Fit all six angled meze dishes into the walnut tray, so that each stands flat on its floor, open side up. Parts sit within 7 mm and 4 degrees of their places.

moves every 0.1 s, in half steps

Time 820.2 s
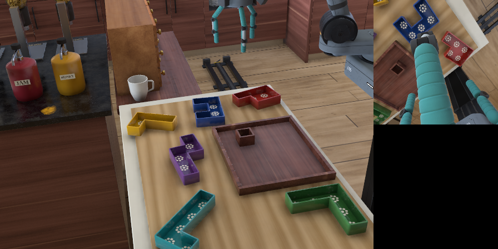C532 R533639598500600500482500598128e592557589

R500500500500500500460
R494504498500500500460
R486510496500502502460
R468520491502506504460
R452532487502510508460
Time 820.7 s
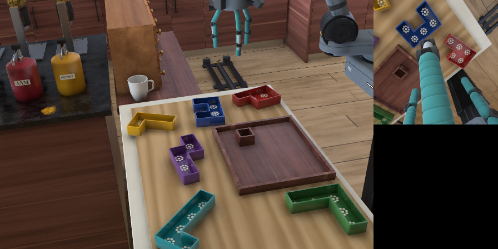C532 R529642597498600501485499599104e589558589

R434542482502512510460
R423550480502514512460
R417554480502514512460
R417554478502514514460
R417554478502516516460
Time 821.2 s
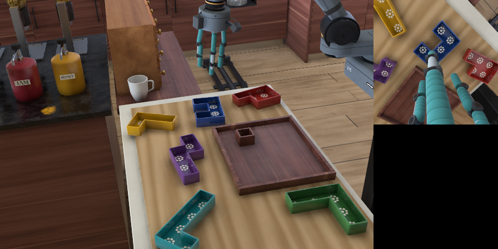C532 R508656591489599503498497600058e574565585

R417554478502516516465
R415554478502514516500
R415554478502514516500
R415554478500514516500
R415554478500514516500
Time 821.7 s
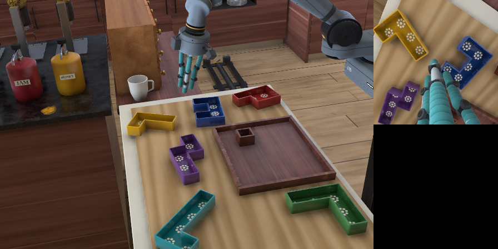C532 R486671585478597506513497599028e559577581

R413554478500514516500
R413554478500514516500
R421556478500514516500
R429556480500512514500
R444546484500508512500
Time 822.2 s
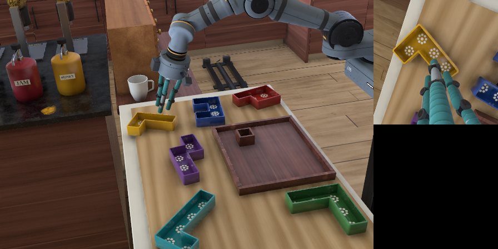C532 R466686580469594509525499597028e547597576

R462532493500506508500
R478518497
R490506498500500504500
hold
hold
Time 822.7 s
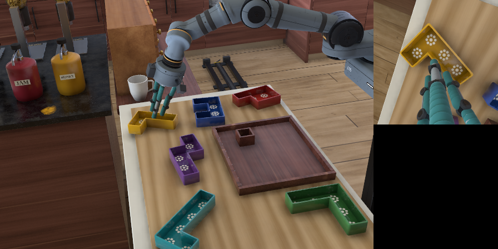C532 R462689579466593510527500596028e544604575

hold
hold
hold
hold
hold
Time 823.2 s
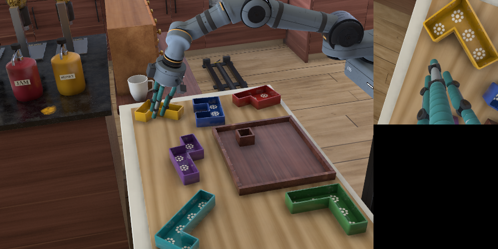C532 R462689579466593510527500596028e544604575

hold
R502502500
R508510502498502500500
R514518502
R510526502
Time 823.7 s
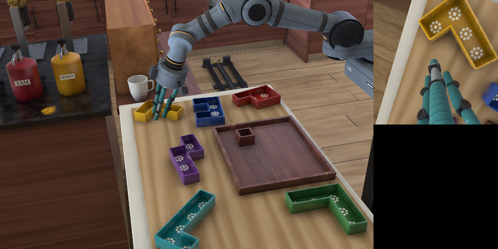C532 R464692579466593509528501596028e545603575

R504532500
R500534500
R500528500
R500516500
R500506500
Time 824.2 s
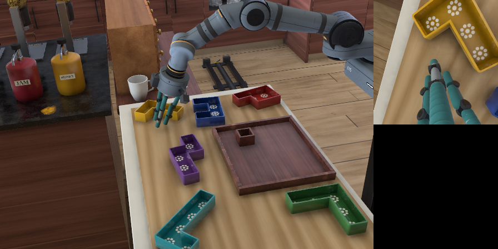C532 R464699579466593509528501596028e544606575

R500502500
hold
R500500500500500500472
hold
R500500500
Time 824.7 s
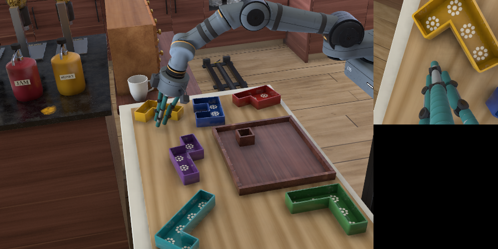C532 R464699579466593509528501596017e544606575

hold
hold
hold
R502492500
R504476500
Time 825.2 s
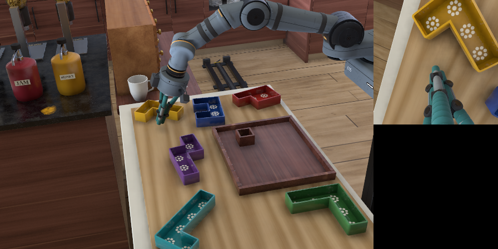C532 R464698579466593509528501596002e544606575

R514452496500504500500
R532434491500510500500
R554426484500516500500
R575432478500522498500
R589450474502526498500
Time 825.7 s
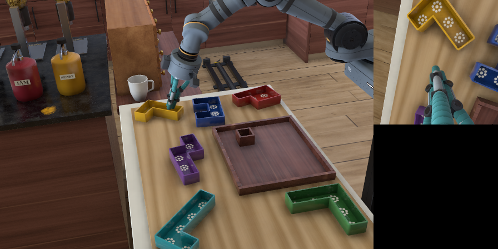C532 R477681576466593513540502592002e553587570

R595474473502530498500
R595494473502530496500
R595500473502530496500
R595502475502530496500
R597502475500530498500
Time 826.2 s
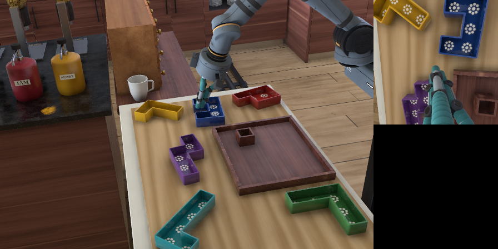C532 R502679569471593522563502578002e568574559

R599502473500530498500
R597500473502530498500
R595500473502530496500
R595502473502530496500
R595502473500530498500
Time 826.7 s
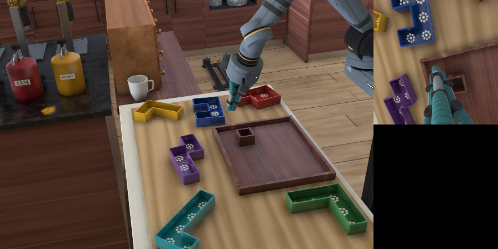C532 R527679561478593528581501559002e583568549

R597504473500530498500
R597508473502530498500
R597516473502530498500
R595524473500528498500
R595530473500528498500
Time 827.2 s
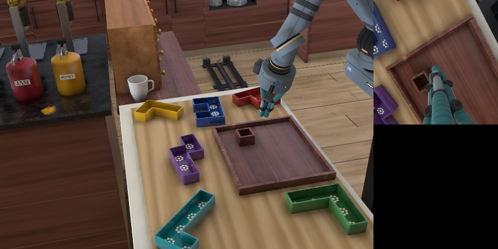C532 R553683554486593533594501535002e595565540

R589534474500528498500
R581532478502524498500
R563526482500518498500
R542520487500512500500
R522512495500508500500
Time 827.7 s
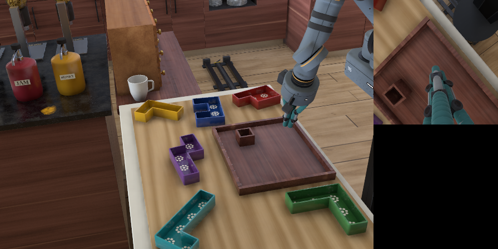C532 R570690549492593535598501518002e599568533

hold
hold
hold
R498488500500500500526
R492476504500498500500
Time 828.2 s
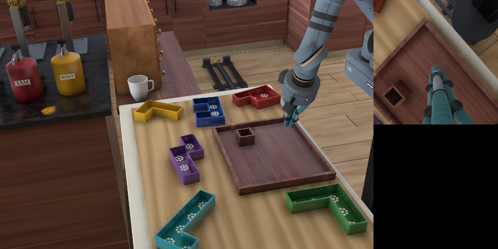C532 R570688549493593535598501517005e600567532

R476466511498494498500
R457464521496488498500
R433474534496482496500
R415488542496478496500
R405496545496476496500
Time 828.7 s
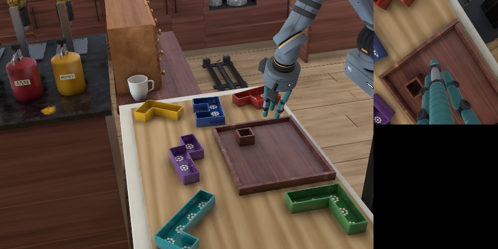C532 R554682557491595531595498532028e596564541

R403500547494476498500
R403500547494474498500
R403500547496474498500
R401500547496474498500
R401500547496474500500
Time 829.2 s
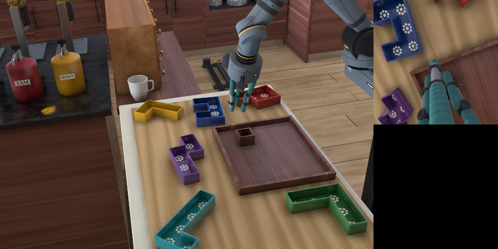C532 R528682570488596525585497553028e580568553

R403500547494474500500
R403500547496474500500
R403500547496472502500
R403500545496472502500
R401500547496474502500
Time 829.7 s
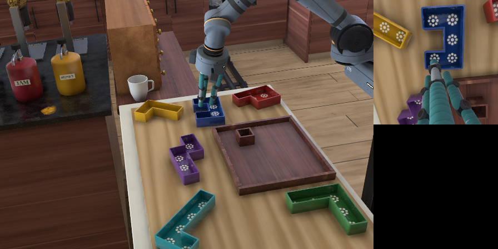C532 R502682582484597519569498572028e564576567

R401502547496474502500
R403510547496474502500
R403518545498474504500
R411526542498476504500
R423530536498478504500
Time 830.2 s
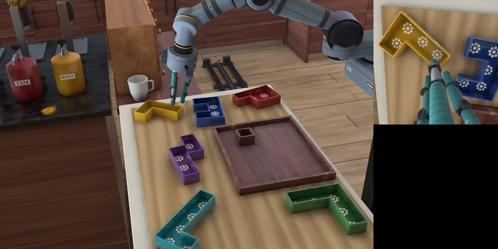C532 R477686594481597512552499586028e549593581

R443528526498484504500
R464520515498490504500
R482510503
hold
R498500498
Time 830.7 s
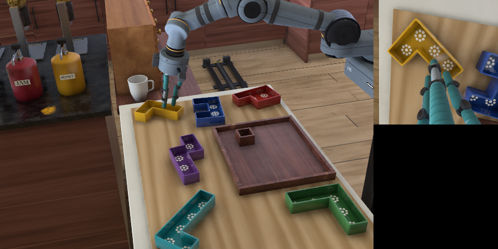C532 R471690597478597510546501589028e544604586

hold
R500502500
R498512500502498500500
R496522498
R496528498500498500500
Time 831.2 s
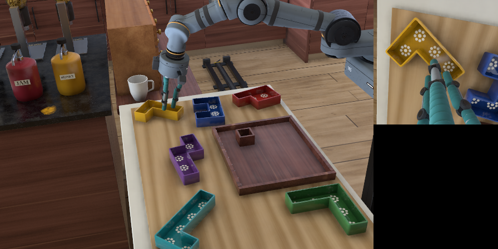C532 R470693597478597511545500589028e543606586

R496530500
R498528502
R500520500
R500514500
R500508498
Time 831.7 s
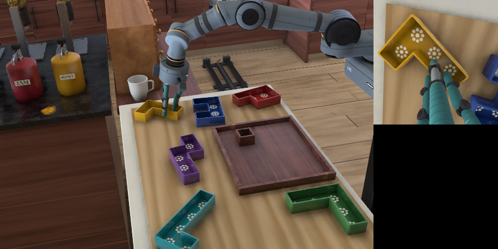C532 R470699597478597510545501589028e542609586

hold
hold
R500500502500500500472
hold
hold
hold
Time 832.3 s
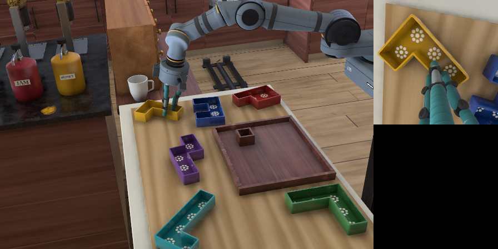C532 R470699597478597510545501589017e542610586

hold
hold
hold
hold
hold
hold
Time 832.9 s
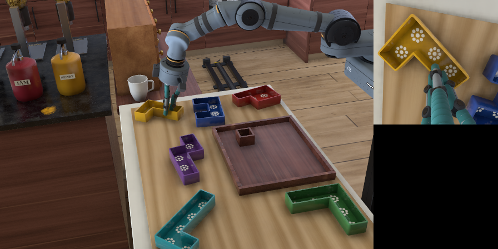C532 R470699597478597510545501589009e542610586

R502482498
R508462496500502500500
R520438489502506500500
R541426479502510500500
R563426468502516500500
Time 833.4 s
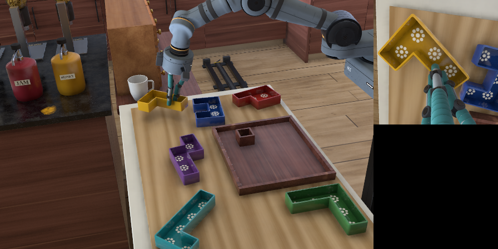C532 R475686594478597512550501587009e546598583

R579436460500520500500
R589460456500524498500
R591482457500524498500
R591496457502524496500
R591500457502524496500
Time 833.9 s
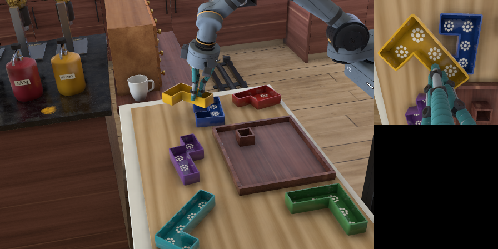C532 R499679583481597516567501574009e562577572

R591500455500524498500
R591500455500524498500
R591500455500526498500
R591500457502526498500
R589498456502524498500
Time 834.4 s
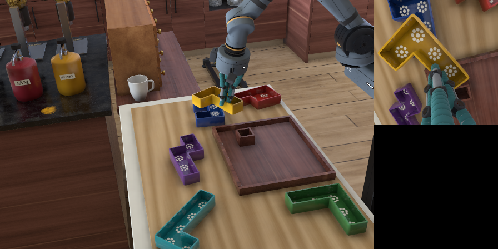C532 R523679571485597520582501557009e576568560

R591498455500524498500
R591502457500524498500
R591504457502524498500
R589512454502524498500
R591520455502524498500
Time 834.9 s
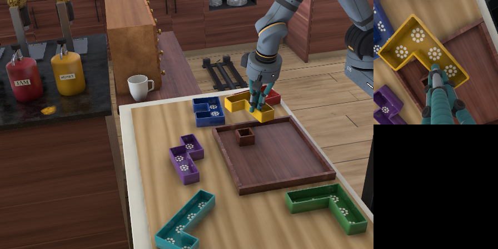C532 R547681559490597522592501538009e590563550

R589526456500524500500
R589530456500524500500
R581530460502520498500
R569528466502518498500
R549522475500514500500
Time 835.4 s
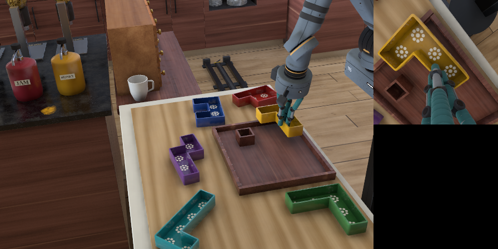C532 R568689549495597524598501520009e597564539

R530516487500508500500
R514506494
R504502498
hold
hold
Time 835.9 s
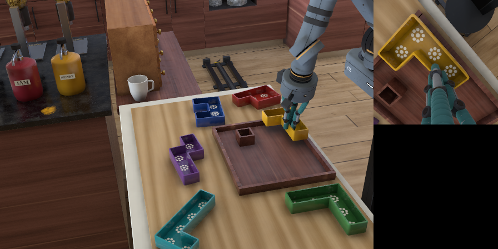C532 R570691547495597524598501518009e598565537

hold
R500500500
R498504500
R496506500
R496504500
R498506500
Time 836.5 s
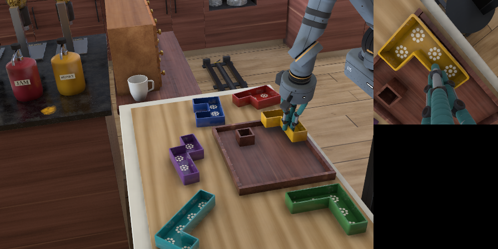C532 R569692547495597524598501518009e597566537

R502508500
R502510500
R500508500
R500508500
R500508500
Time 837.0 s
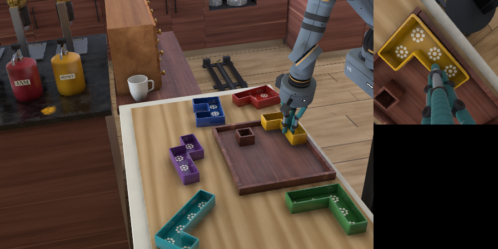C532 R570695547495597524598501518009e595568536

R500510500
R500510500
R500508500
R500508500
hold
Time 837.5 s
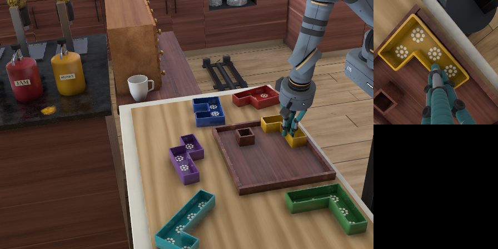C532 R569697547495597524598501518009e593570536

R500498500
hold
hold
hold
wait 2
R500500500500500500518
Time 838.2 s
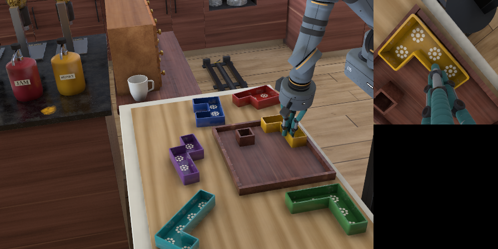C532 R569697547495597524598501518009e593570536

hold
hold
hold
hold
R500486500
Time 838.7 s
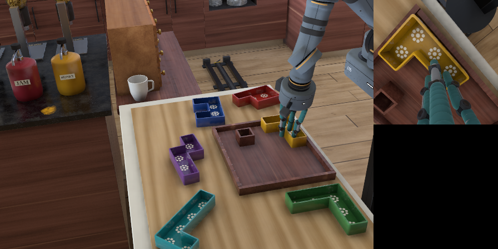C532 R569697547495597524598501518027e593570536

R500468500
R500452498500500498500
R500444496500498498500
R503456480498488496500
R505476462496476492500
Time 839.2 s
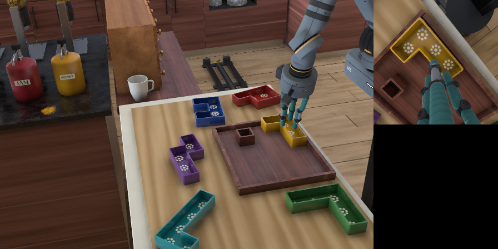C532 R570686546495597523598500522027e601563538

R506492440496462488500
R506498422494450488500
R508502410492442486500
R511502406490438486500
R509502404490436488500
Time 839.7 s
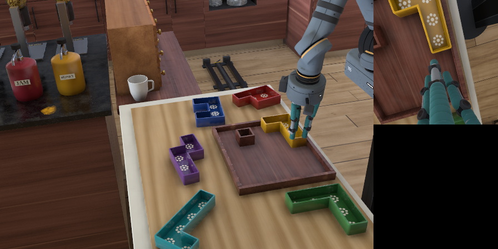C532 R572684525497599517577492564027e603563531

R509502404488436488500
R509502402488436490500
R509502404488436492500
R509504404488436492500
R509510404488438492500
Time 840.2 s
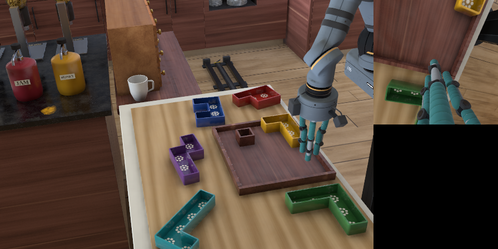C532 R575685499499600507527493596027e603567521

R504520412490442494500
R504530422490448498500
R504530442490462498500
R503522462492476498500
R500512484496488500500
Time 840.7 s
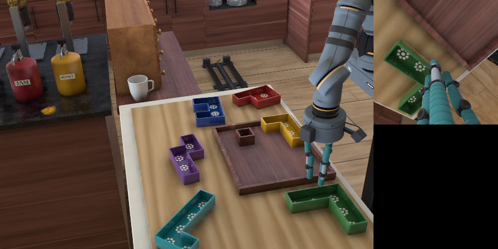C532 R576691481501600501487499599027e600573512

hold
R500502500
hold
hold
hold
R502510498498498500500
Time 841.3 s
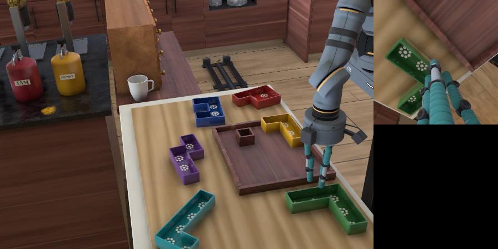C532 R576692481501600500485500599027e600574511

R504520496498496500500
R504530496
R502534498
R500532500
R500524500
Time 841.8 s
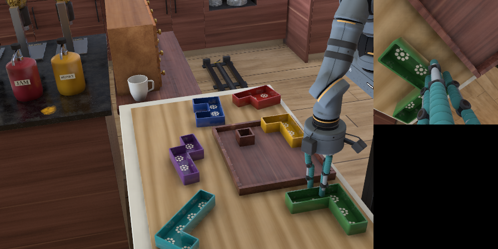C532 R577699480501600500483501599027e598578508

R500516500
R500510500
hold
hold
R500500500500498500472
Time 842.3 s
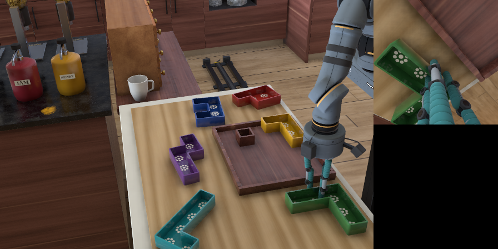C532 R577702480501600499483501599027e597579507

R500500500
R500500500500500500500
hold
hold
hold
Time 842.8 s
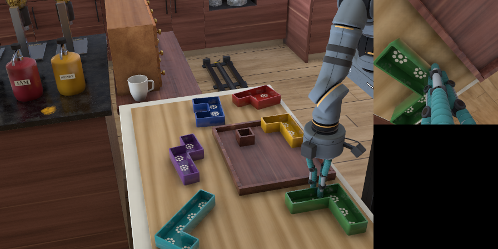C532 R577702480501600499482501598010e597579507

hold
hold
hold
hold
R500480500500502500500
R498458502500506500500
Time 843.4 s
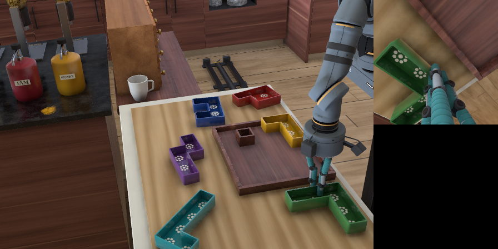C532 R577699480501600500484500599009e598579508

R496438510498516500500
R491428520498528500500
R485438530500544500500
R481458535500556500500
R479480539500562500500
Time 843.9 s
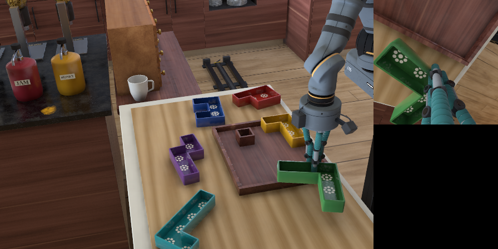C532 R573685487500600499521501598009e601569517

R479494541500562500500
R479498541500564500500
R479498541500562500500
R479500541500562500500
R479502541500564500500
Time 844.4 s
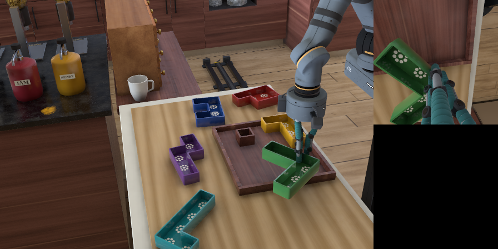C532 R567685498500600499572501569009e599567524

R481508541500564502500
R481518539500562502500
R483526536500556502500
R483530532500548500500
R487524522500534502500
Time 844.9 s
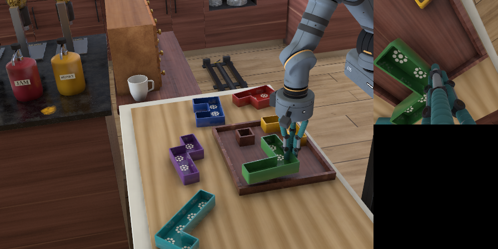C532 R563691508500600499597500524009e594570527

R492516514500522502500
R498506506500510502500
hold
hold
R500500500
R500502500
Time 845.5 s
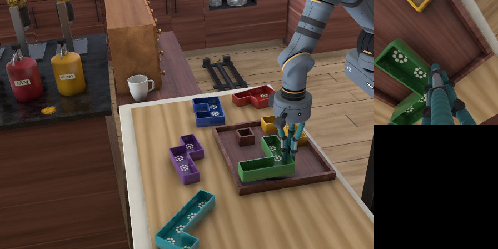C532 R562693509499600499598501517009e592571527

R500504500
R500504500
R500506500498498504500
R500508500
R502508500500500502500
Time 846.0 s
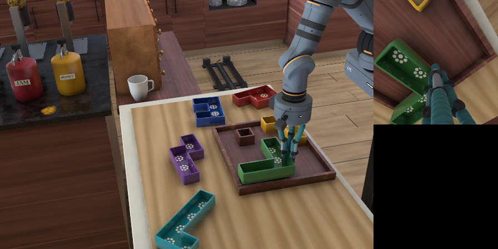C532 R562695509498600498598502518009e591572526

R500508500
R500508500
R500508500
R500508500
R500508500
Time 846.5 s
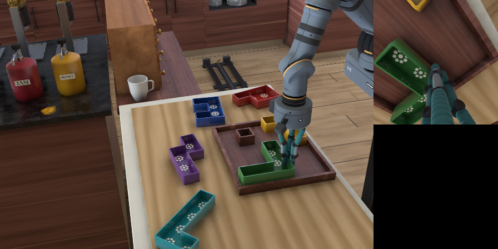C532 R562698509498600499598502518009e590573525

R500508500
R500510500
R500506500
hold
R500498500
hold
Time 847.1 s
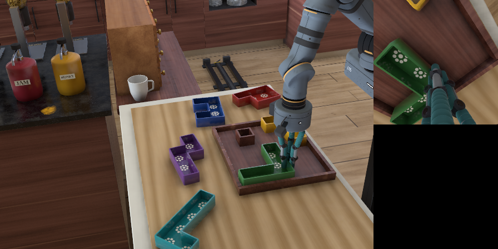C532 R562700509498600499598502518009e589575525

hold
hold
hold
hold
R500500500500500500518
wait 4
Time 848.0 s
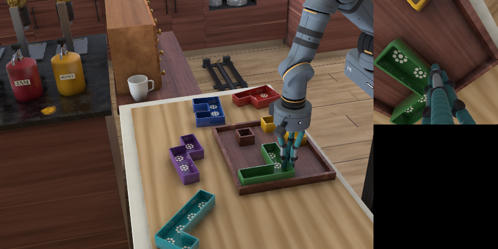C532 R562700509499600499598502518009e588575525

hold
hold
hold
hold
hold
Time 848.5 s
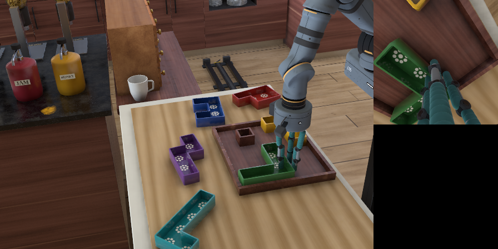C532 R562700509498600499598502518027e589575525

R500490500
R500472500
R500452500500500500506
R500436502
R496438498500498500500
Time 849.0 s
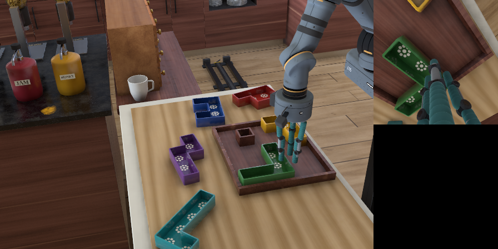C532 R562690509498600499598502518031e594569528

R486458494500494500500
R470482487500490502500
R451496477500482504500
R433500468500474506500
R419500462498470508500
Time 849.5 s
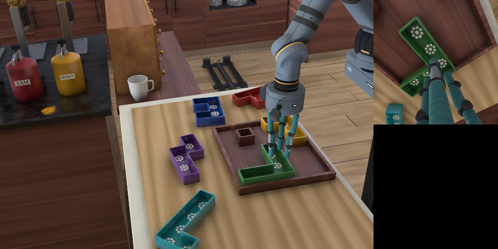C532 R552685504495600498595505531033e592569528

R411500458498468508500
R409500457500466510500
R409500457500466512500
R409500457498466512500
R409500457498466512500
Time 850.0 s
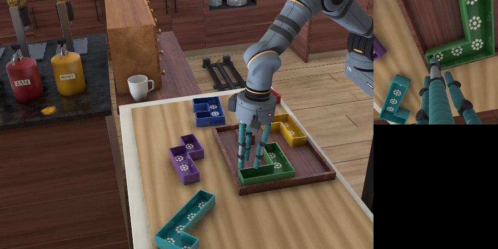C532 R528684493488599496580512559033e579580524

R409502457500466512500
R413510458500468512500
R421520462500472510500
R437522470500478508500
R457520481500484508500
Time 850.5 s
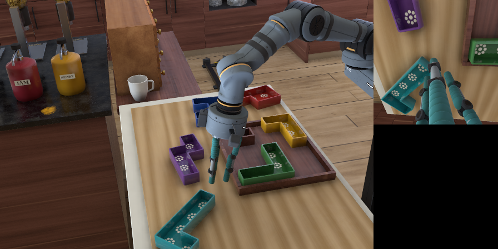C532 R508688483482598493560516578033e567598521

R474514487500490506500
hold
R496502498
hold
hold
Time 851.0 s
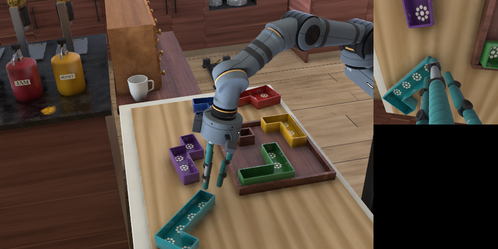C532 R504690482480598492556518581033e565602520

R500510498
R498522496498502500500
R496532496
R492532498
R492530498
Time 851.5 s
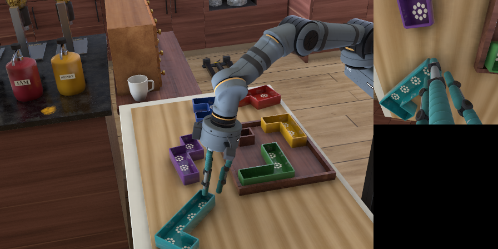C532 R503696481480598492557518580033e564606519

R494524498
R498516498
R498508498
hold
hold
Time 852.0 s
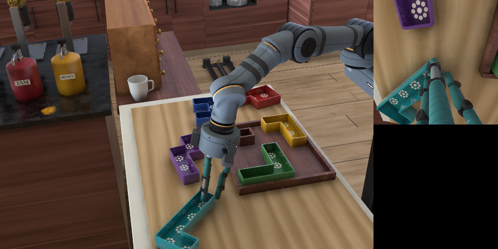C532 R503699480480598492557518580033e563610519

R500500500
R500500500500500500466
R500500500
hold
hold
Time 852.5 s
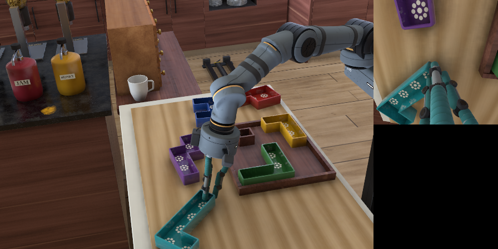C532 R503700480480598492557518580015e563610519

hold
hold
hold
hold
hold
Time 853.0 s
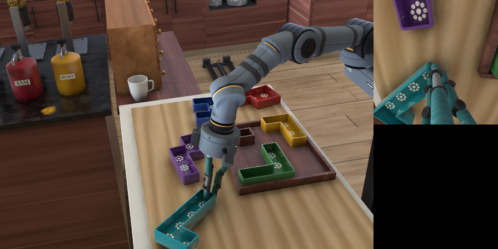C532 R503700481481598493557517580011e563610519

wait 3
R496500496
hold
hold
R496500496
R496500496
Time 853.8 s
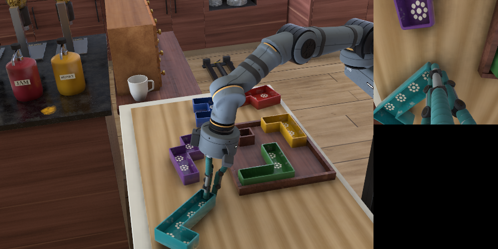C532 R503700481481598493557517580010e563611519

hold
R496490498
R498474502498498502500
R502450514500496502500
R507428532500494502500
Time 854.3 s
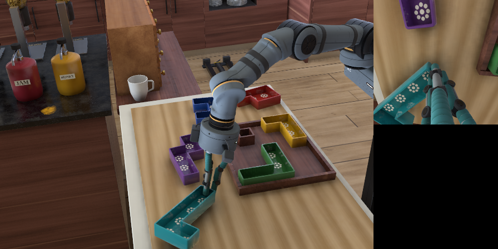C532 R503695481480598493556517581010e564606520

R514424556500490500500
R520434579502486498500
R523456593504482498500
R525480597506480498500
R527494599506480496500
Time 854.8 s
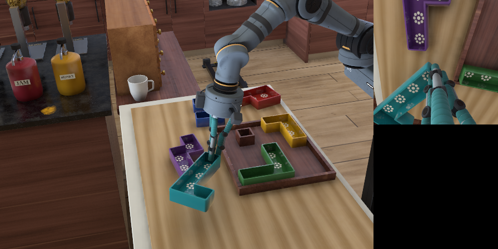C532 R508681502481598493543515589010e569584533

R527498599506482496500
R527500599506482498500
R527500599506480498500
R527498599504480496500
R525498597504480496500
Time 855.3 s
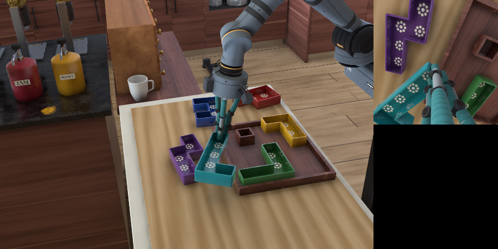C532 R515681528484599496526508596010e571573547

R525498597504482496500
R525498593504482496500
R522498579502482496500
R516500560502480498500
R511500538502480498500
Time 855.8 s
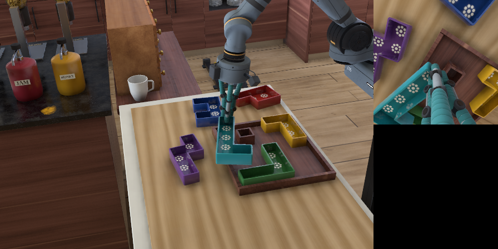C532 R520681551487599498508503600009e573568561

R505498518500480498500
R502500504498482500500
R500502500498482500500
R502508500498482500500
R500516500496482500500
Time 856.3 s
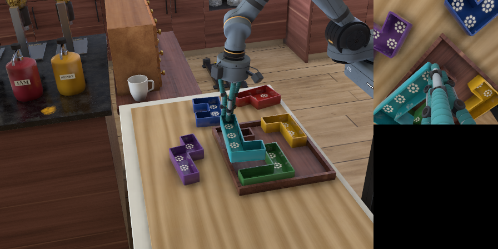C532 R521682553489599497490502599009e572568563

R500520500496486500500
R500518500498492500500
R502512500498496500500
R502504498
hold
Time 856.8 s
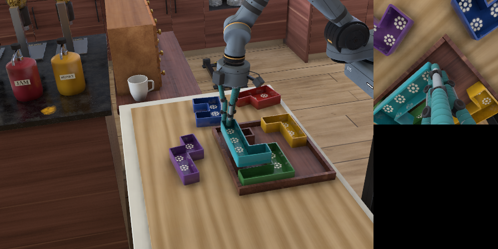C532 R521686553489599495482503598009e569570564

hold
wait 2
R502498500
R502498502
hold
R502498500
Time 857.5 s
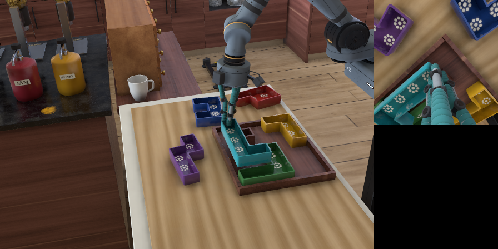C532 R521686553489599495482503598009e570570564

hold
hold
R500500500
R500502500496500498500
R498504500
R498506500496498498500
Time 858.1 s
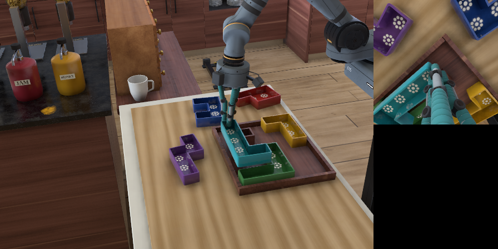C532 R521687553490599495482504598009e569570564

R498508500
R500508500
R500508500
R500508500
R500510500
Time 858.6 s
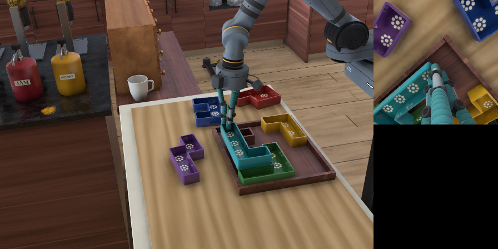C532 R521690553490599494482504598009e567572564

R500510498
R502510498
R502508500
R500508500
R500510500
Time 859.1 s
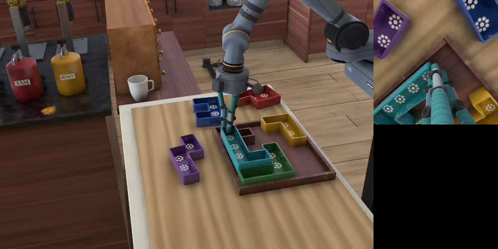C532 R521693553490599494482504598009e565574564

R500510500
R500510500
R502508500
R502508500
R500510500
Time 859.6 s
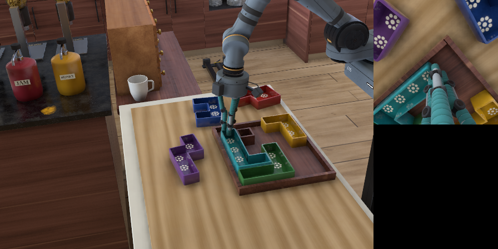C532 R521696553490599494482504598009e564575564

R500510500
R500506500
hold
hold
R500502498500500500518
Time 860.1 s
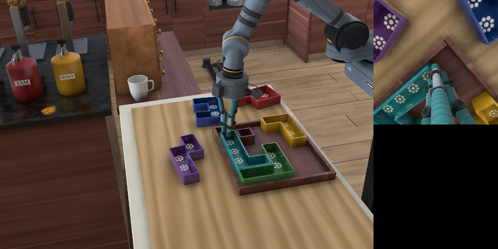C532 R521698553490599494482504598009e563576564

hold
hold
hold
hold
hold
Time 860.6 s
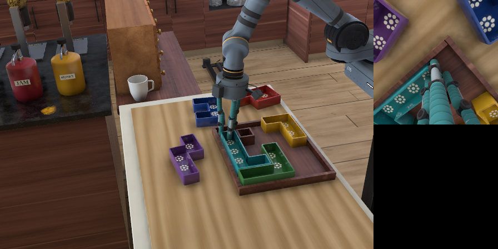C532 R521698553490599494482504598028e562576563

R500492500
R500478500
R500462500
R500450500500498500500
R496454498502490500500
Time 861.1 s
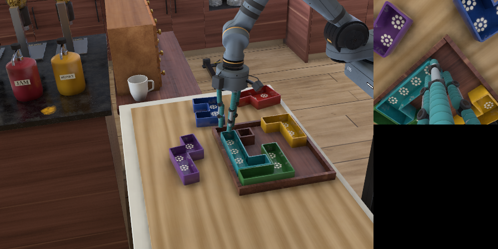C532 R521689553490599494480504598028e567572564

R490472496504480498500
R482490492504466498500
R474500487506454498500
R470500483506446498500
R470500483506440498500
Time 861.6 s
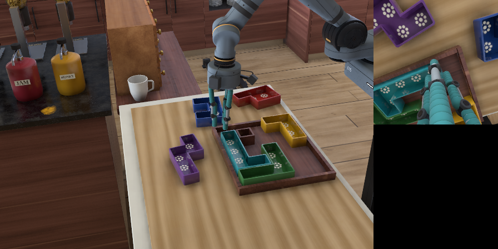C532 R515686550493600496445500583028e565574563

R470500483506440500500
R468500483504440500500
R468500483504438498500
R468502483504438498500
R468502483504440498500
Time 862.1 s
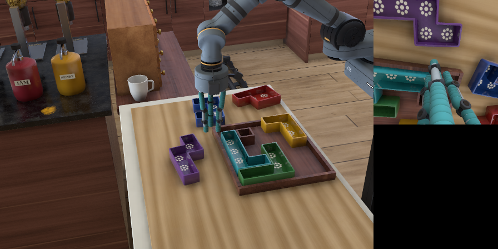C532 R507687545497600498408498540028e558581561

R470500483504440498500
R470500483502438498500
R468504483502438498500
R470510485502444498500
R474518485502450500500
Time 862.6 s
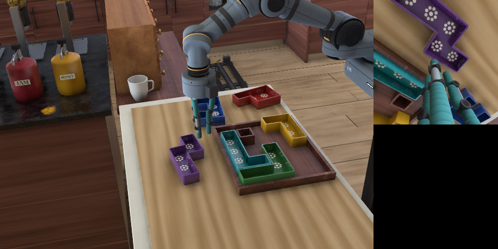C532 R499688541500600500401500486028e552592559

R478522489500460500500
R486520492500472500500
R492512498500486500500
R496504498500494500500
hold
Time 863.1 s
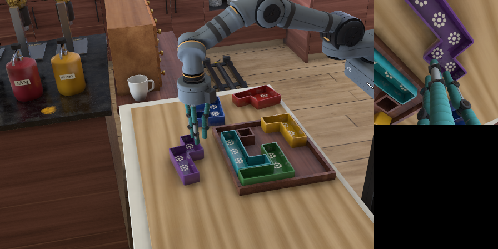C532 R497691540501600501405501468028e549599557

hold
R500500500
R500506500
R500514500500502502500
R500522500
R500526500
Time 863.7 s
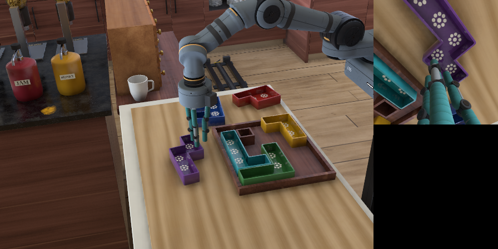C532 R497695540500600501405500469028e549599557

R500526500
R500522500
R500516500
R498508500
R500504500
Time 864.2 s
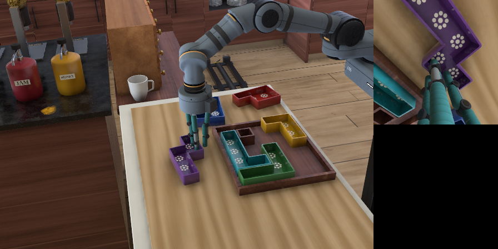C532 R497699540500600500405500469028e548602557

R500502500
hold
R500500500500500500472
hold
hold
hold
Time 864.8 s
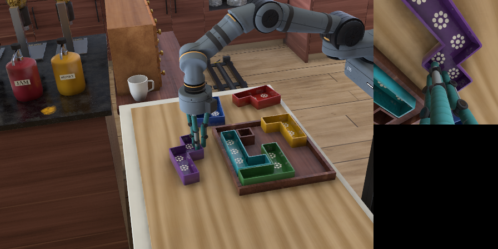C532 R497699540500600500405500469014e548602557

hold
hold
hold
hold
R502482500500502500500
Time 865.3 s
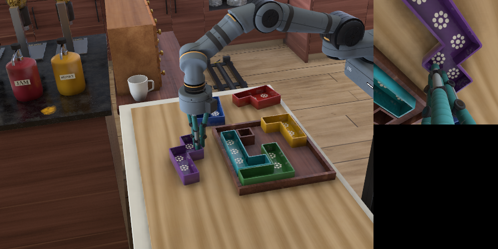C532 R497699540500600500405500469009e548602557

R506460500500506500500
R516438500500514502500
R532424503500526502500
R548430505500540500500
R560450508498552498500
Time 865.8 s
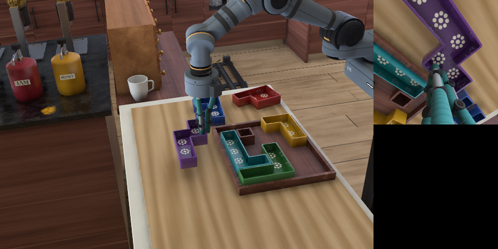C532 R503685540499600501401499488009e555588558

R566474508498558498500
R568490510500560500500
R572498510500560500500
R572498508500560500500
R568498510500560498500e540464493
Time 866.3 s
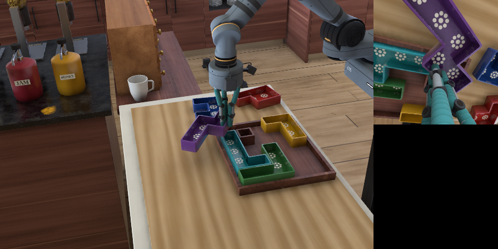C532 R521682543499600501410499543009e567573559

R568498510500560498500
R570498508500560500500
R570498508500560500500
R570500510500560500500
R568504510500560498500
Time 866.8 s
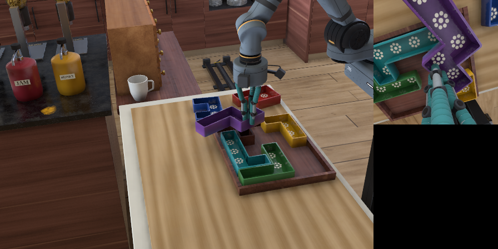C532 R539682545499600500447500585009e578565558

R562510508500554498500
R552516505502546500500
R538518505502534500500
R524514503500520500500
R510508502500508500500
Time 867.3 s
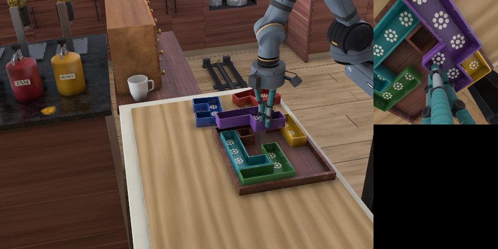C532 R551686547500600500481500598009e583563557

hold
R500498500502500500500
hold
hold
hold
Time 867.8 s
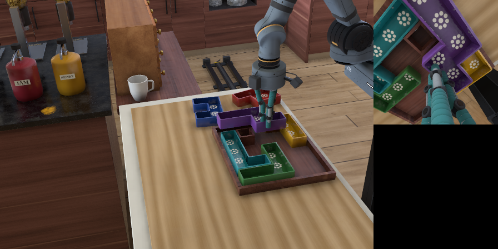C532 R552686547500600500482500598009e582563557

R500500502
R500504502502500502500
R500506502
R500504500
R500504500
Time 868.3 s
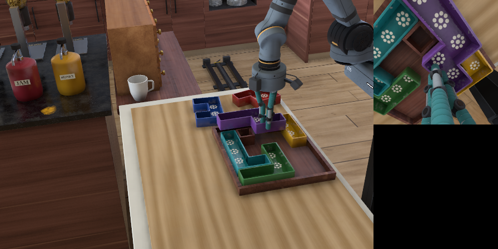C532 R552688547500600501482499598009e582563556

R500508500
R500510500
R500508500
R500508500500500502500
R500508500
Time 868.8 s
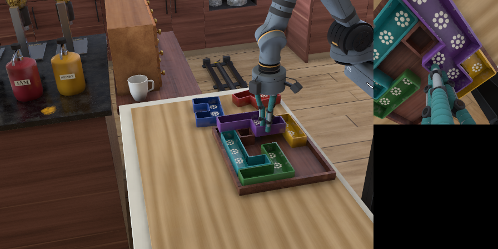C532 R552691547499600500482499598009e580565556

R500508500
R500508500
R500508500
R502508500
R500508500
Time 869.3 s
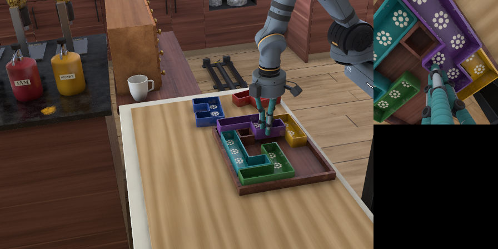C532 R552693547499600500482499598009e577566555

R500508502
R500510502
R500510500
R500508500
R500508500
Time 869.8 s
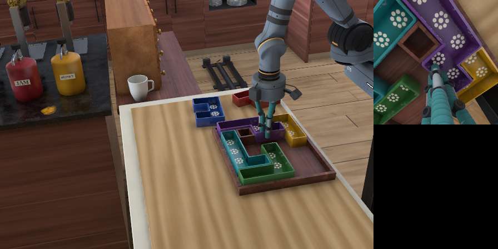C532 R552696547499600500482499598009e575568554

R500508500
R500508500
hold
R500498500
hold
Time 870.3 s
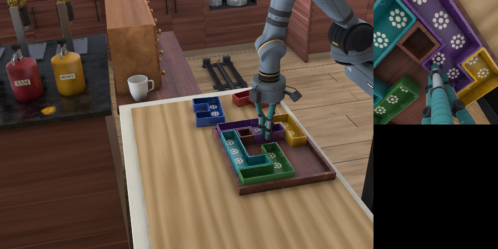C532 R552698547499600500482499598009e574569554

hold
hold
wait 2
R500500500500500500518
hold
hold
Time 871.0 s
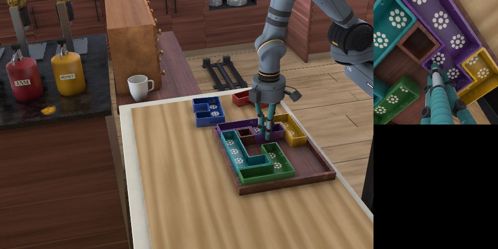C532 R552698547499600500482500598016e574569554

hold
hold
hold
hold
R500488500
R500472500
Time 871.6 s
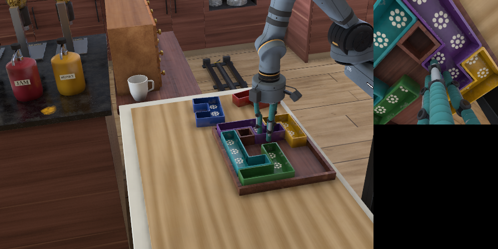C532 R552697547499600500482499598027e574568554

R500456502
R496448504
R484458512
R467478523500502498500
R447492537500504498500
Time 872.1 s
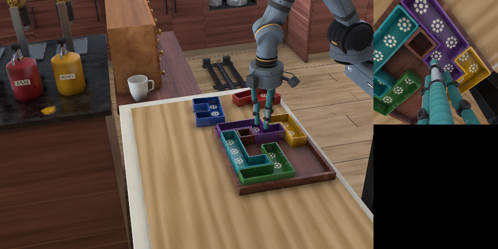C532 R548686549499600500483499599027e581563559

R433498546500504500500
R426500554500504500500
R422500556500506500500
R420500556
R420500554498504502500
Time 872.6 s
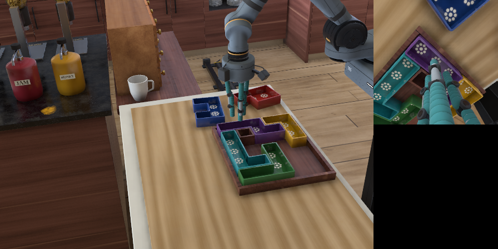C532 R529686563500600500487500599027e569569569

R420502554498506502500
R420504556500506500500
R427514552500504500500
R435522544500504502500
R453524531
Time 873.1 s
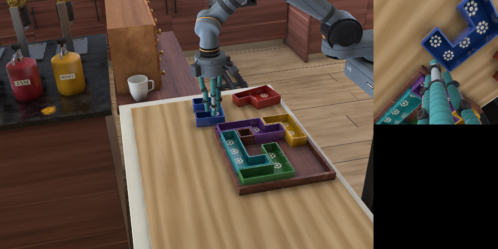C532 R509689577501600499492501600027e556581579

R469518519
R486510510
hold
R500500500500502502500
R500500498
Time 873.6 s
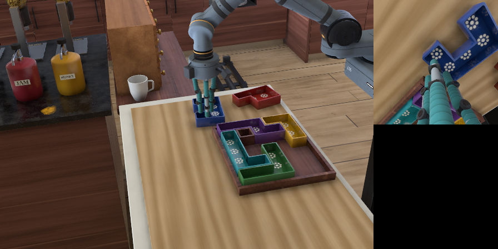C532 R505691580500600499492501600027e554584581

hold
hold
hold
R500510500
R500520500500498500500
R500528500
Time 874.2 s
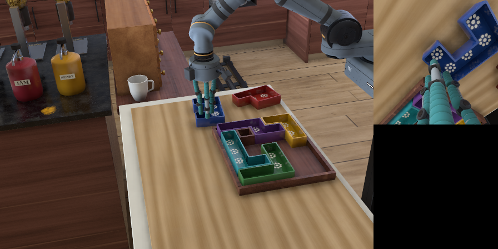C532 R505693580500600499492501600027e553585581

R500528500
R500524500
R500518500
R500512500
R500506500
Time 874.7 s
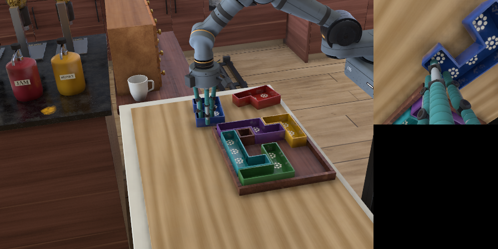C532 R505699580500600499492501600027e551588581

hold
R500500500502500500472
hold
R500500498500500500500
hold
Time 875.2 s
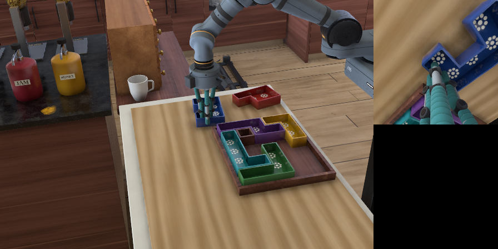C532 R505699580500600500492500600013e551588580

hold
hold
hold
hold
R502482500
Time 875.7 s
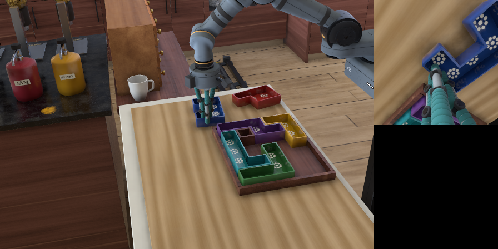C532 R505699580500600500492500600009e551588580

R506462496500496500500
R520440487500484500500
R537426473502472500500
R557428460502460498500
R571442448502450498500
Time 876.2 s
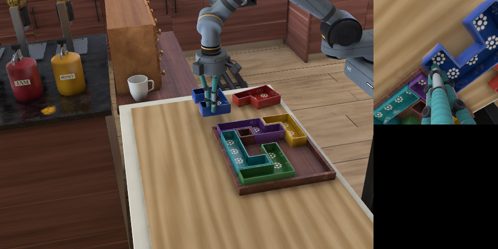C532 R512684575499600499473500596009e561576577

R578466442502444498500
R580486442502442498500
R582498440502440498500
R582500442502440498500
R582498442502440498500
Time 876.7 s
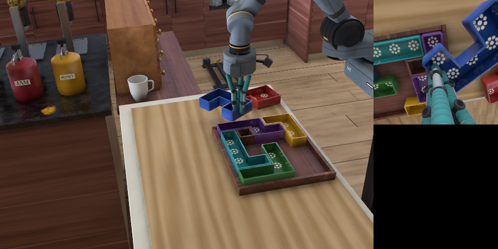C532 R533680559499600500427499568009e575565569

R582498442502440498500
R580498442502442498500
R582500442502442498500
R582502442502440498500
R578504444502442500500
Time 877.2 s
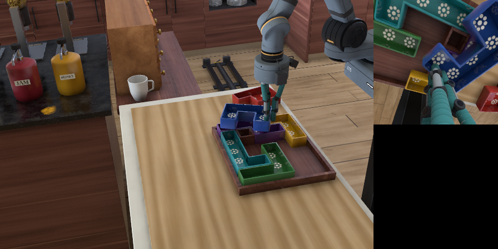C532 R555681543499600500402499519009e588560560

R571514448500448500500
R561522456500456498500
R543524469500468498500
R525518481500482500500
R510510492500492500500
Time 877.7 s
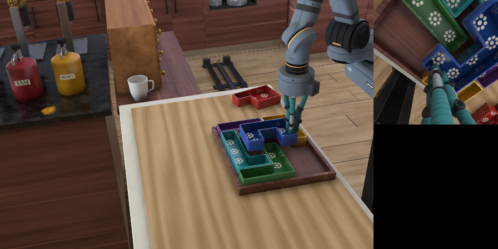C532 R569686533500600501402500483009e592560551

hold
R500498500
hold
R500498500500500504500
R500500500
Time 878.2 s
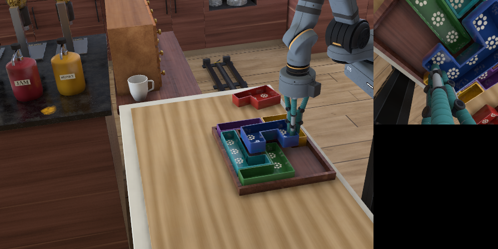C532 R570686532499600501402499481009e592560550

R500504498
R498506496498502502500
R498506496498502504500
R500506500
R500506500
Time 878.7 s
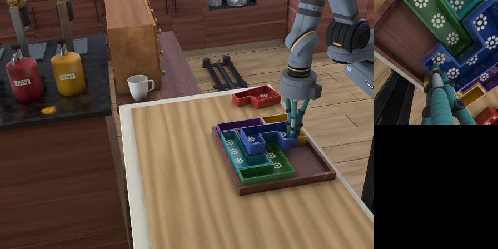C532 R570688532498600500402498482009e591561549

R500506500
R498508500
R500508502
R500508502
R500508500
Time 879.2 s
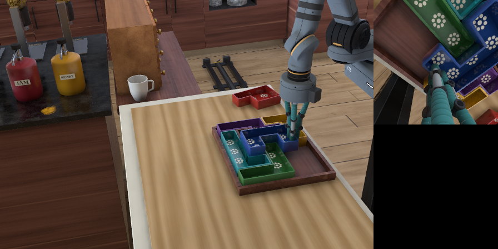C532 R570691532498600500402498482009e589563547

R500508500
R500508500
R500508500
R500508500
R500508500
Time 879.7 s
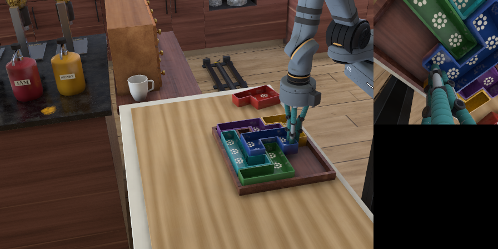C532 R570694532498600500402498482009e586564545

R500506500
R498506500
R498508500
R500508500
R500506500
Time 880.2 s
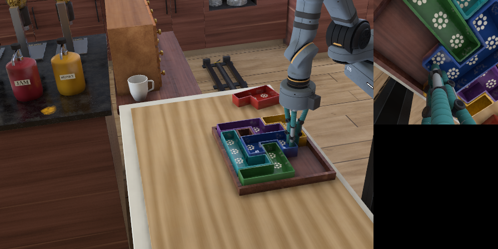C532 R570697532498600500402498482009e584566543

R500506500
hold
R500498500
hold
hold
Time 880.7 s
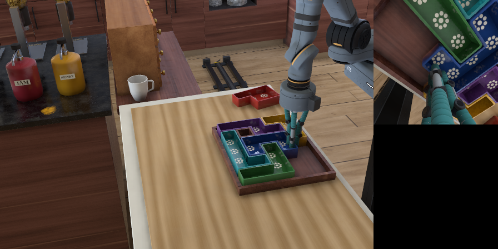C532 R570697532498600500402497482009e584567543

hold
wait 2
R500500500500500500518
R498500500
hold
hold
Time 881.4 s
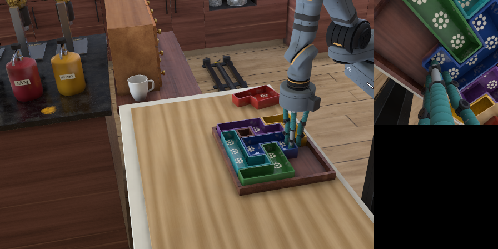C532 R569698532498600500402498482027e583567543

hold
hold
hold
R500488500
R500470500
R502454502
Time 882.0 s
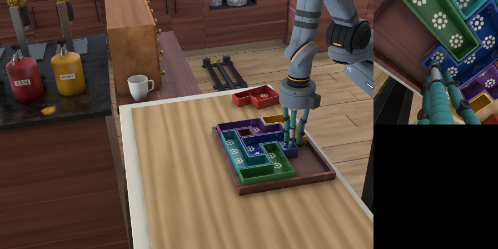C532 R569694532497600500402497482027e586565545

R502444506
R501452522500498498500
R501472542500496498500
R500490560
R500498568502496500500
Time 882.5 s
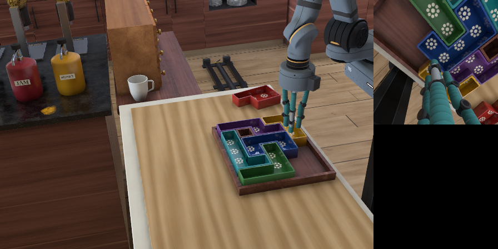C532 R570685540498600499402498480027e593558557

R500500572502494500500
R502500586500492498500
R501500602500492498500
R503500610500492498500
R503500612500492498500
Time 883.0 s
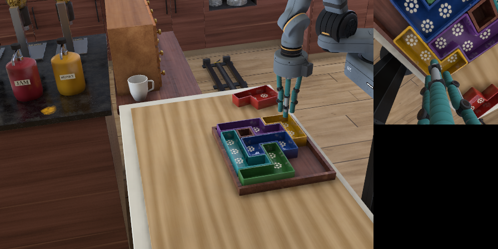C532 R570685564498600500404498474027e593558580

R503500612500492498500e517504597
R503500612500492498500e521506595
R503500614500492500500e524506589
R501500614500494500500e526508585
R501504612502494500500e528514579
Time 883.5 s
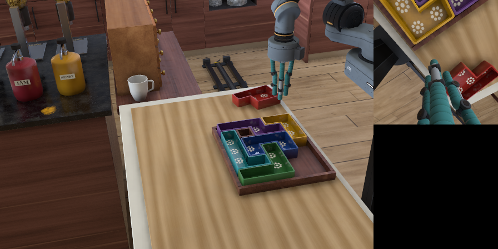C532 R570685595499600499406499466027e599560605

R503508610502492500500e522514571
R503516604500492500500e506512562
R499524592500494500500e493518554
R500528570502496500500
R499524544502496500500
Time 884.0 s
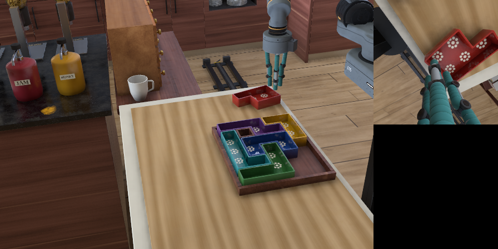C532 R571690620499600499408499460027e600564621

R499514522
R500504508
hold
hold
R498510500502500500500
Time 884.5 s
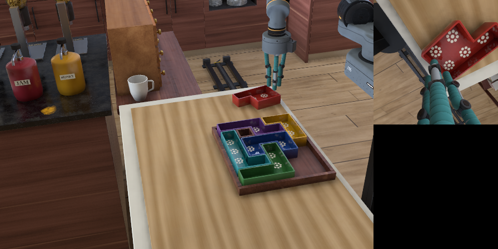C532 R571691623499600500409499459027e599565623

R496520500
R498526498
R498526500
R500522500
R500518500
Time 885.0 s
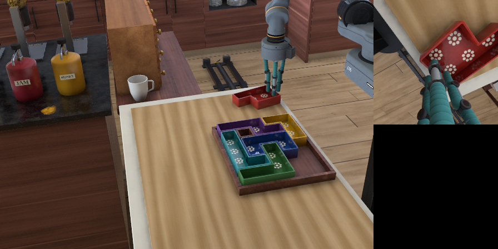C532 R570698623500600501409500459027e593569622

R500512500
R500506500
R500502500
hold
hold
R500500500500500500472
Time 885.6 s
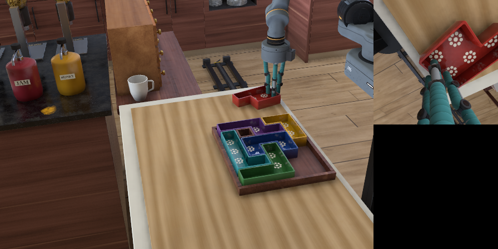C532 R570699623499600501409500459027e592570622

hold
hold
hold
hold
hold
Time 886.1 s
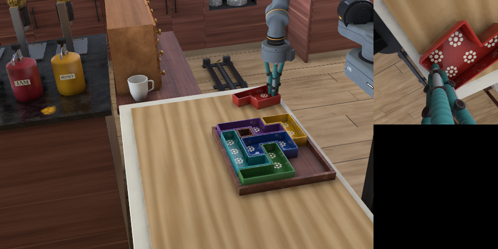C532 R570699623499600501409500459010e592570622

hold
hold
hold
hold
R500484498500502500500
R500466492500504500500
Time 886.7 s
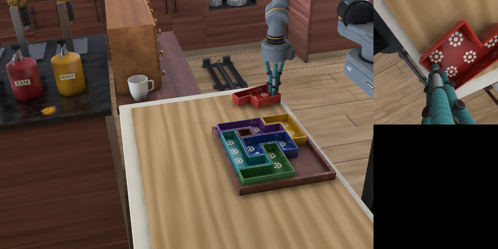C532 R570697623500600501408500460009e593570622

R501442476500510500500
R501426458500516500500
R502426438502524502500
R502436420500532502500
R503458410500538500500
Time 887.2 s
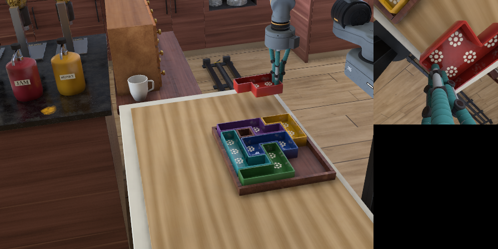C532 R571680608499600502402499481009e605559614

R503480408498538500500
R503494408498538500500e497504462
R503498408498538500500e495508462
R505500408498538502500
R503500406498538504500
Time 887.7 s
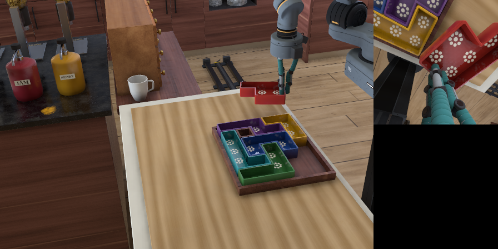C532 R572679583500600502402500517009e604559602

R503500406498538502500
R503498406498538502500
R503498408498538502500
R503498408498538502500
R503500410500538502500
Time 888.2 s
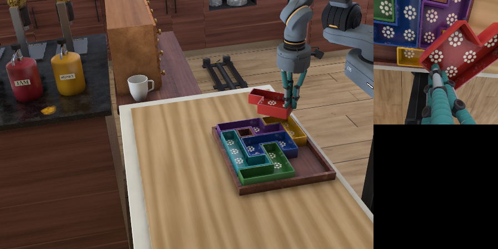C532 R573679558500600502414499551009e600561588

R503500410500538502500
R505498408498538502500
R503498408498538502500
R503500408500538502500
R503500408500538502500
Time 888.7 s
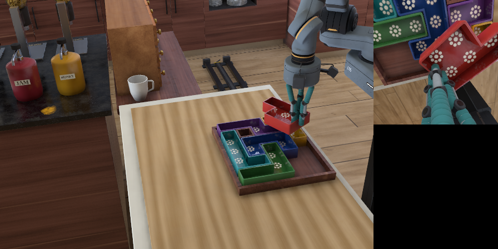C532 R574679533501600502438499578009e596565571

R503498408498538502500
R503500408498538502500
R503506408500538502500
R503516410500536502500
R502524418500532504500
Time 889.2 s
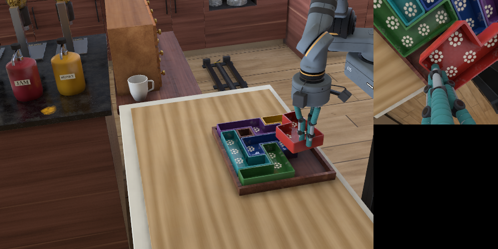C532 R575682508501600502469498595009e594572552

R504528430500528502500
R503524450498520502500
R501518470498512502500
R500508488498506502500
hold
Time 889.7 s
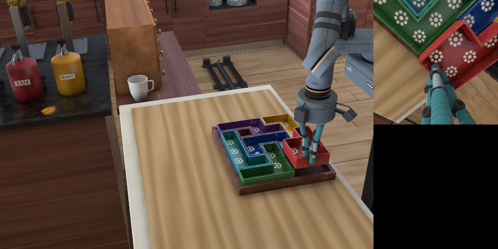C532 R575687498500600501483499598009e593578542

R500498502
R500498502502500500500
hold
hold
hold
R502500498
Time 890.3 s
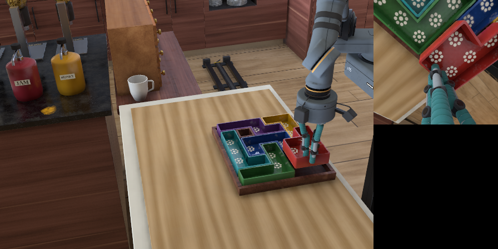C532 R575687499500600501483499598009e593578542

R504502498
R504502498
R504502498
R504506498
R502508500
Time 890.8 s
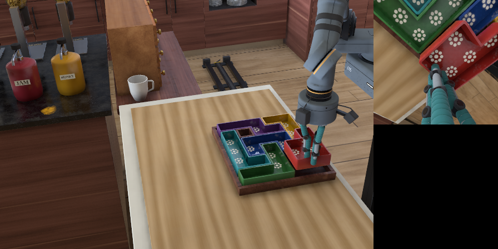C532 R576688498500600501483499598009e593578541

R500510502
R500508502
R500508500
R500508500
R500510500
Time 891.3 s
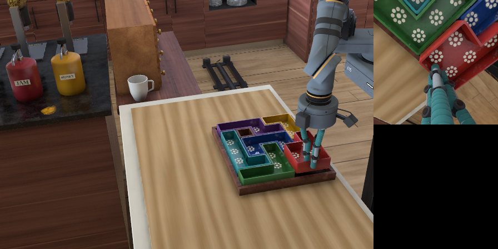C532 R576691498500600501482499598009e593580540

R500510502
R500508502
R500508500
R502508500
R502508500
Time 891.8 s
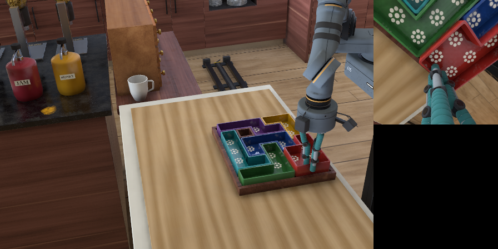C532 R576694498500600501482499598009e592581539

R500508500
R500510500
R500510500
R500508502
R500508502
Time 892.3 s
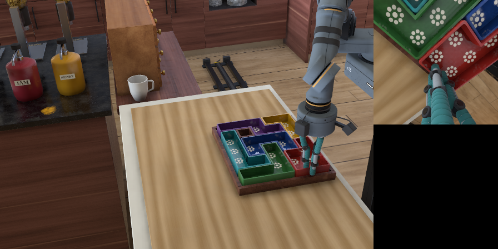C532 R576697498500600501483499598009e592583538

R500508500
R500504500
R500498500
hold
hold
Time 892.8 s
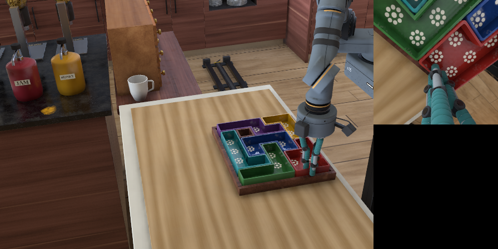C532 R576697498500600501482499598009e592583538

hold
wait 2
R500498500500500500518
R500500500
hold
hold
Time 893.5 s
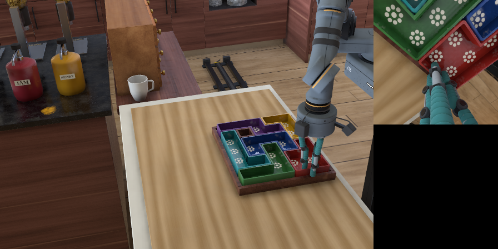C532 R576697498500600501483499598021e592583538

hold
hold
hold
R500494500
R500484500
R500464500
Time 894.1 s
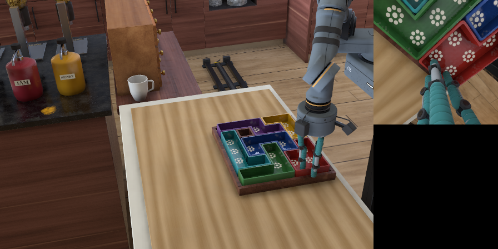C532 R576696498500600501482499598027e592582539

R502442500500500500540
R502422500500500500540
R502410502500500500540
R502404502500500500540
R502404502502500500535
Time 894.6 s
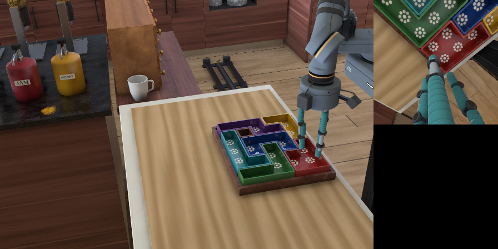C532 R576675498500600500482500598050e595571546

R504410502
R502418502
R502438502
R502460502500500498500
R500480500
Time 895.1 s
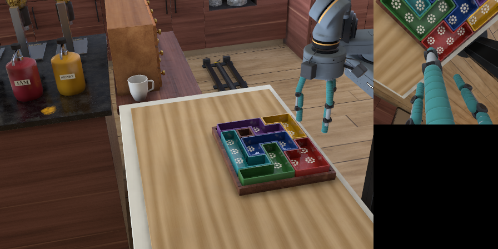C532 R577656499500600500483500598076e598565552

hold
hold
hold
hold
hold
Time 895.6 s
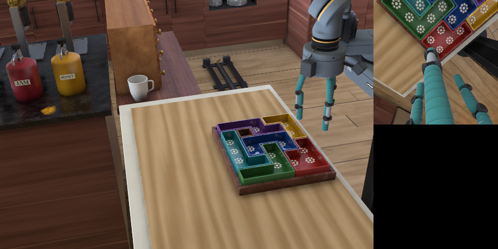C532 R577655499500600500482500598076e598565552

hold
hold
hold
hold
hold
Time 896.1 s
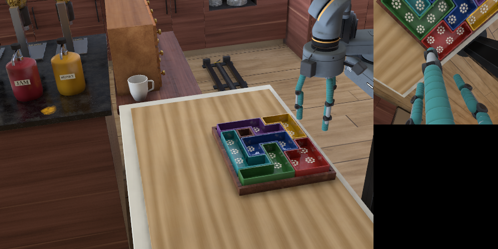C532 R577655499500600500483500598076e598565552

done
